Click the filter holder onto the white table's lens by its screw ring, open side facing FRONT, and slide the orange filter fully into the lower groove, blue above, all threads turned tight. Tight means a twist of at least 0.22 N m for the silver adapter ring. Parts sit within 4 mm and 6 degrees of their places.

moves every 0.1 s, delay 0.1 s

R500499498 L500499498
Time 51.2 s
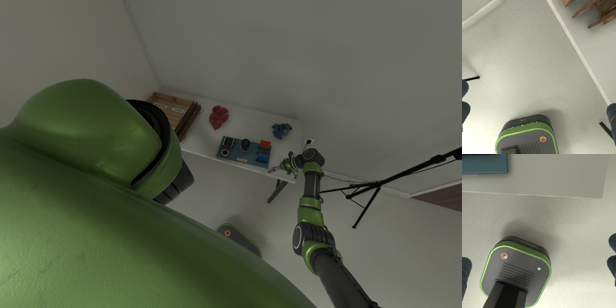C559 R577705338501600506598500483126t500425646i512574647m488574647e568642249 L393693383493599511583500555126t500575645i512426647m488426647e439645302

B503500503
B509499509
B518497519
B527496528
R503501502 B536495536
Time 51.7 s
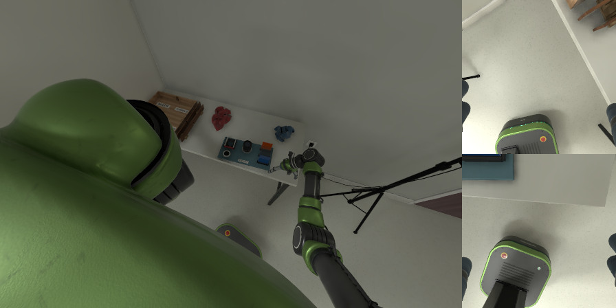C559 R578704339501600506598500483126t500425646i512574647m488574647e569642249 L394693383493599511583500555126t500575645i512426647m488426647e441645303

B543495543
B548495548
B552495552
B554494555
L499499499 B554494556
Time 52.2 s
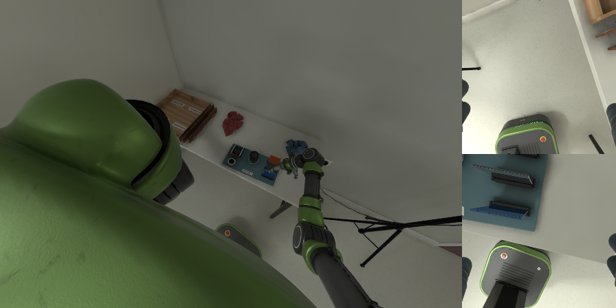C559 R577705339501600506598500483126t500425646i512574647m488574647e566641246 L393693383493599511583500555126t500575645i512426647m488426647e438645302

B553495555
B551495553
B548495549
B542495543
B535496536
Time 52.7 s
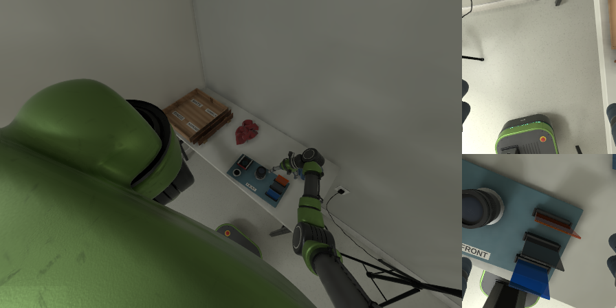C559 R577705338501600506598500483126t500425646i512574647m488574647e566642246 L392693383493599511583500555126t500575645i512426647m488426647e438645301

B527496528
B518497519
B509498509
hold
hold
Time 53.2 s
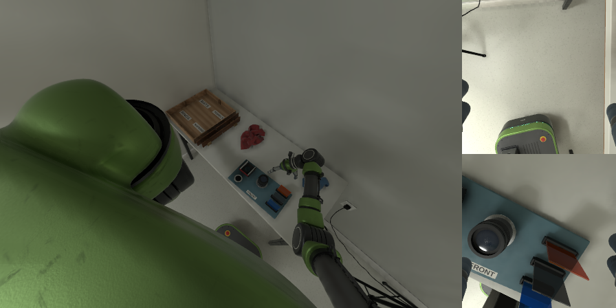C559 R576705337501600506599500483126t500425646i512574647m488574647e567642248 L392693382493599511583500555126t500575645i512426647m488426647e438645301

hold
hold
hold
R501500500 L501499500
R500496499e500497501 L500496498e500497500
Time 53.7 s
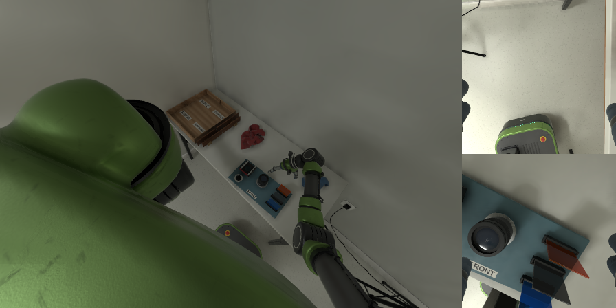C559 R577705338501600506598500483126t500425646i512574647m488574647e568642249 L393693383493599511583500555126t500575645i512426647m488426647e439645302

R499492497e500493500 L499492497e500493500
R499492497e500492501 L500492497e500492501
L500495498
hold
hold
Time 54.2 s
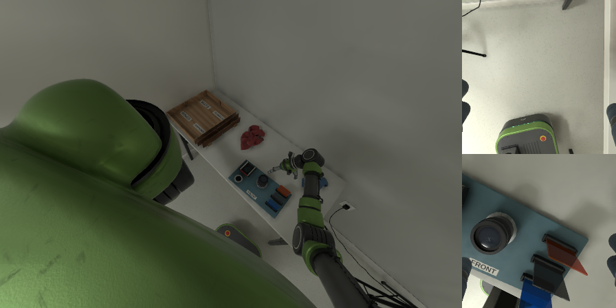C559 R577705338501600506598500483126t500425646i512574647m488574647e568642249 L393693383493599511583500555126t500575645i512426647m488426647e439645302

R493504496502500499500t500503500i500497500m500497500 L511502496500501500500t500497500i500504500m500504500
R484511491505501498500t500511500i500489500m500489500 L523505493499503500500t500488500i500512500m500512500
R472519485508502496500t500512500i500488500m500488500 L538509488499505500500t500488500i500512500m500512500
R465524481511503495500t500511499i500489499m500489499 L548512485499506500500t500489500i500511500m500511500
R459529479512503494500t500510499i500490499m500490499 L555514483498507499500t500489500i500511500m500511500
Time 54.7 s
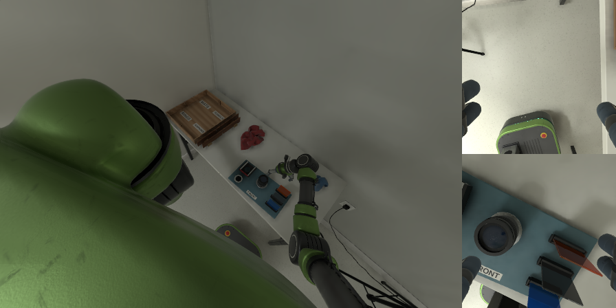C559 R570709335504599512598498481110t500436646i512562647m488562647e565645243 L402696380493599510585501552109t500564646i512438647m488438647e443647299

R456532477513502494500t500511500i500489500m500489500 L558516482498508499500t500489500i500511500m500511500
R455533477514502493500t500512500i500488500m500488500 L560517482498509499500t500499500i500499500m500499500
R455533476514502493500t500513500i500487500m500487500 L561517482498509499500t500491500i500506500m500506500
R456533476515502493500t500512500i500488500m500488500 L560517483497509499500t500498500i500503500m500503500
R457533475516502494500t500512500i500488500m500488500 L560517482497509499500t500497500i500503500m500503500
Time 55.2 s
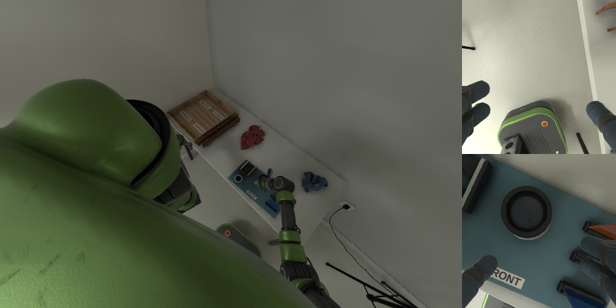C559 R551724326515594531597492476075t500453645i512545646m488545646e555653222 L428703373495600507591502541089t500553646i512447647m488447647e457652288

R463532477516502494500t500512500i500488500m500488500 L560517482498509499500t500496500i500503500m500503500
R470529480514502494500t500512500i500488500m500488500 L560517481498509499500t500482499i500513500m500513500
R479525486512502495500t500512500i500488500m500488500 L559517481498509498500t500496500i500503500m500503500
R487520492509502496500t500508498i500494499m500494499 L559518481498509498500t500504500i500499500m500499500
R494512496506501498500t500502500i500498500m500498500 L559518481499509498500
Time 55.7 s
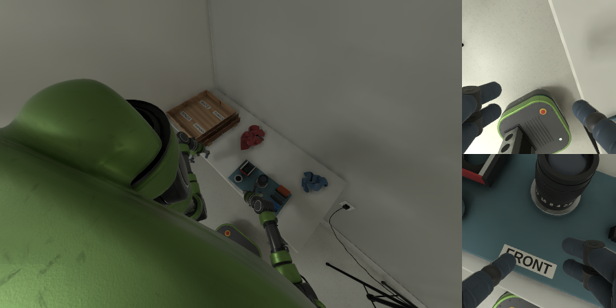C559 R537737319525583549595488471041t500471646i512528647m488528647e553654209 L455712366497600504596502527070t500542646i512455647m488455647e465654278

R498505498t500507498i500495499m500495499 L559518481499509499500
Rt500517495i500486497m500486497 L559518481499510499500
Rt500503500i500497500m500497500 L559518480499510499500
Rt500495502i500502501m500502501 L559519479499510498500
L558519479499509498500
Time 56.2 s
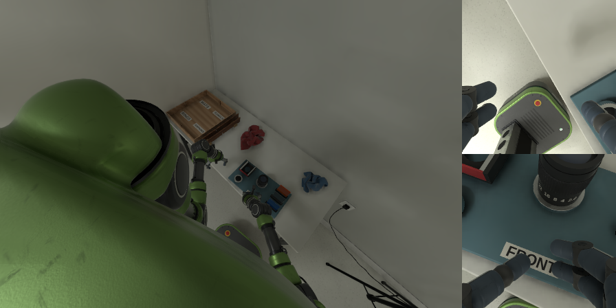C559 R536739319526581552595488470022t500481643i512520645m488520645e553654208 L481720358498600502599502513081t500550646i512452647m488452647e466654269

L558520480499510498500
L557522481499510499500
L552523482500510499500
L545523484500509499500
L533521488499508499500
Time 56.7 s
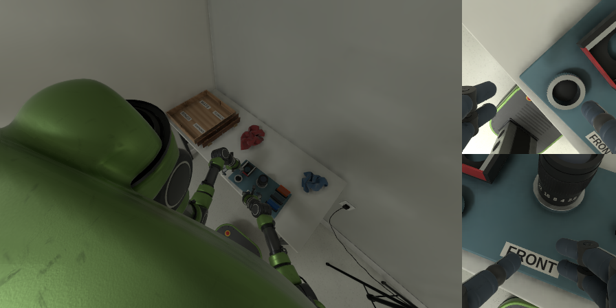C559 R536739319526581552595488470034t500474645i512524646m488524646e553654208 L506730350499600501600501498081t500550646i512452647m488452647e465654269

L522519492499507499500
L511512496
L504505498500502499500
hold
hold
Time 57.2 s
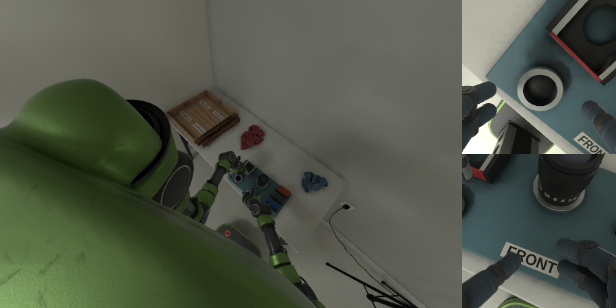C559 R536739318526581552595488470034t500474645i512524646m488524646e553654208 L514736348499600500600501490081t500550646i512452647m488452647e466654273

L500500499
hold
R500499498
R499499498
hold
hold
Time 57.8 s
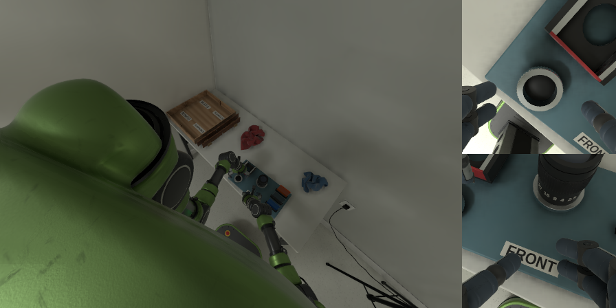C559 R536739318526581552595488470034t500474645i512524646m488524646e553654207 L514736348500600500600500490081t500550646i512452647m488452647e466654273

hold
R500504499 L500504499t500497500i500503500m500503500
R501509499 L501510499i500504500m500504500
R501513500 L501516499500501500500t500497500
R501514500 L501518499t500496500i500504500m500504500
R501513500 L501518499i500504500m500504500
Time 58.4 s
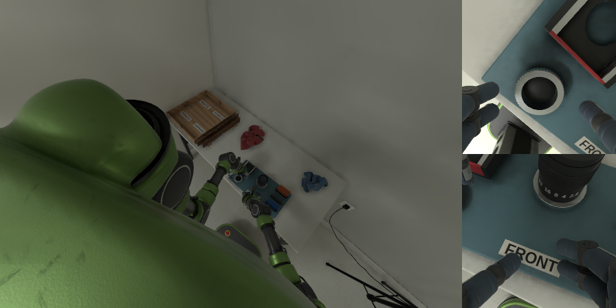C559 R536741318526581552595488470034t500474645i512524646m488524646e553654209 L514740348500600500599500490076t500548646i512455647m488455647e467654274

R500510499 L501515499t500496500i500504500m500504500
R500507499 L500511499t500496500i500505500m500505500
R500506499 L500507498t500496500i500505500m500505500
R500505499 L500504499t500496500i500505500m500505500
R500505499 Lt500495500i500505500m500505500
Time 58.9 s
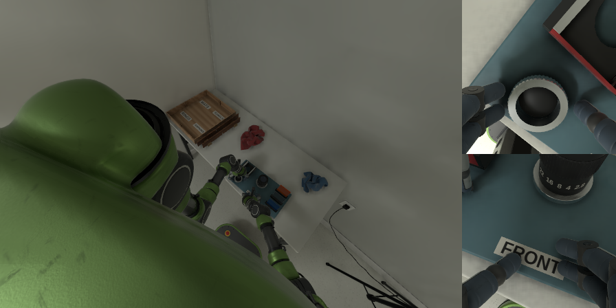C559 R536746319526581552595488470034t500474645i512524646m488525646e552654211 L514746347500600500599500489065t500542646i512460647m488460647e468654277

L500500500t500495500i500505500m500505500
R501505499 Lt500495500i500505500m500505500
Lt500495499i500506499m500505499
Rt500498501m500499501 Lt500494499i500506499m500506499
Lt500499500i500501500m500505500
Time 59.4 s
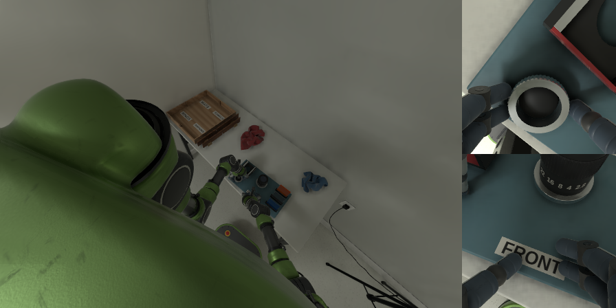C559 R536746319526581552595488470033t500475645i512524646m488526646e552654213 L515747348500600500599500489052t500535646i512467647m488467647e468654278

L501498500500499500500t500494499i500504499m500504499
L503490499500496500500t500481495i500514497m500513497
Rt500498501 L508479498500491500500t500469489i500524493m500522493
L519468497500486500500t500467487i500527492m500526492
Rt500497502m500499502 L531460495500482500500t500468488i500528492m500527492
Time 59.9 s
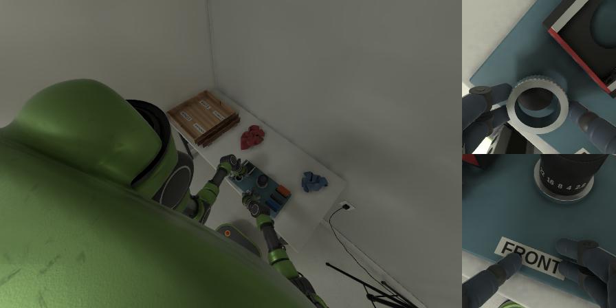C559 R536746319526581552595488470033t500475645i512524646m488525646e552654212 L516742347500600500600500496047t500532644i512467646m488468646e467654276

L542458494500480500500
L550460492500479499500
L557467492500478498500
Rt500497501 L560474491500478498500
Rt500496501 L557484490500479499500
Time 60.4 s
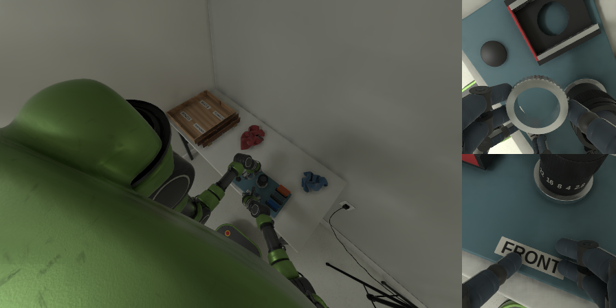C559 R537746319526581552595488470033t500475646i512524646m488525647e552654213 L536725345500600500596500527047t500532644i512467646m488468646e466654274

L549494490500480500500
L535503493500484500500
Rt500496500 L522508495500488499500
L510508497500493499500
hold
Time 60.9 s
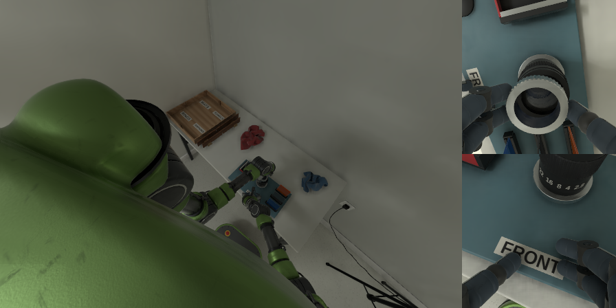C559 R536746319526581552595488470034t500474646i512524646m488524647e552654212 L553725342500600500586500550047t500532644i512467646m488468646e472654279

hold
Rm500501501
Rm500502501
hold
Rt500497501
Rm500502501 L500502501
L501505503499499501500
L501508503
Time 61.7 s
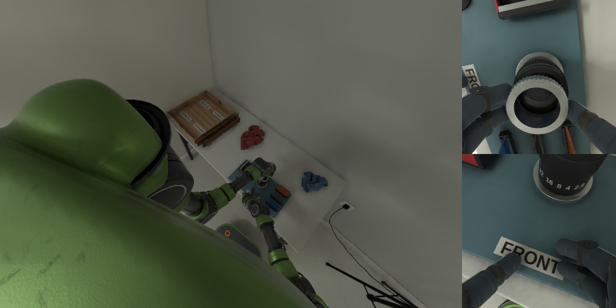C559 R536746319527581552595488470034t500474645i512524646m488525646e552654213 L554725341500600501586499552047t500532644i512467646m488468646e473654279

L501508502
L500507501
L500505501
L500503500500502500500
L499502500500505500500
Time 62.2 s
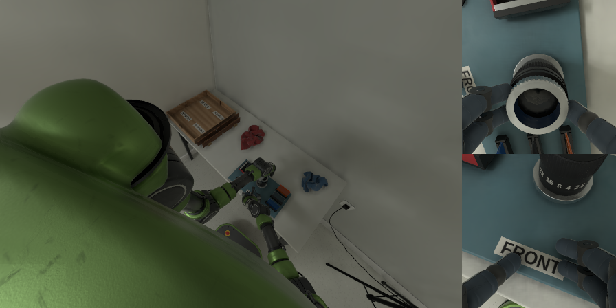C559 R536746319526581552595488470034t500474645i512524646m488525646e552654213 L554729342499600500585501552047t500532644i512467646m488468646e475654280

L499501500500513499500
Rm500502501 L499501500500524499500
Rt500496502 L499501500500538499500
Rm500503502 L499501501500550499500
L499501501500558499500
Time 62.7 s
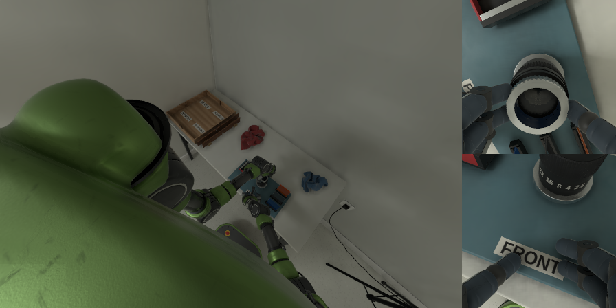C559 R536746319526581552595488470034t500474645i512524646m488525646e552654213 L554729342499600499596502529047t500532644i512468646m488469646e476653282

L499501501500562499500
L499501501500564498500
L499501501499565498500
Rt500496501 L499501501499566499500
L500501501499566499500
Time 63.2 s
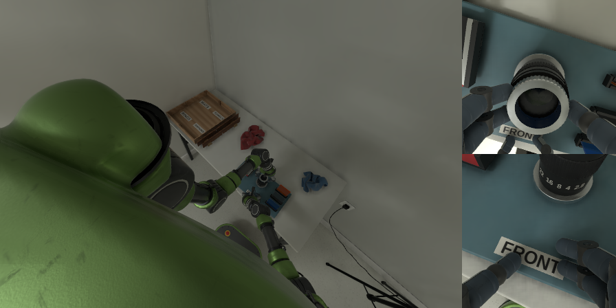C559 R536746320526581552595489470034t500474646i512524646m488525647e552654213 L554729342499600501581501441047t500532644i512468646m488469646e484651292

L500501501499565499500
L500501501498565500500
L500501501498565500500
L500501501498565501500
Rt500495500 L500501500498565501500
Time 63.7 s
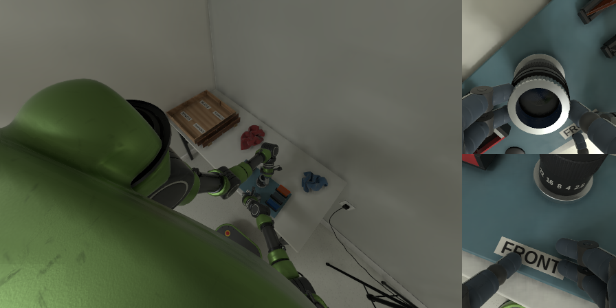C559 R537746320526581552595488470034t500474646i512524646m488525647e552654213 L554729342500600501494501400046t500533644i512469646m488470646e497644303

Rm500504501 L500501500499565501500
L500501499499565500500
Rm500504501 L500501499499565501500
L500501499499565501500
L500501499500566501500
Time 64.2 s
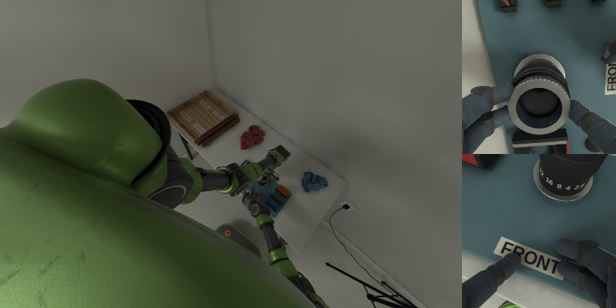C559 R536746319527581552595488470034t500474645i512524646m488525646e552654213 L554729342501600500414501449047t500533644i512469646m488470646e505640303

L499501499500566501500
L499501499500566501500
Rt500495502m500504502 L499501499500565502500
L500501499501565501500
L499502499501565501500
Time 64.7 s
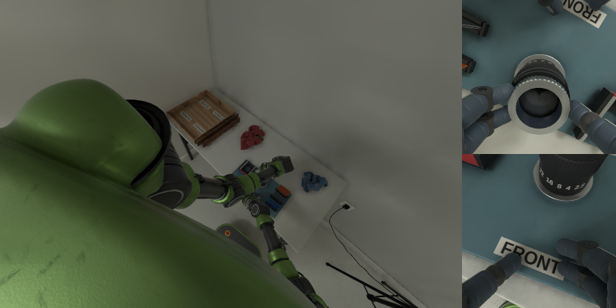C559 R536746319527581552595488470034t500474645i512524646m488525646e552654213 L554729342501600499411502545047t500533644i512469646m488470646e499646293

L499502499501566501500
L499501499501566500500
L499502499501566500500
L499501499502564499500
R500506498499500500500 L499501499502562499500
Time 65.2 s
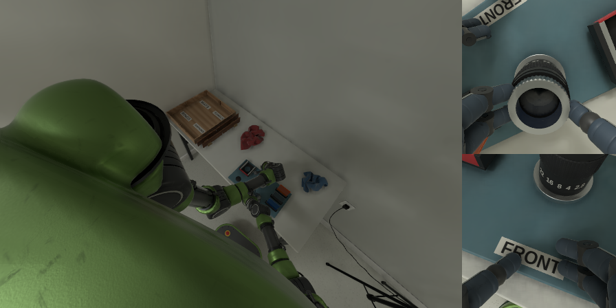C559 R536746320526581552595489470034t500474646i512524646m488525646e552654213 L554729342500600498489502599047t500533644i512469646m488470646e485652284

Rm500505502 L499502499502558499500
L499501500501548499500
Rt500494501 L499501500501536499500
L500501500501521499500
hold
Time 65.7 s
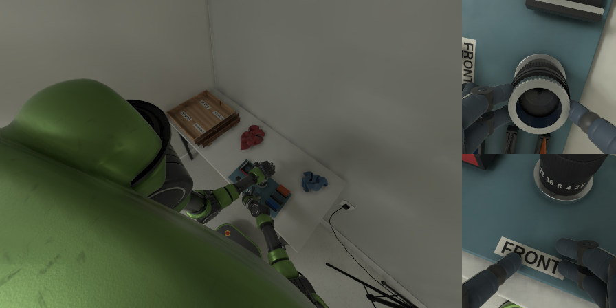C559 R536746320526581552595488470034t500474646i512524646m488525647e552654213 L554729342499600498564502577047t500533644i512469646m488470646e476654280

L500501500501503499500
hold
hold
Lt500478494i500517496m500517496
L500500501501497500500t500495499i500504499m500504499
L500500501501491500500t500501500i500499500m500499500
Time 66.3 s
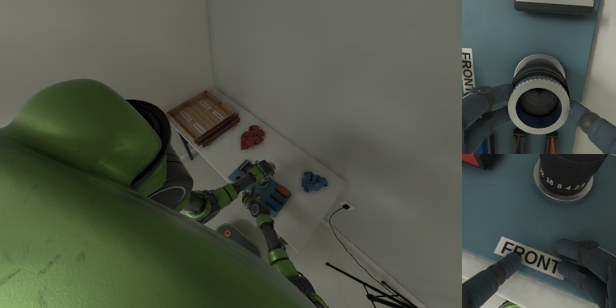C559 R536746320527581552595488470034t500474645i512524646m488525647e552654213 L554729342499600499570501572047t500533644i512469646m488470646e475654280

L500499501501483500500t500502500i500498500m500498500
L499500501500469499500t500503500i500497500m500498500
L499500501500455500500t500505500i500495500m500495500
Rt500493501 L499500501501444500500t500507500i500493500m500493500
L500499501501438500500t500505501m500494501
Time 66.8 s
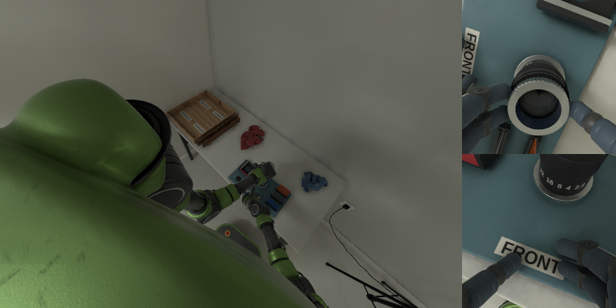C559 R536746320527581552595488470034t500474645i512524646m488525647e552654213 L554729342499600498542502591055t500537645i512465646m488466646e478653281

L500499501501435500500t500502501i500497501
L501499500501434500500i500499500
L500499500501434501500
L500499500501434501500
L499499500500434501500m500501500
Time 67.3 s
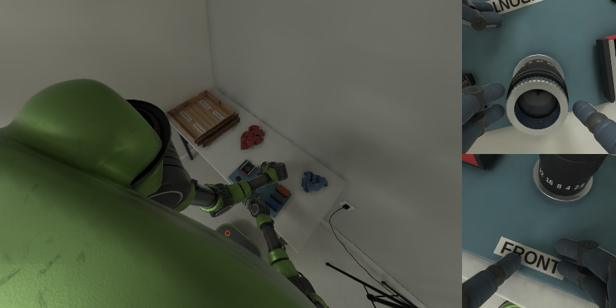C559 R536746320527581552595488470034t500474645i512524646m488525647e552654213 L554729343500600499447501585065t500541646i512460646m488459647e491650287

Rm500506501 L499499499500434501500
Rm500506502 L499499499499434501500
Rt500494502 L499499499499434501500
Rm500506502 L499499500499434500500
L499500500500434500500
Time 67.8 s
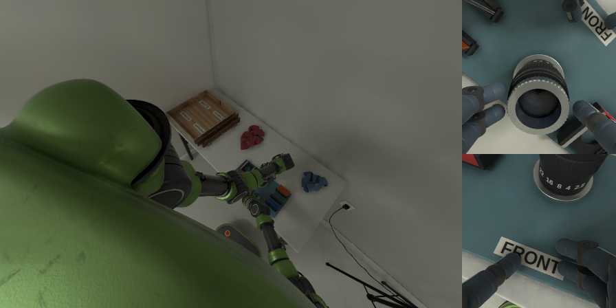C559 R536746319526581552595488470034t500474645i512524646m488525646e552654213 L554729342500600500400500500064t500541646i512460646m488460647e504643298

L499500500500434501500
Rm500506502 L499500500500434501500
L500499500499435500500
Rt500493501 L500499500500435500500
L500499499500434500500
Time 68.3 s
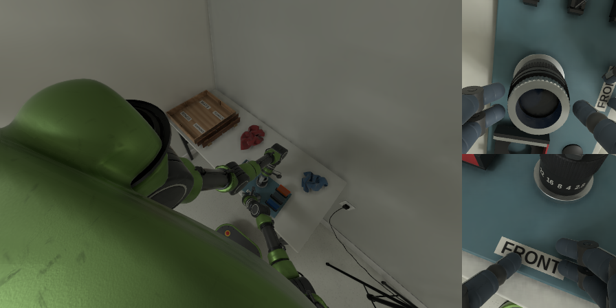C559 R536746319526581552595489470034t500474646i512524646m488525646e552654212 L554729342500600500447500415064t500541646i512460646m488460647e503641305

L500500499500434500500
L499500499499434499500
L499500499500434499500
Rt500493502 L499500499500434500500
L500499500500434500500
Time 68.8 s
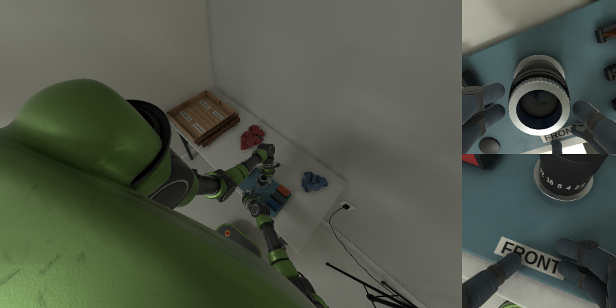C559 R536746319526581552595488470034t500474645i512524646m488525646e552654212 L554729342499600500545500411064t500541646i512460646m488460647e490648298

Rt500492502 L500499500500434500500
L500500500501434499500
Rm500506502 L500500500501436499500
L500500500501439499500
L500499500501446499500
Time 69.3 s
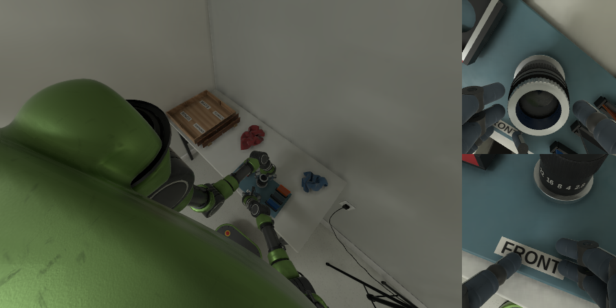C559 R536746320526581552595489470034t500474646i512524646m488525647e552654213 L554729343499600499600501491064t500541646i512460646m488460647e478653285

Rt500492501 L500500499501455499500
L501500500501468500500
L501500499501482500500
hold
Rm500507502
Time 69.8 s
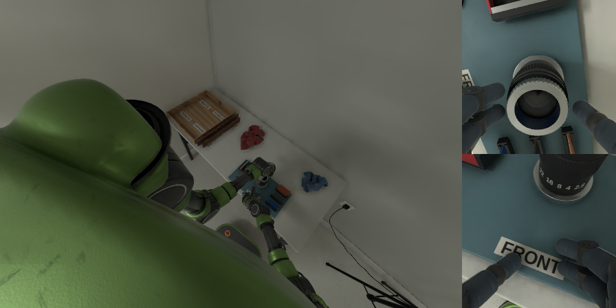C559 R536746320527581552595488470034t500474645i512524646m488525646e552654213 L555729343500600500586501551064t500541646i512460646m488460647e475654280

L499500500
hold
hold
Rt500492502
L499500499
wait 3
L499500500500501500500t500497500i500503500m500503500
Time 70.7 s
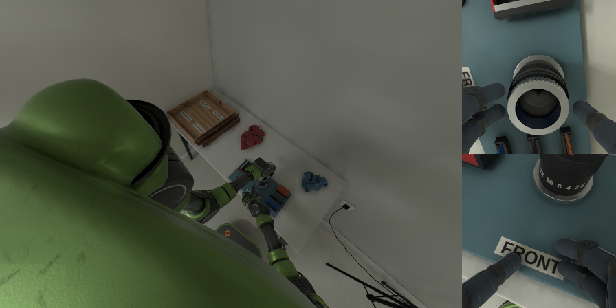C559 R536746320526581552595488470034t500474646i512524646m488525647e552654213 L554729342499600500585500553064t500541646i512460646m488460647e475654280

Lt500495500i500505500m500505500
L500500500499503500500t500495500m500505500
L500500500499505500500t500495500i500505500m500505500
Rm500508502 L500500500500513500500t500495500i500505500m500505500
Rt500491501 L500500500500523500500t500495500i500505500m500505500
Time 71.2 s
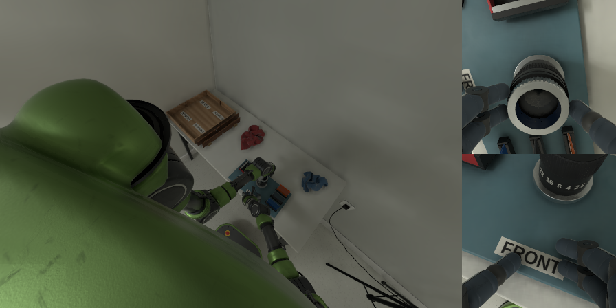C559 R536746320526581552595488470034t500474646i512524646m488525647e552654213 L554729342499600499587501548053t500536646i512465646m488465647e475654280

L499500499500537500500t500500499i500505501m500500499
L499500499500549500500t500497499i500502500m500503499
L500500499499559499500t500483496i500511498m500513497
L501500500499564499500t500470491i500519495m500522495
Rt500492502 L500500500499567499500t500465487i500524493m500525493
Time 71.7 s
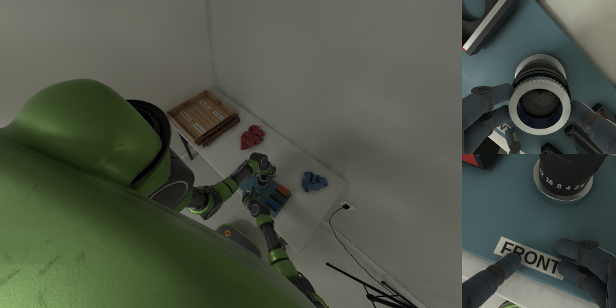C559 R536746320527581552595488470034t500474645i512524646m488525646e552654213 L554729342499600500599501484049t500534645i512469647m488469646e478653285

L499500499500567499500
L499500500499567499500i500524493m500526493
L499500500498566499500t500467488
L499500500498555499500
L499500499498540500500
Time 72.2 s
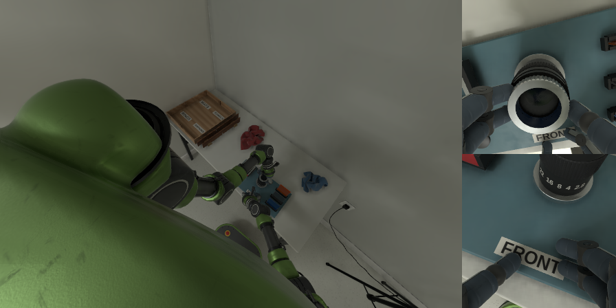C559 R536746320526581552595488470034t500474645i512524646m488525646e552654213 L554729342499600501539501408046t500533645i512469646m488470646e489648297

L499500499498529500500
L499500499499524500500
L499500499499523500500
L499500499498523500500
Rm500508502 L499500499498523500500
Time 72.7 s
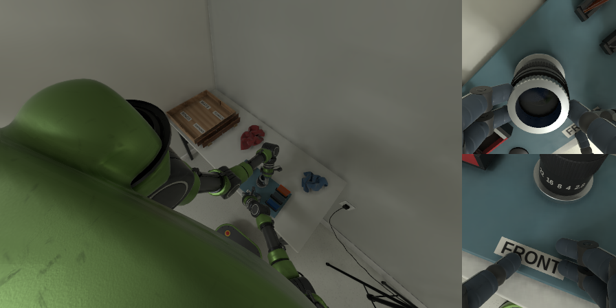C559 R536746319526581552595489470034t500474645i512524646m488525646e552654212 L554729342500600501496501400047t500533645i512468646m488469646e496645302

L499500500498522500500
L499500499498522500500
L499500499498522500500
L499500499499522500500
L499500499499524501500
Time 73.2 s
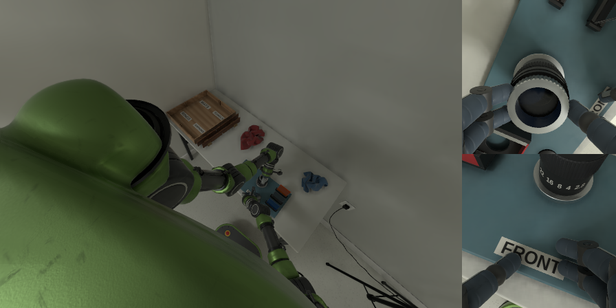C559 R536746319526581552595489470034t500474645i512524646m488525646e552654212 L554729342500600501463501407047t500533645i512468646m488469646e500642304

L499500499499535501500
L499500500498549501500
L499500500498548501500i500526492
L499500499498538502500
Rm500509503 L499500499499527501500
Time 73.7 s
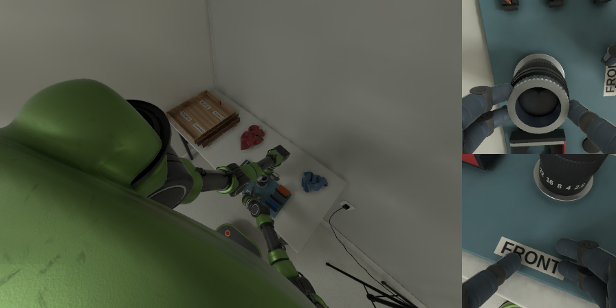C559 R536746319526581552595489470034t500474645i512524646m488525646e552654212 L554729342501600500418501443046t500532645i512469646m488469646e504641303

L499500499499522501500
L499500499499521501500
L499500499499522502500
L499500499499529502500
Rm500509502 L499500499500538501500
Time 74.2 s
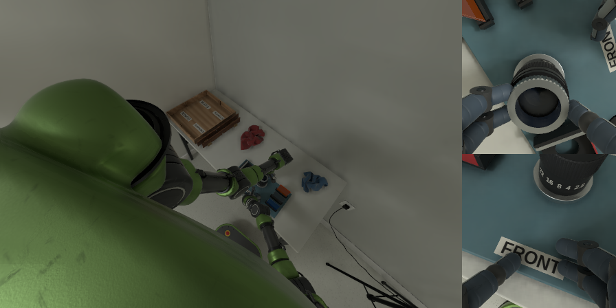C559 R536746319527581552595488470034t500474646i512524646m488525647e552654212 L554729342501600500403501476047t500532645i512468646m488469646e505641300

L498500499500543501500
L498500499500544501500
L498500499500543502500
L499500500500543502500
L498500500501542501500
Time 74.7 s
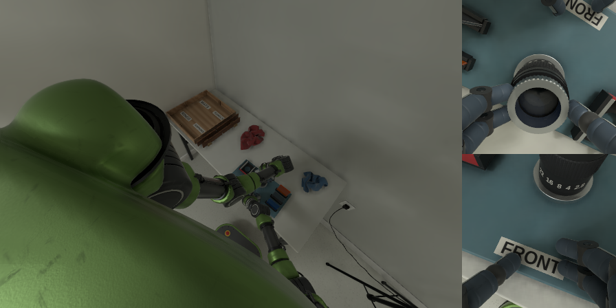C559 R536746319526581552595489470034t500474646i512524646m488525647e552654212 L554729342501600499408501538047t500532645i512468646m488469646e500645294

L498500500501542501500
L498500500501542501500
Rm500510502 L498500500501542501500
L498500500501542501500
L498500500502543500500
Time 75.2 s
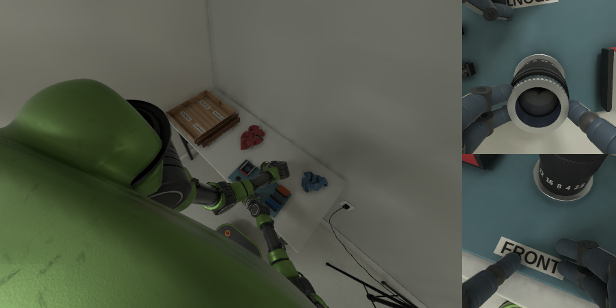C559 R536746319526581552595489470034t500474646i512524646m488525647e552654212 L554729343500600498449502586047t500532645i512468646m488469646e491650288

L498501500502543500500
L499500500502542500500
L499500500501542500500
L498500500501542500500
L498500500501542499500
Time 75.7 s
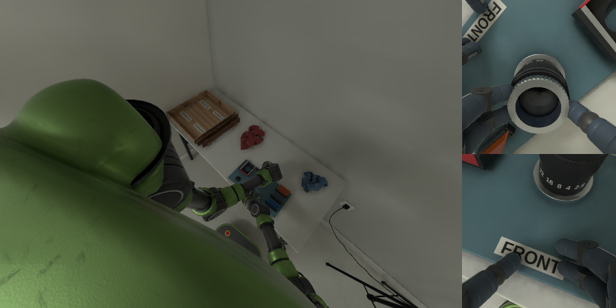C559 R536746320526581552595489470034t500474646i512524646m488525646e552654213 L554729342499600498511502599047t500533645i512469646m488469646e482652283

L499500500502542499500
L499500500502539499500
L499500501501535499500
L498500501501525498500
hold
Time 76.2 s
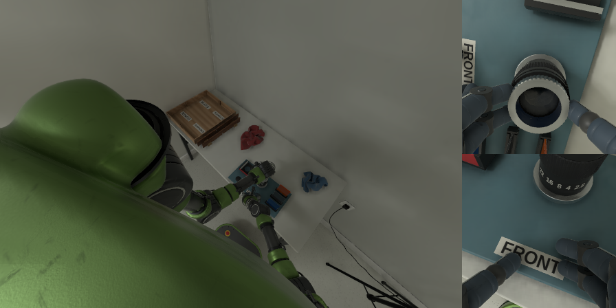C559 R536746320526581552595489470034t500474646i512524646m488525646e552654213 L554729342498600498564503576047t500533645i512469646m488469646e476653280

Rt500493501
L499500501501501499500
hold
L499500500500500500500
Rt500493502m500511503
hold
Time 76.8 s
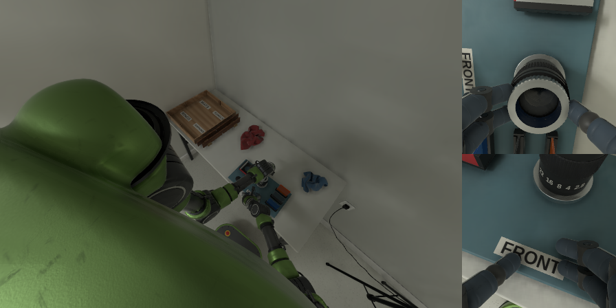C559 R536746320526581552595489470034t500474645i512524646m488525646e552654213 L554729342499600499570502572047t500533645i512469646m488469646e475654280

hold
Lt500469489i500524493m500525492
L499500501501499499500t500484497i500512498m500512498
L498500501501497498500t500501500i500500501m500500501
L498500501501491498500t500502500i500498500m500499500
L498500501501483499500t500502500i500497500m500497500
L499500501501469500500t500502500i500496500m500496500
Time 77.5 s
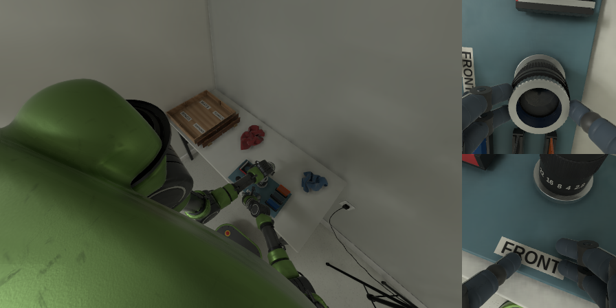C559 R536746320526581552595489470034t500474646i512524646m488525647e552654213 L554729342499600499567501574050t500535645i512467646m488468646e475654280

L499500501500455500500t500505500i500494500m500492500
Rt500492501 L500500501501444500500t500506500
L500499501501438500500i500496500m500496500
Rm500510502 L501499501501436500500t500501500
L501499501501435500500
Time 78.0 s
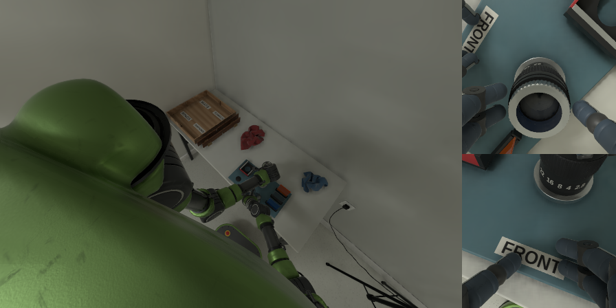C559 R536746320527581552595488470034t500474646i512524646m488525647e552654213 L554729342499600499506501600064t500542645i512461646m488461646e481653282

L501499500501435501500
L500499500501435501500
L500499500500435501500
L499499500500434501500
L500499500500434501500
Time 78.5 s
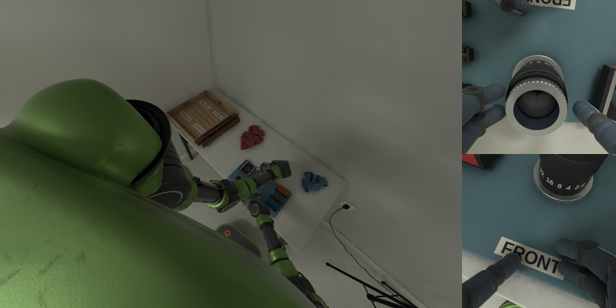C559 R536746320527581552595488470034t500474645i512524646m488525647e552654213 L553729342500600500419500559064t500541645i512460646m488461646e497647291

L499499499500435501500
L499499499499435500500
L499499499499435500500
L499499500500435500500
Rm500511502 L499499500500435501500
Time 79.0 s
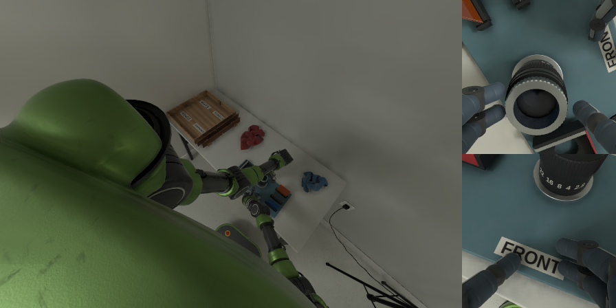C559 R536746319526581552595488470034t500474645i512524646m488525647e552654213 L553729342500600500407500463064t500541645i512460646m488461646e505641301

L499500500500435500500
L500500499499435500500
L500500499499435500500
L500499500499435500500
L500500499500435500500
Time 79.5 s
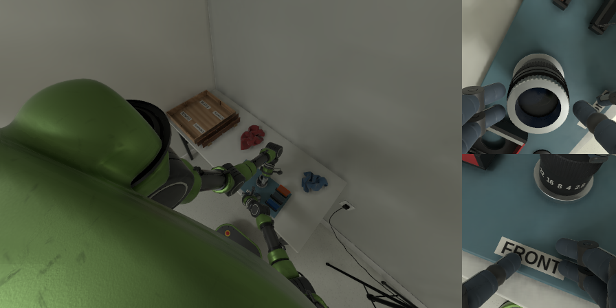C559 R536746319526581552595489470034t500474645i512524646m488525646e552654212 L554729342499600500481500402064t500541645i512460646m488461646e499643304

L500500499500435500500
L500500499500435500500
L500499500500435499500
Rm500510502 L500499500501435499500
L499500499501435500500
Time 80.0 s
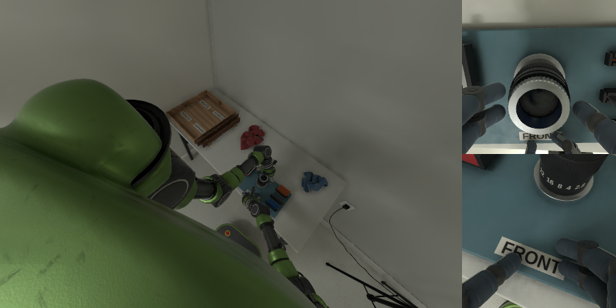C559 R536746319526581552595488470034t500474645i512524646m488525646e552654212 L554729342499600500573501431064t500541645i512460646m488461646e486650294

L500500499501443500500
L500500500501455499500
L501499500501472499500
L500499500500486499500
Rt500492502 L500500500
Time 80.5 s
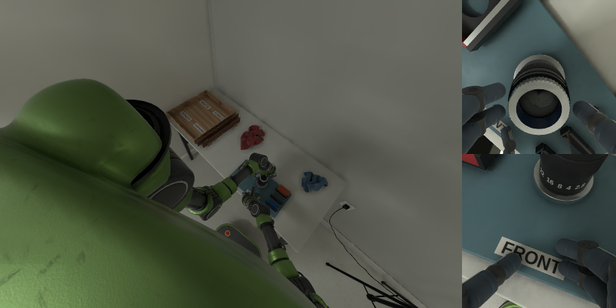C559 R536746320526581552595489470034t500474645i512524646m488525646e552654213 L554729342499600499600501504064t500541645i512460646m488461646e477653284

Rm500510503
hold
Lt500498500i500502500m500502500
Lt500495500i500505500m500505500
L500500499500501500500
L499500499500502500500t500495500i500505500m500505500
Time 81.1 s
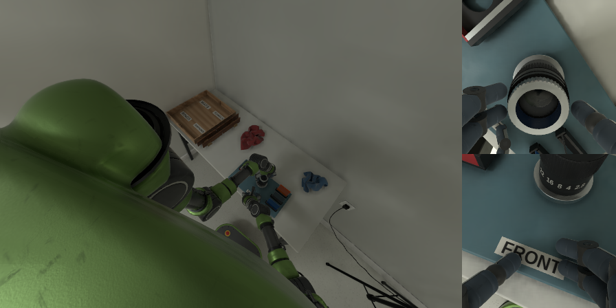C559 R536746320526581552595488470034t500474646i512524646m488525647e552654213 L554729342500600499600500508058t500539645i512463646m488463646e477653283

Rm500510502 L499500499500504500500t500495500i500505500m500505500
L500500500500511500500t500495500i500505500m500505500
L500500500500519500500t500501500i500505500m500505500
L500500500500528500500t500491498i500506499m500506499
L499500500500535500500t500478495i500516497m500516497
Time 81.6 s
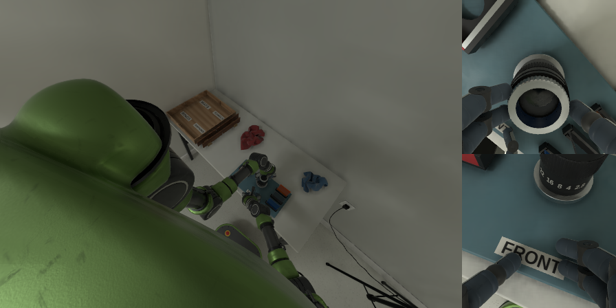C559 R536746320526581552595488470034t500474646i512524646m488525647e552654213 L554729342500600499600500492052t500536645i512467647m488468646e478653284

L500500500500540500500t500466488i500524493m500524493
L500500499500542500500t500467488i500525493m500524493
L499500500500542500500t500466487i500527492m500526492
L499500500499542499500t500467488
L499500500499542499500m500524493
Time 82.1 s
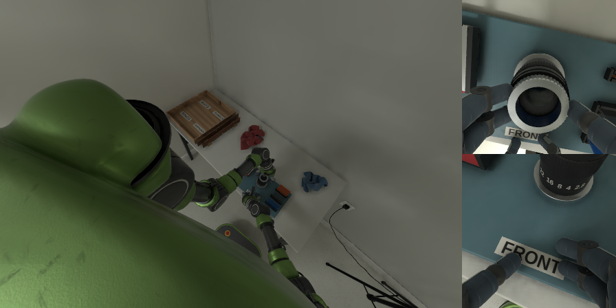C559 R536746320526581552595489470034t500474646i512524646m488525647e552654213 L554729342499600500577501436047t500533644i512468646m488470645e483651292

Rm500509502 L499500500499542499500
Rt500492501 L500500500499542500500
L500501500499542500500
L500500500499535500500
L500500500498526500500
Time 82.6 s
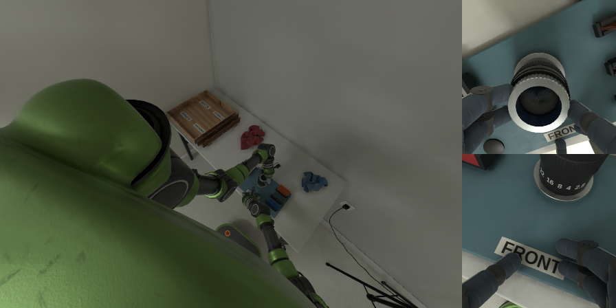C559 R537746320527581552595488470034t500474645i512524646m488525647e552654213 L554729342499600501524501403047t500533645i512469646m488469646e492647300

L500500499498519500500
L500500499499515500500
L500501499499514500500
L499501499499514500500
L499500499498514501500
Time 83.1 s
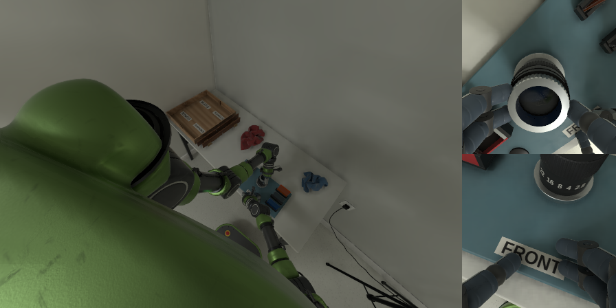C559 R536746320527581552595488470034t500474645i512524646m488525647e552654212 L554729342500600501496501400047t500533645i512468646m488469646e496644302

L499500499499514501500
L499500499499514501500
L500500499499515500500
L500500499498515500500
L500500499498515500500
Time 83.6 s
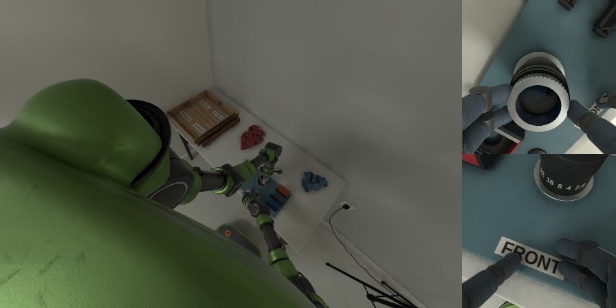C559 R536746320527581552595488470034t500474645i512524646m488525646e552654212 L554729342500600501475501403047t500532645i512468646m488470646e499643303

Rt500492502 L500500499498521500500
L499500499499530500500
L499500498499537500500
L500501498499541501500
L500501498498536502500
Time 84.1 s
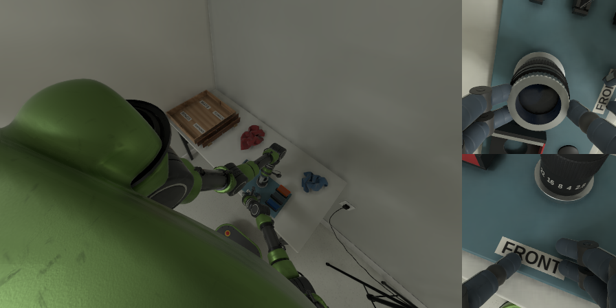C559 R536746319527581552595489470034t500474645i512524646m488526647e552654212 L554729342501600501439501421046t500532644i512468646m488470646e502641304

L500501498498527502500
L499501497499519501500
Rm500508502 L499501497499515501500
L499501497499514501500
L499501497499514502500
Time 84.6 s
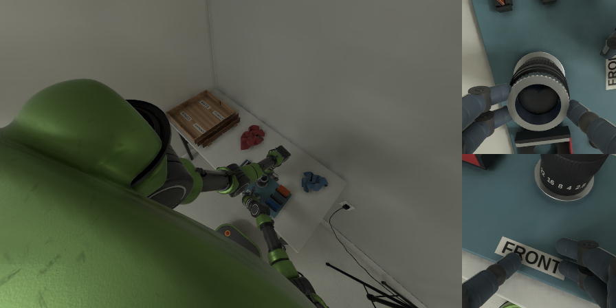C559 R536746319526581552595489470034t500474646i512524646m488526647e552654212 L554729342501600500415501448047t500532645i512467646m488470646e505641302

Rt500491502m500507503 L499501497499515502500
L499501497499515502500
L499500497499515502500
R500506497 L499500497499515502500
Rm500508502 L499501497499515501500
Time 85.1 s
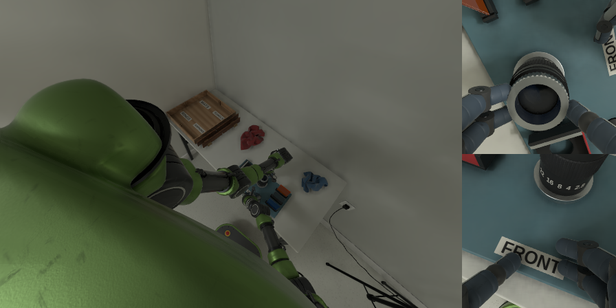C559 R536746319527581552595488470034t500474646i512524646m488525647e552654212 L554729343501600500406501467047t500532645i512467646m488470646e505641301

L498501497499515501500
L498501497499521501500
Rt500492501 L498500497499530502500
L498500497500538502500
L498501497500541502500
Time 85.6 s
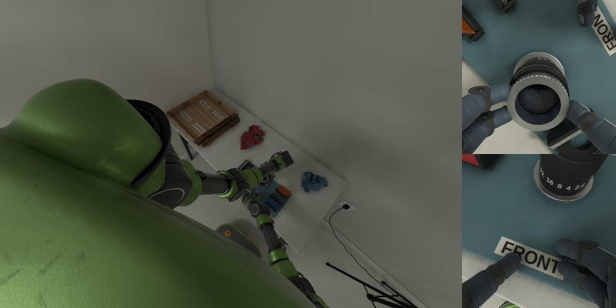C559 R536746319527581552595489470034t500474646i512524646m488525647e552654212 L554729343501600500400501499047t500532645i512467646m488470646e504642298

L497501496500536502500
R499499499500500500500 L499499499500488500500
Li500530491
hold
Rm500503500
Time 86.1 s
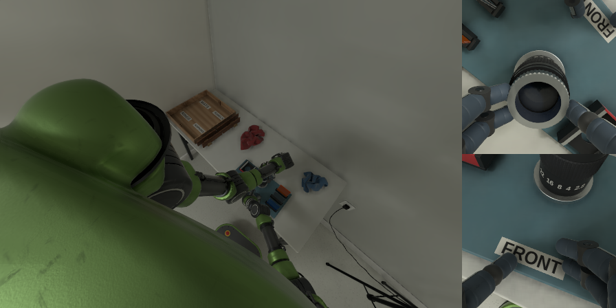C559 R536745319527581552595488470041t500470646i512524646m488531649e552654211 L554729343502600500400502507046t500531644i512467646m488470646e502643296

Rt500498500m500496498
R500502499t500507498i500496499m500490497 L499500498500504501500
R500503499t500516495i500490497m500484495 L499500497500510502500
R500504499t500524491i500484495m500481494 L499500496500516502500
Rt500520493m500483495 L498500495500520502500
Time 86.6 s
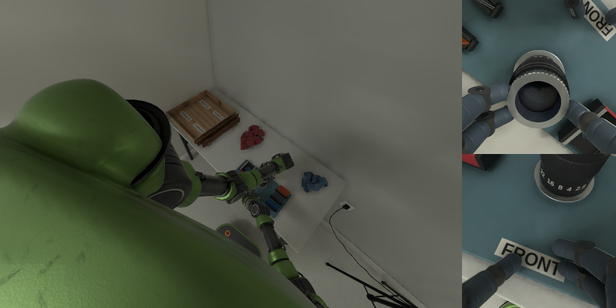C559 R536746319527581552595488470026t500478643i512519645m488524646e552654212 L554729343501600500401501514046t500532644i512467646m488470646e503643296

Rt500491504i500509503m500502502 L498500495500518501500
L498500495
Rm500506503
Rm500506503 L498500496500504501500
Rt500494501i500502500m500507503
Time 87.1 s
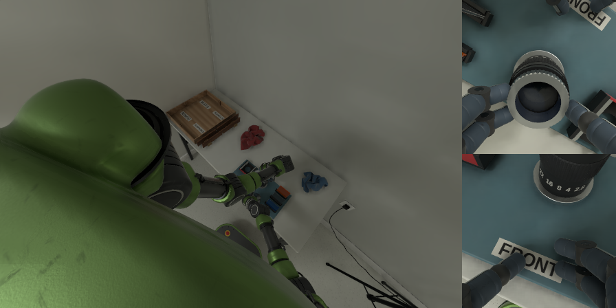C559 R536746319527581552594488470028t500478645i512524647m488522645e552654212 L554729342500600500404500528046t500532644i512466646m488470646e501645294

Rt500494501
Rt500493501m500508503 L497497498500506501500t500484496i500516497m500512498
Rt500493501 L494492502499510501500t500499500i500500501m500501500
Rt500493501m500509504 L488486511498513502500t500502500i500499500m500499500
Rt500493501m500510504 L480483522497515502500t500503500i500499499m500498499
Rm500511504 L472483533496514501500t500505500i500502499m500499499
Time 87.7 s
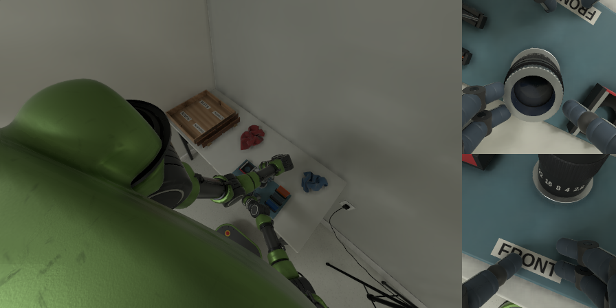C559 R536746319527581552595488469032t500474645i512525647m488521645e551654212 L551727344499600498407500536054t500532644i512457648m488464647e499645294

Rm500512504 L466485542495514499500t500509501i500504499m500497499
Rt500497501m500513503 L464496543496515499500t500516501i500491500m500486500
Rt500498501 L466506540497516500500t500523501i500480500m500478501
Rt500499501m500512502 L472514531499517502500t500523500i500479500m500477500
L479518521501516503500i500487500
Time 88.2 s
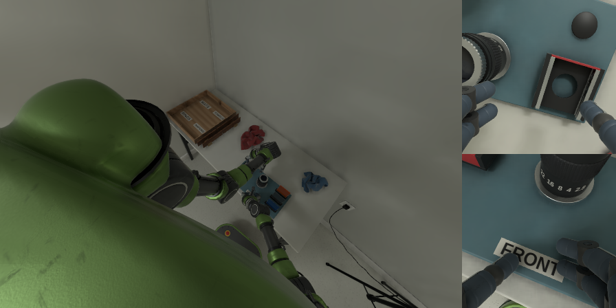C559 R536746319527581552595488470036t500472646i512525647m488524647e553654212 L538724361498600492418503556088t500553646i512447647m488448647e494647298

Rt500499501 L486520512502513503500i500494499
Rm500512502 L491520506501510502500
Rt500500501 L495515502501507501500
L498508500
Rm500508501 L499503499
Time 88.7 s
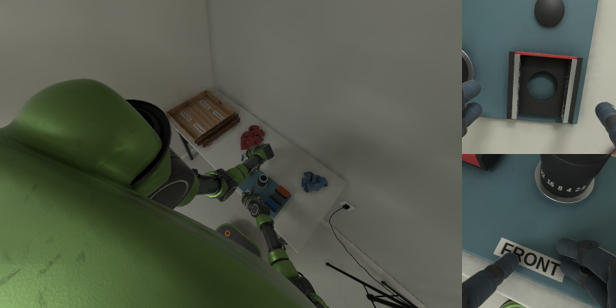C559 R536746319526581552595489470038t500472646i512525647m488528647e552654212 L532732366493600493429500570109t500564645i512437646m488437646e493646300

Rt500501500m500506501
Rm500504501
Rm500502501
Rt500502500m500501501
Rm500500501
Rm500499500 L502499500
Rt500503499m500498500
Rt500504499m500497499
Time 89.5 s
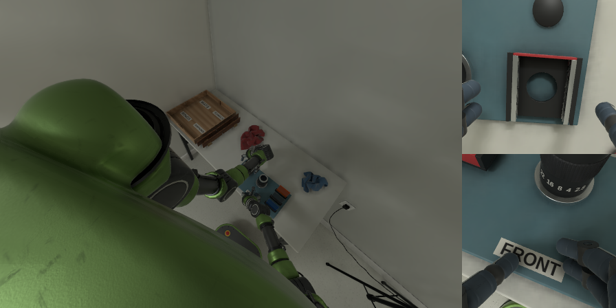C559 R536746319526581552595489470039t500472646i512525647m488530648e552654212 L532733366493600494429500570110t500564645i512437646m488437646e493646300

Rm500496499
Rm500495499
Rt500504499
Rm500494499 L499501499t500496500i500505500m500505500
Rt500505499m500493499 L499506500t500495500i500506500
Rt500503500m500493499 L498512501500499499500t500495500i500506500m500506500
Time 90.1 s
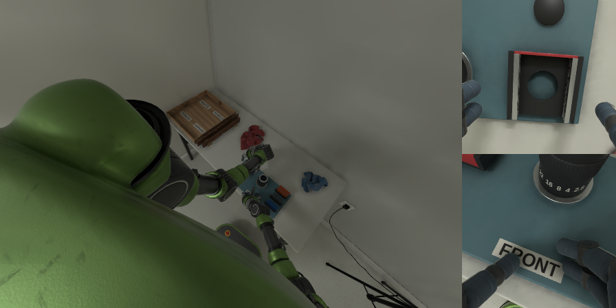C559 R536746319526581552595489470036t500474645i512525647m488529647e552654212 L533733366493600494429500570108t500563645i512438646m488438646e493646300

Rm500492500 L497517501t500495500i500506500m500506500
L496520501t500495500i500506500m500506500
Rm500492500 L497520500500499500500t500495500i500506500m500506500
Rt500500501m500491499 L498518500t500495500i500506500m500506500
L498514499t500495500i500506500m500506500
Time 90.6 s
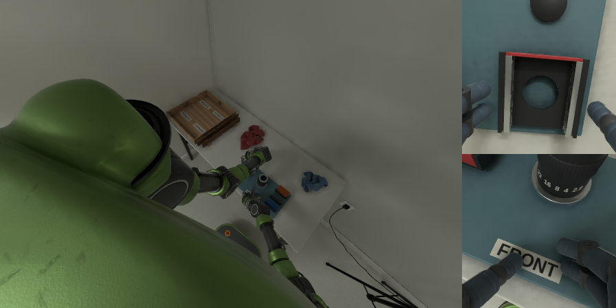C559 R536746319527581552594488470033t500476645i512525647m488528647e552654212 L532740367494600494428500569091t500555645i512448646m488447646e495645303

Rt500499501m500491499 L499509500t500495500i500506500m500506500
Rm500490499 Lt500493501
Rt500498500 Lt500479499i500515500m500515500
Rt500498500m500490498 Lt500465496i500525499m500525499
Rt500498500m500489498 Lt500463494i500529498m500528498
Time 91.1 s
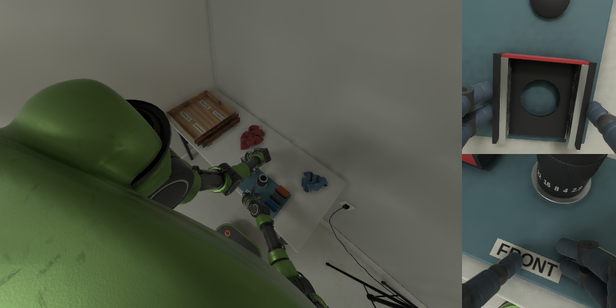C559 R537746320527581552595488470033t500476646i512525647m488527647e552654213 L532743367494600494428500569083t500551645i512451646m488451646e497643305

Rt500497500 L498504498t500462493i500532496m500531496
hold
Rm500489498
R498501500500499501500t500499500m500493499 L498503498500499500500
R499492500500495500500t500505499i500496499m500493498 L498498498500491500500
R502480499499491499500t500511497i500491498m500490497 L498492498500481499500
R509465499499486498500t500515495i500488497m500490497 L499484497501470497500
R518456496498482496500t500496501i500502501m500504501 L501477497503462494500
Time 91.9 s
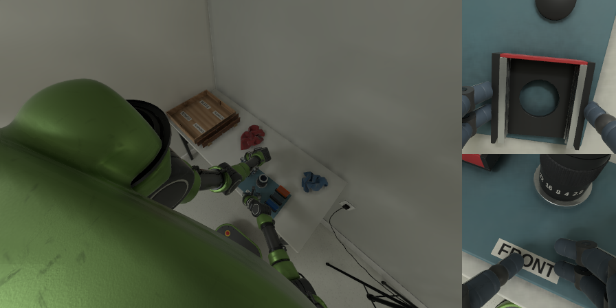C559 R537743319525581553596487475025t500479644i512522646m488520645e552654210 L531742366495600493421501562082t500550645i512451646m488451646e497643305

R522459494498482496500m500506502 L501477495503464494500
R516474495 L500485496502477496500
R507490497499495499500
hold
L500500500
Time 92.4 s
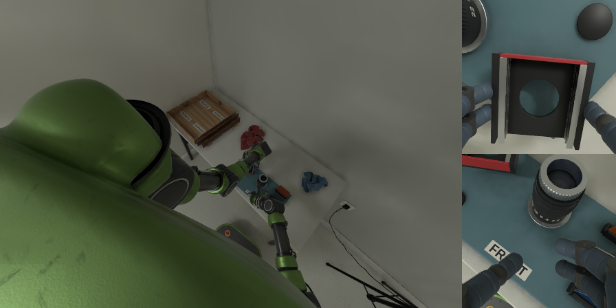C559 R543730318517582555598483495030t500476645i512523647m488523646e553654204 L532735366505600497403505524082t500550645i512451646m488451646e494644304

hold
hold
R507490497500495499500 L500494498500492499500
R516480495499489499500 L500488497500483498500
R530472493497483498500 L502482496501472495500
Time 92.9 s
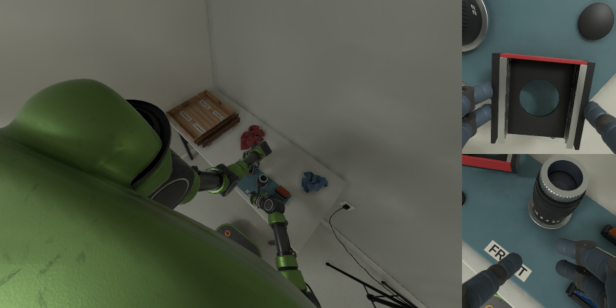C559 R544729318517582555598482497031t500475645i512523647m488523646e553654204 L532735365505600496403506522082t500550645i512451646m488451646e494644304

R541471491496479498500 L503479493501466492500
R553476490497477498500 L505477491501462489500
R560482490497476498500 L506476489501460486500
R564489492498475498500 L508476486501460485500
R565493495499474498500 L510477484501460484500
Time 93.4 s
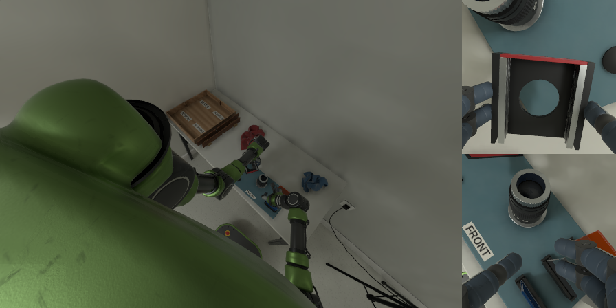C559 R562718314501584555594480528031t500475645i512523647m488523646e554654207 L534726363518598504406519472082t500550645i512451646m488451646e488647300

R561496501499473498500 L513479481499459484500
R553497506499473498500 L517481478496458485500
R537500509499475499500 L521485474492457490500
R521503509499480499500 L523488473488457495500
R509504506499488499500 L522492475485457499500
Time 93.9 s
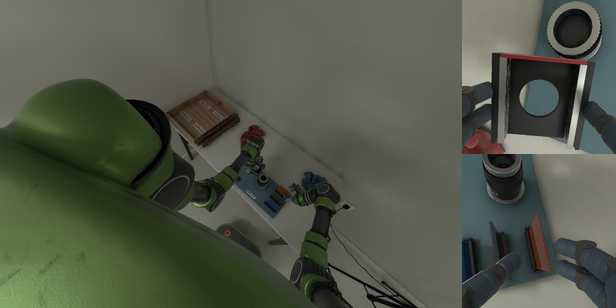C559 R586716315481584551575479563031t500475645i512523647m488523646e565651225 L541717355532593519448534422082t500550645i512451646m488451646e480652290

L519494477484457502500
L516496480484457504500
L513496483485457505500
R499499499 L511497485487457504500
L510498487488457504500
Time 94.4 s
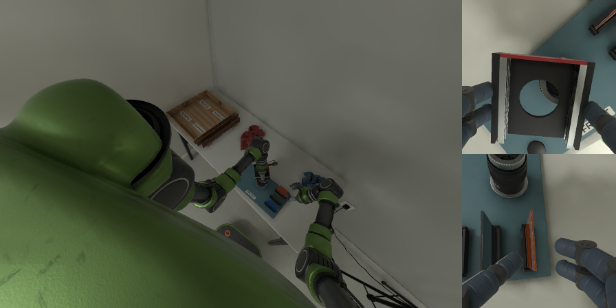C559 R588717317476585548567479571031t500475645i512523647m488523646e569649230 L549715345517597514509513401082t500550645i512451646m488451646e481651290

L508501490490459503500
L506502492492462502500
L503505494495469501500
L501506496497477500500
L500505497498487499500
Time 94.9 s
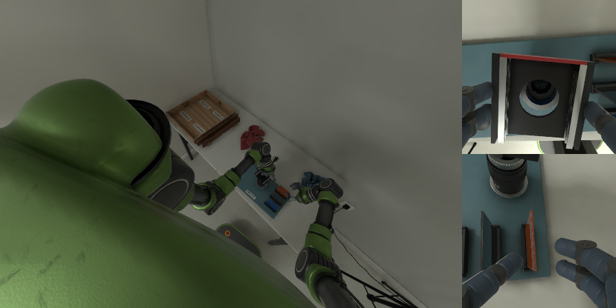C559 R588717317477585548568479571031t500475645i512523647m488523646e569649230 L553715341506600507564501423082t500550645i512451646m488451646e480652287

hold
hold
hold
hold
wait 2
L498499499
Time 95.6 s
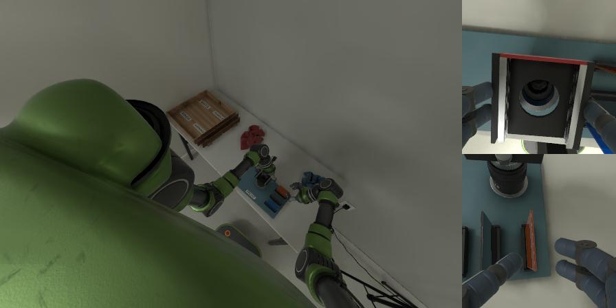C559 R588717317477585548568479571031t500475645i512523647m488523646e569649230 L553717341506600506572499431082t500550645i512451646m488451646e478652286

hold
hold
hold
R497504501t500503500i500495500m500496500 L500503499501499501500
R494510502t500504500 L500507499
R491515504t500504500i500495500m500496500 L500510499
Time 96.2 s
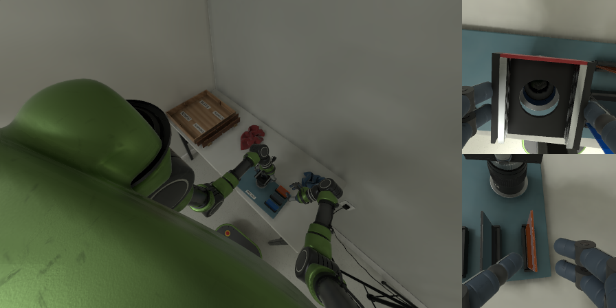C559 R588718317477585548568479571028t500476645i512521647m488521646e569649231 L553718341506600506572500431082t500550645i512451646m488451646e478652286

R490517506t500504500i500494500m500496500 L500511500501500500500
R491516507t500504500i500495500m500496500 L500510500
R493515507499500500500t500504500i500494500m500496500 L500509499
R496511505t500504500i500494499m500496500 L500507499
R497507503t500504500i500494499m500496500 L499507499
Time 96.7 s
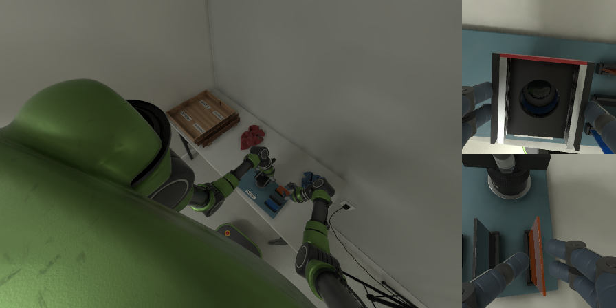C559 R584726320476585547568479571015t500483645i512514647m488516646e569648234 L553722341505600507572501431082t500550645i512451646m488451646e479652286

R499503501t500504500i500495500m500496500 L499508499
Rt500504500i500496500m500496500 L499510499
Rt500504500i500496500m500496500 L499511500
Rt500504500i500496500m500495500 L500510500
Rt500502500m500495500 L499510500
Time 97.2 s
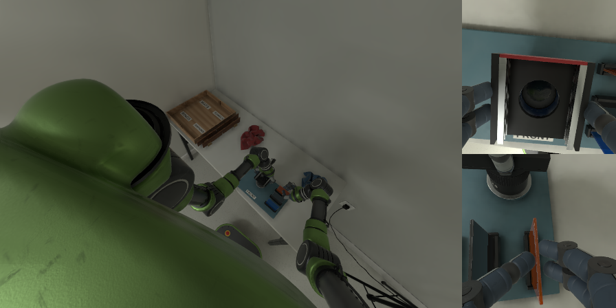C559 R584727321476585547568479571004t500488645i512507647m488510646e570648236 L553724341506600507572501431082t500550644i512451646m488451646e480652288

Rt500499500i500501500m500495500
R500500501t500505498i500495498m500497499
Rt500518491i500486493m500489494
Rt500528484i500478488m500481489
Rt500529482i500475486m500479488
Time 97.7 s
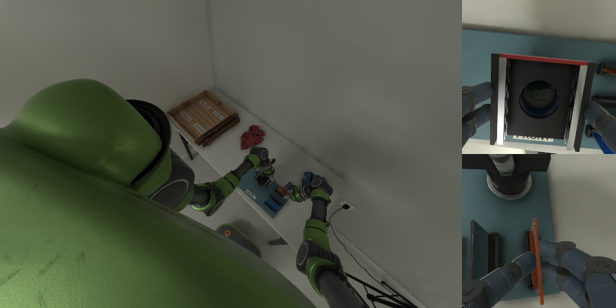C559 R585727322477585547568479571000t500491644i512506646m488505646e571647237 L554724342506600508572501431082t500550644i512451646m488451646e480652288

Rt500527483
R501500501i500475486
R501500502
hold
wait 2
R500493501 L499508500
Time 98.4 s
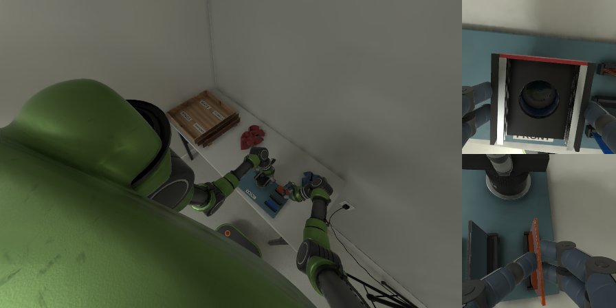C559 R585727322476585547568480571000t500492644i512506646m488505645e571647237 L554724342506600508572501431082t500550644i512451646m488451646e480652288

R500486500501500499500 L499506500
R498480498502500497500 L499504500
R494478495505501494500 L499503500
R487476489509501488500 L499502500
R480476482512502482500
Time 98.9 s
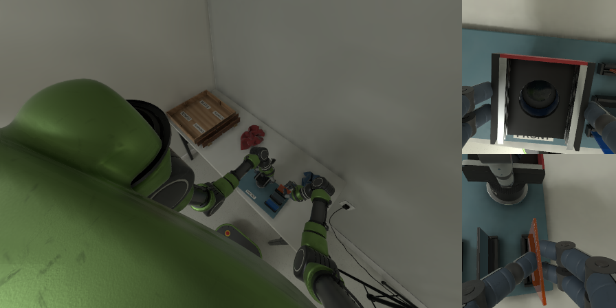C559 R583720321481584550567474569000t500492644i512506646m488505645e568649232 L553723341505600507572501431082t500550644i512451646m488451646e479652287

R473477478515503477500
R469478476517503475500 L499502500
R466480475519502474500
R465482475520501473500
R462485477520500473500
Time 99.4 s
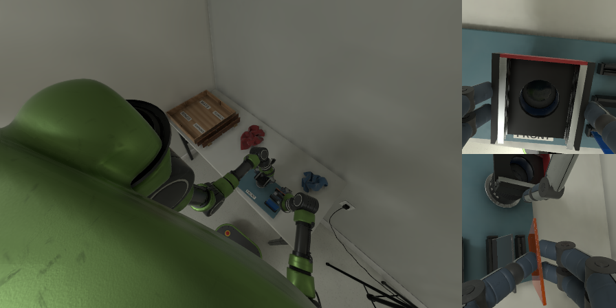C559 R572710312512571569553436556000t500492644i512506646m488505645e553654203 L553723341506600507572501431082t500550644i512451646m488451646e479652287

R459488479521498474500
R454495483522496475500
R450502487523494477500
R446512495523493480500
R445522502523492482500 L499502500
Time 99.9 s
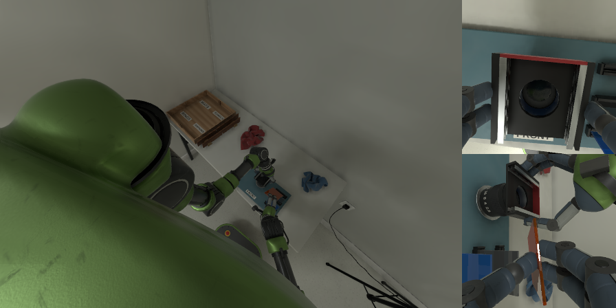C559 R553707304531536588520407531000t500492644i512506646m488505645e558651180 L553723341505600507572501431082t500550644i512451646m488451646e480652288

R446532509522492485500
R451538513521492487500t500526484i500475485m500479488
R459539517520494488500
R469536518518495489500
R481527515515497490500
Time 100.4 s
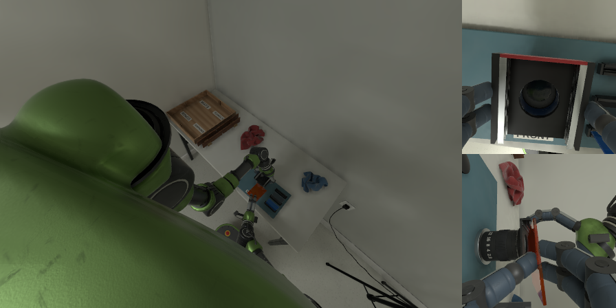C559 R532721310525498597496400499000t500492644i512506646m488505645e560654196 L553723341505600507572501431082t500550644i512451646m488451646e479652287

R491517511511498492500
R498508506506499495500
hold
hold
hold
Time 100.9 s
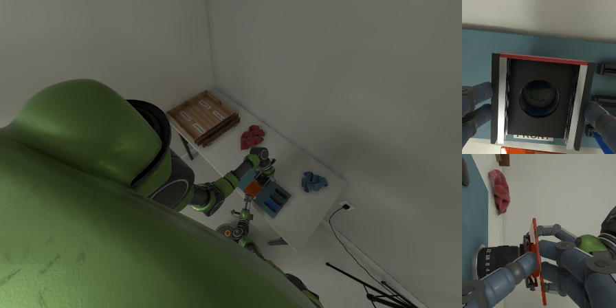C559 R529727313522484596487402486000t500492644i512506646m488505645e549654212 L553723341506600507572501431082t500550644i512451646m488451646e480652287

hold
hold
R499500499
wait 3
R501499500501500501500
R502499501502500502500
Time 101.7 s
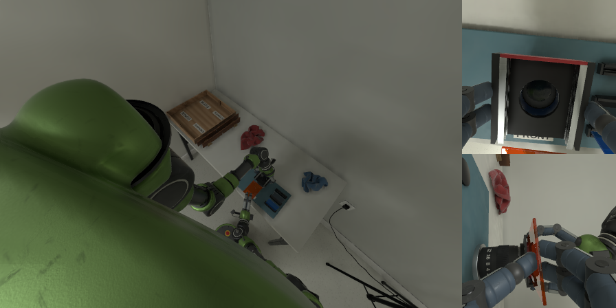C559 R528727313522484596487402487000t500492644i512506646m488505645e548654212 L553723341506600507572501431082t500550644i512451646m488451646e480652287

R503500503503500503500
R503500504
R504500505502500501500
R506499505
R507499506
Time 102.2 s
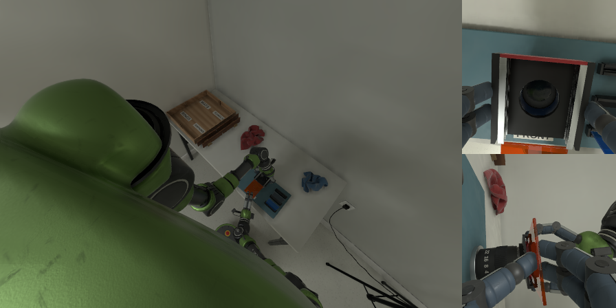C559 R530727315523481596490402483000t500492644i512506646m488505645e548654213 L553723341506600507572501431082t500550644i512451646m488451646e480652287

R507500507t500525485i500474485
R505500505
R504499505500501501500
hold
hold
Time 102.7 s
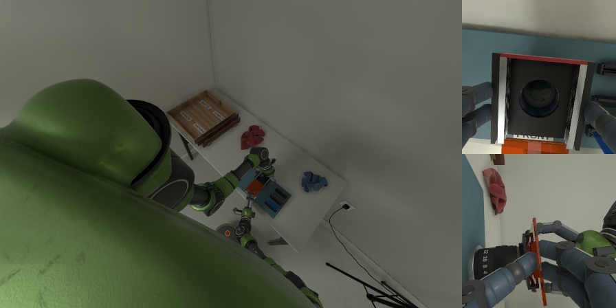C559 R532727317522481596490402483000t500492644i512506646m488505645e548654214 L554723342506600508572501431082t500550644i512451646m488451646e480652288

hold
R501499502
R499499500499501500500
R498499499
R498499499499500501500
hold
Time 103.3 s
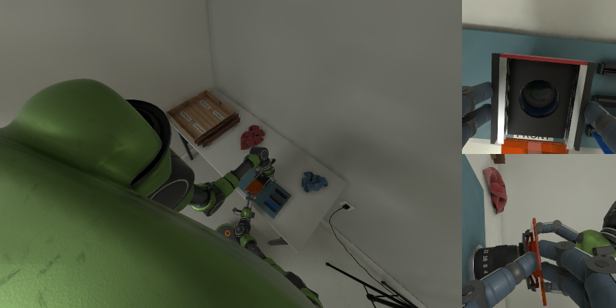C559 R531727316523482596491402484000t500492644i512506646m488505645e548654213 L553723341506600507572501431082t500550644i512451646m488451646e480652287

hold
R501500501
R503500502
R504500504
R504500504
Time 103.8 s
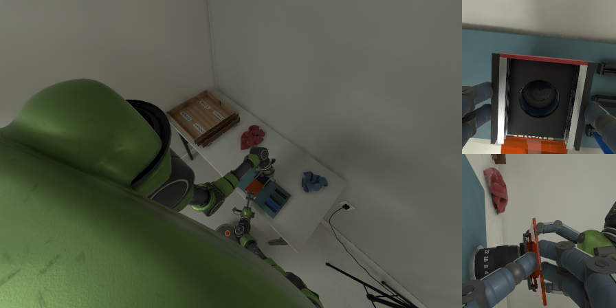C559 R531727316523483596492402484000t500492644i512506646m488505645e548654213 L553723341506600507572501431082t500550644i512451646m488451646e480652287

R503499503
R502499502t500525486i500474484
hold
hold
hold
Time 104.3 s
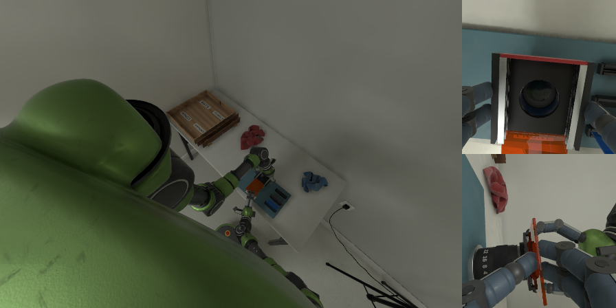C559 R532727317523483596492402484000t500492644i512506646m488505645e548654214 L553723341506600507572501431082t500550644i512451646m488451646e480652287

R505500505
R509500509
R515499515
R518499519
R520499521
R519499520
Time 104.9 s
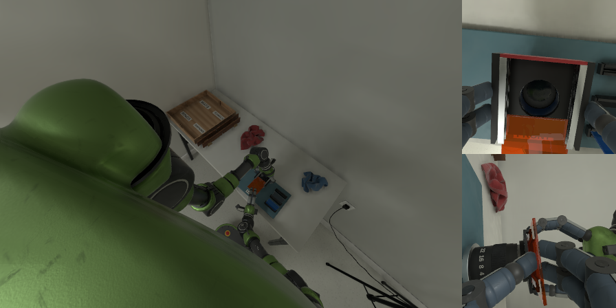C559 R536727322523483596492402484000t500492644i512505646m488505645e548654216 L553723341506600507572501431082t500550644i512451646m488451646e480652288

R517499517501501499500
R513499513
R508499508
R504499504500500500500
hold
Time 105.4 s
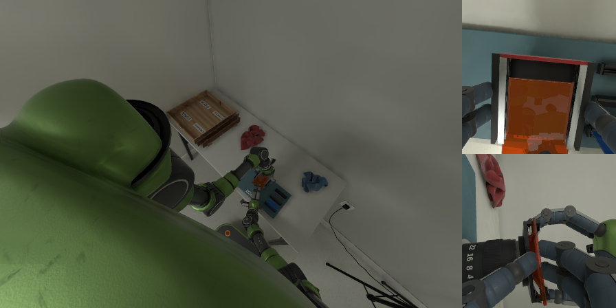C559 R543727328523482596491402484000t500492644i512506646m488505645e548653221 L553723341506600507572501431082t500550644i512451646m488451646e480652287

hold
hold
R500499500499500501500t500513494i500486493m500489495
R499499498498500502500t500500499i500499500m500499500
R496499495494501505500t500499500i500501500m500501500
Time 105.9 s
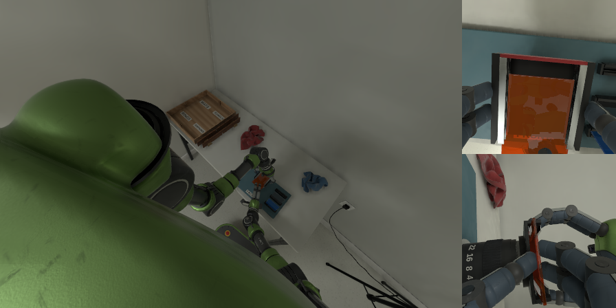C559 R543727328523483596492402485000t500491644i512506646m488505646e548653220 L553723341506600507572501431082t500550644i512451646m488451646e480652287

R493498492490501509500t500498500i500503500m500503500
R490498489488500512500t500498500i500504500m500504500
R488497488488499512500t500495500i500508500m500507500
R491493492492499509500t500494500m500507500
R495490496t500497501
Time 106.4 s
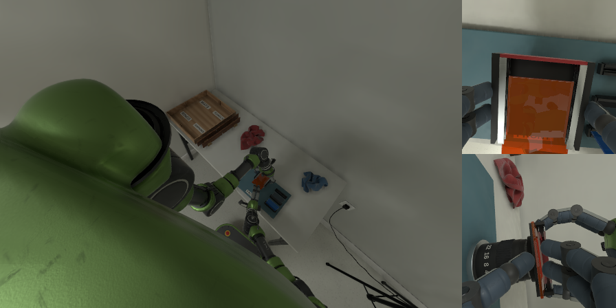C559 R540726325525501597506400500009t500486644i512512646m488511646e552654210 L553723341506600507572501431082t500550644i512451646m488451646e479652287

R500491501t500499501
R504493504
R508496507
R509498509
R509498510m500501501
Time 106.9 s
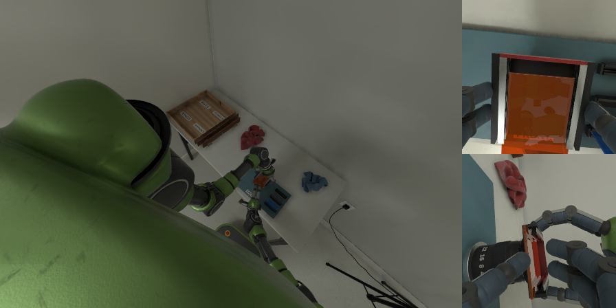C559 R541723326524504597508400502016t500483646i512515647m488515646e553654206 L553723341506600507572501431082t500550644i512451646m488451646e480652287

R508499509
R505499506
hold
hold
hold
R500497497496501503500t500493500i500508500m500507500
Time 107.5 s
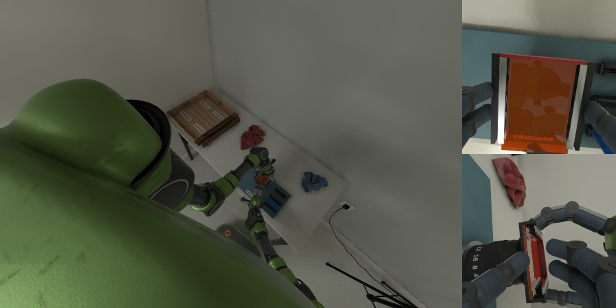C559 R543724328524504597508400502016t500482646i512515647m488516647e553654207 L553723341506600507572501431082t500550644i512451646m488451646e480652287

R500495492491501507500t500492500
R503492483485502512500t500491500
R508489475481502515500t500496500
R516485470478502518500t500500499
R522483468477501520500t500502500
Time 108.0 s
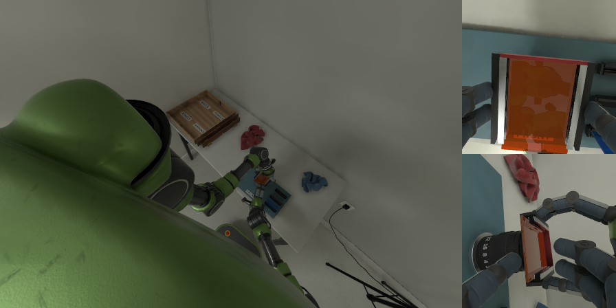C559 R544722323525522594520404517032t500474646i512523647m488523647e555654199 L553723341505600507572501431082t500550644i512451646m488451646e480652287

R527484468477500522500
R529485468477500522500
R530488470477499523500
R531490471478499523500
R531493473478498524500
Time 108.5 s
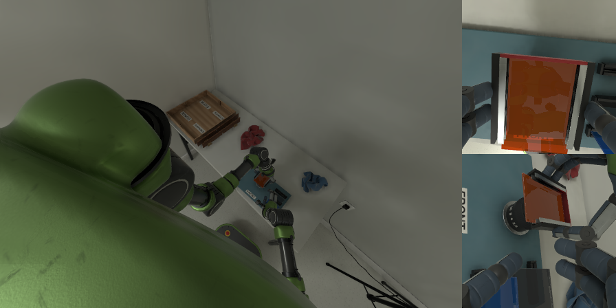C559 R556716309512560579548427548031t500476646i512523647m488523647e552653189 L553723341505600507572501431082t500550644i512451646m488451646e480652288

R530496475478498523500
R527500480480499521500
R521504485481499519500
R514507491484500515500
R507507497488500511500
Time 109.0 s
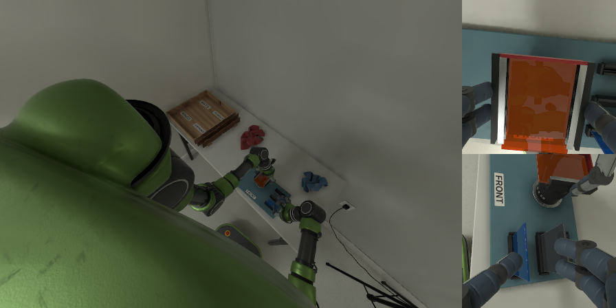C559 R567715298485581557565465567031t500476646i512523647m488523647e551654201 L553723341505600507572501431082t500550644i512451646m488451646e479652287

R502505499493500506500
hold
hold
R500500500
hold
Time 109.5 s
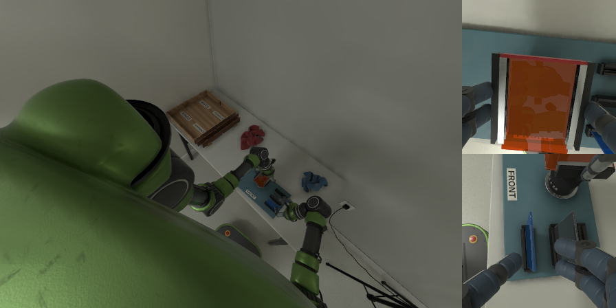C559 R569717297476585547568480571031t500476646i512523647m488523647e554654207 L553723341506600507572501431082t500550644i512451646m488451646e479652287

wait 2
R497506501t500506500i500495500m500494500
R494512502
R491517504t500506500i500495500m500494500
R490518505t500506500i500495500m500494500
R491518506t500506500i500495500m500494500
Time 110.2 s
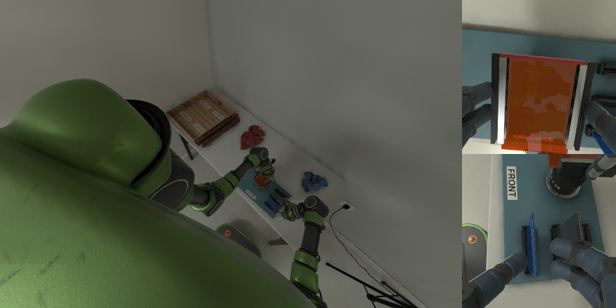C559 R567720298476585547568479571021t500481646i512519647m488518647e555654208 L553723341505600507572501431082t500550644i512451646m488451646e479652287

R493516506t500506500i500495500m500494500
R495512505t500506500i500495500m500494500
R497507504t500506500i500495500m500494500
R499503502t500506500i500495500m500494500
Rt500505500i500495500m500494500
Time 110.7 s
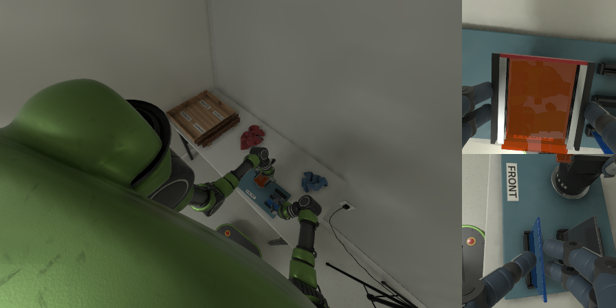C559 R564727300476585547568479571004t500490646i512512647m488510647e555654210 L553723341505600507572501431082t500550644i512451646m488451646e479652287

Rt500502499i500499499m500498499
Rt500512493i500490495m500489494
Rt500523485i500482490m500481489
Rt500530479i500476487m500475485
Rt500528481
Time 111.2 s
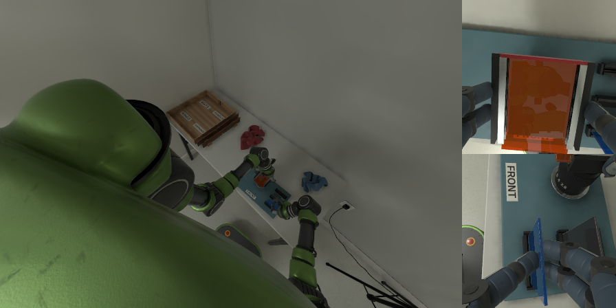C559 R564727301476585547568479571000t500493645i512509646m488507647e556654211 L553723341506600507572501431082t500550644i512451646m488451646e479652287

hold
R499493500t500527482
R499486500
R497483500503499496500
R493485501506499492500
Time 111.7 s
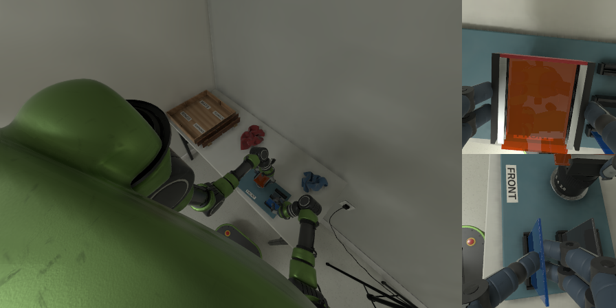C559 R564725301476585547568479571000t500494644i512509646m488506646e555654210 L553723341505600507572501431082t500550644i512451646m488451646e479652287

R485490501511499485500
R478494502516500479500
R472498503519499475500
R469500504521499473500
R467503505522499473500
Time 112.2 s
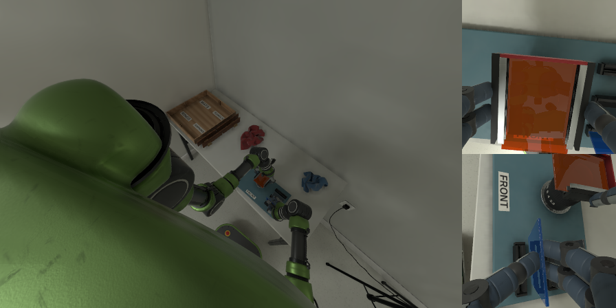C559 R558721302496579561559452565000t500494644i512509646m488506646e551654197 L553723341506600507572501431082t500550644i512451646m488451646e479652287

R465505505523499473500
R462506506524498474500
R460506506525497475500
R459507506526497477500
R460507506527496479500
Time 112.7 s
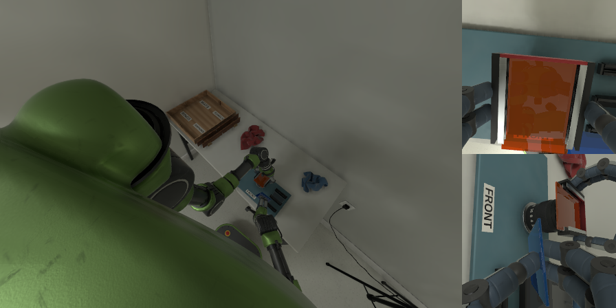C559 R544723305522549584529414542000t500494644i512509646m488506646e558652187 L553723341505600507572501431082t500550644i512451646m488451646e480652288

R463508507527496481500
R468507507527496482500
R475506508526497483500
R482505508523497484500t500526483m500475485
R490503508519498487500
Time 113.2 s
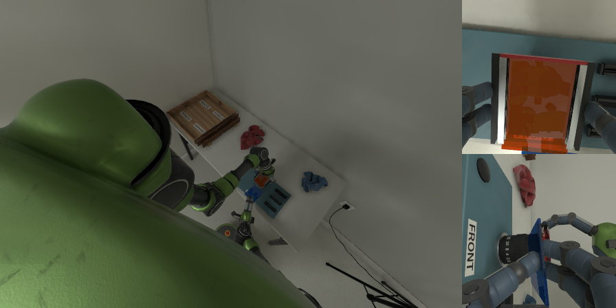C559 R529726309526504596499400504000t500494644i512509646m488506646e556654201 L553723341505600507572501431082t500550644i512451646m488451646e480652287

R497501506514498490500
R501500504508499494500
hold
hold
hold
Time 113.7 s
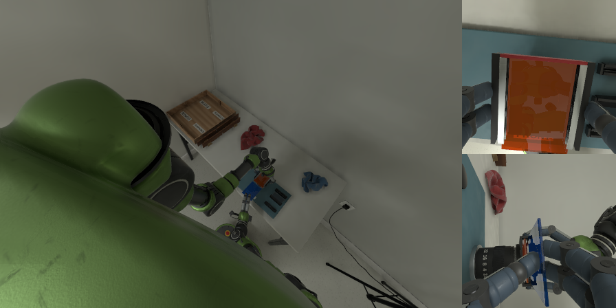C559 R527726311522481596485402484000t500494644i512509646m488506646e548654212 L553723341506600507572501431082t500550644i512451646m488451646e480652287

hold
R501499501
R503499504
R505499506
R506499508
R507499508
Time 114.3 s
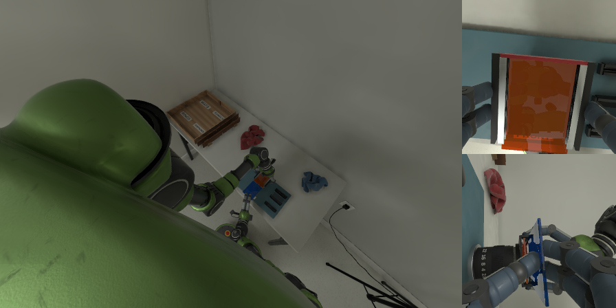C559 R528726313523481596485402484000t500494644i512509646m488506646e548654213 L553723341506600507572501431082t500550644i512451646m488451646e480652287

R508500508
R507500506501500500500
R506500505
R505499505
R505499505
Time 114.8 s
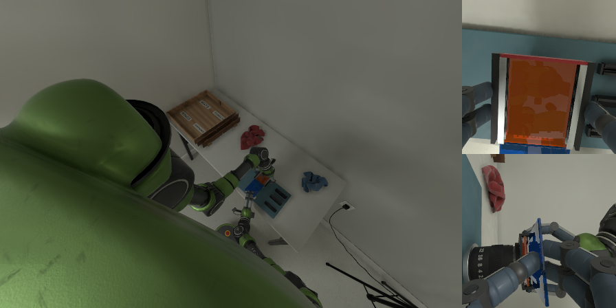C559 R531726316523481595485402484000t500494644i512509646m488506646e547654214 L553723341506600507572501431082t500550644i512451646m488451646e480652287

hold
R502500502
hold
hold
hold
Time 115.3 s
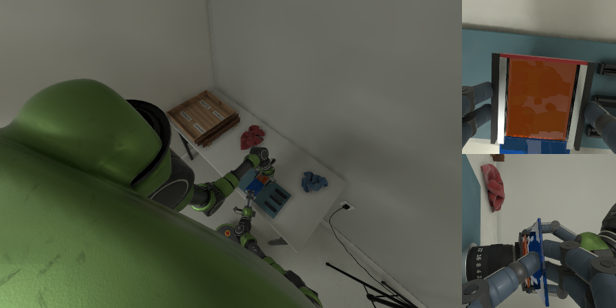C559 R532726317522481595485402484000t500494644i512509646m488506646e547654215 L553723341506600507572501431082t500550644i512451646m488451646e480652287

R504499505
R508499509
R513499513
R516499516
R517499518t500526484i500476487m500474485
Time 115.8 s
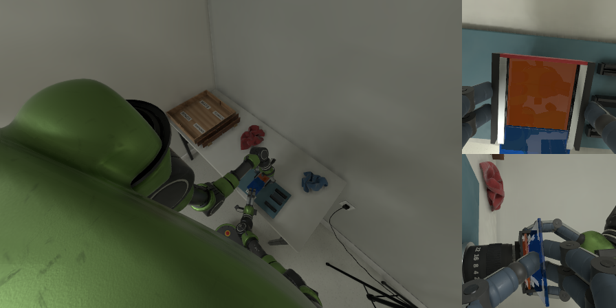C559 R535726320522480596485402483000t500494644i512509646m488506646e547654216 L553723341506600507572501431082t500550644i512451646m488451646e480652288

R517500517
R514500514
R511499511
R507499507
hold
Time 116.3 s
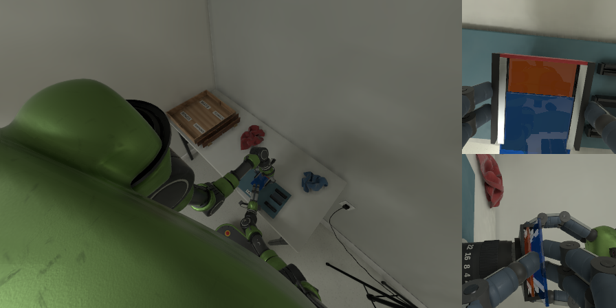C559 R541726326522480595485402483000t500494644i512509646m488506646e547653220 L553723341506600507572501431082t500550644i512451646m488451646e480652287

hold
hold
R500499500499501501500t500520489i500482491m500480489
R499499499497501503500t500507497i500493498m500493497
R496499495493501507500t500499500i500501500m500501500
R493498491489500511500t500498500i500502500m500502500
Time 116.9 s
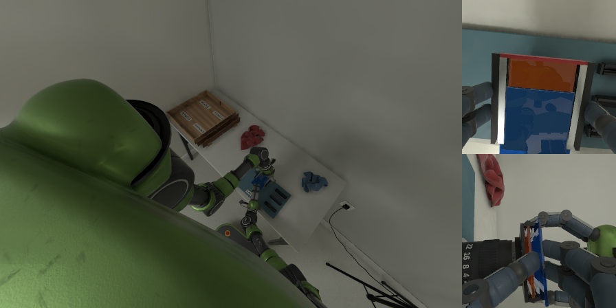C559 R541726327523482596486402485000t500494644i512509646m488507646e548653219 L553723341506600507572501431082t500550644i512451646m488451646e480652287

R490498489486499514500t500497500i500503500m500503500
R488496488486499514500t500497499i500504499m500503499
R490491491490499510500t500494500i500506500m500506499
R494487496t500494501i500503501
R500488502m500504500
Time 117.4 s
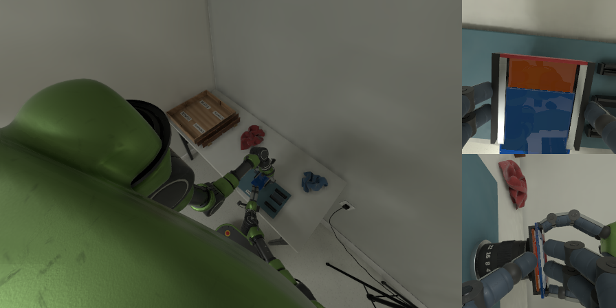C559 R538725323525504597504400503007t500489644i512514646m488512646e553654206 L553723341506600507572501431082t500550644i512451646m488451646e479652287

R506491506t500497501
R511495511
R514497514
R514498515t500499500
R512499512
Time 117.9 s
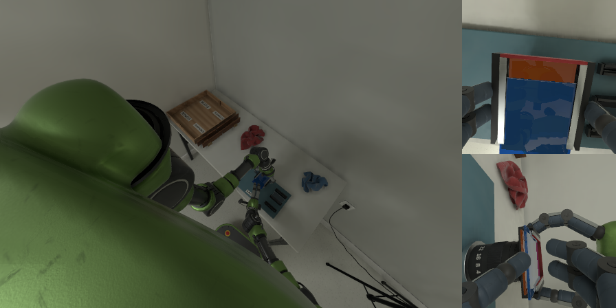C559 R540721326524506597505400505015t500483646i512515647m488515646e554654205 L553723341506600507572501431082t500550644i512451646m488451646e480652288

R507499508
R504500504
Rt500500501
hold
hold
R503498503t500499501
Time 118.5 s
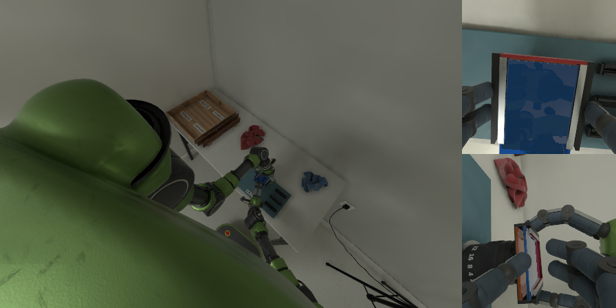C559 R542721328524506597506400505014t500484645i512515647m488515646e554654206 L554723342506600507572501431082t500550644i512451646m488451646e480652288

hold
R504497504
Rt500499501
hold
hold
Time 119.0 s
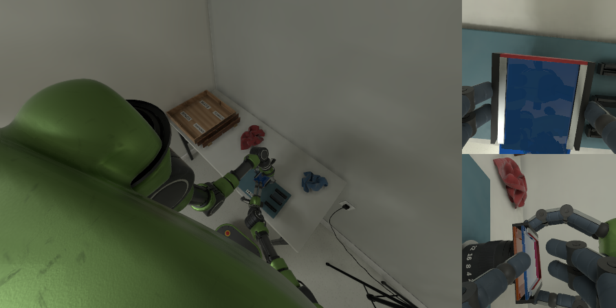C559 R543721328524507597506400505015t500483645i512515647m488515646e554654206 L554723342506600507572501431082t500550644i512451646m488451646e480652288

R499496499t500490501i500509500m500509500 L499501499t500481499i500516500m500516500
R493493494t500479500i500517499m500517500 L499499499t500501500i500500501m500500501
R486489486t500477499i500517499m500516500 L499492499t500501500i500499500m500499500
R480487479t500480499i500511500 L498482498t500502500i500498500m500498500
R478485476t500495499 L498468496t500503500i500497500m500497500
R478486476t500504500 L497458495t500507500i500493500m500493500
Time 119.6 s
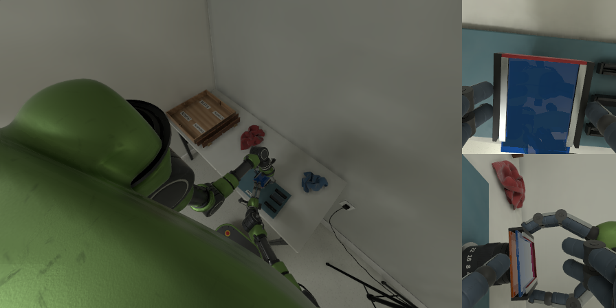C559 R538718324524506597506400505054t500461645i512531646m488531646e554654201 L553721340505600507572501431087t500553644i512449646m488449646e479652286

R482489480t500507500 L497458495t500512501i500488500m500488500
R487492486 L497464496t500509501i500491500m500491500
R493495493 L499477498
R497498497
hold
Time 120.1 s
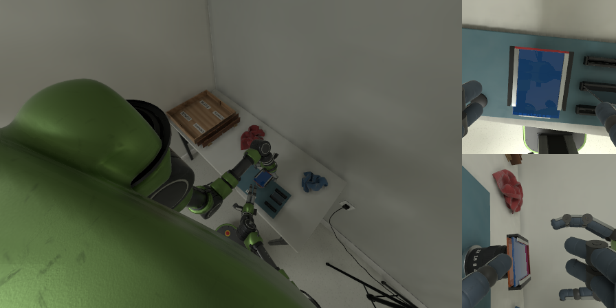C559 R531713317524506597505400505051t500465645i512533647m488533646e558654197 L552705340506600507572501431109t500564645i512438647m488438646e477653285

hold
L499499499501500500500
hold
hold
hold
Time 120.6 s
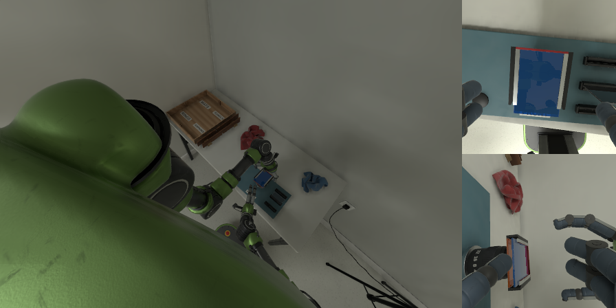C559 R531713316524506597505400505050t500466645i512533647m488533646e558654197 L552704340505600508572501431109t500564645i512438647m488438646e477653284

hold
hold
hold
hold
hold
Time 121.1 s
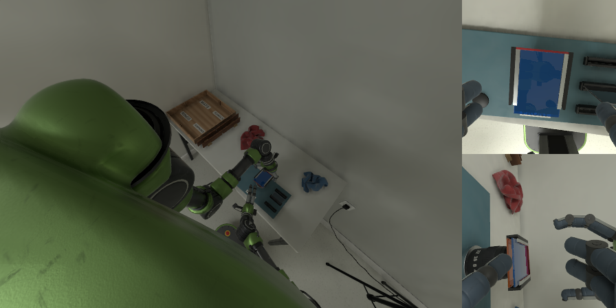C559 R531713316524506597505400505050t500466645i512533647m488533646e558654197 L552705340505600508572502431109t500564645i512438647m488438646e477653284

hold
hold
hold
hold
hold
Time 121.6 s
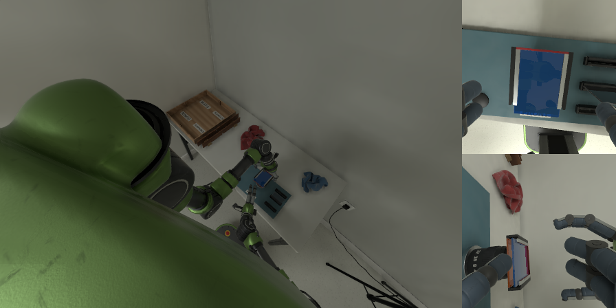C559 R531713316524506597505400505050t500466645i512533647m488533646e558654197 L552704340505600508572502431109t500564645i512438647m488438646e477653285

done
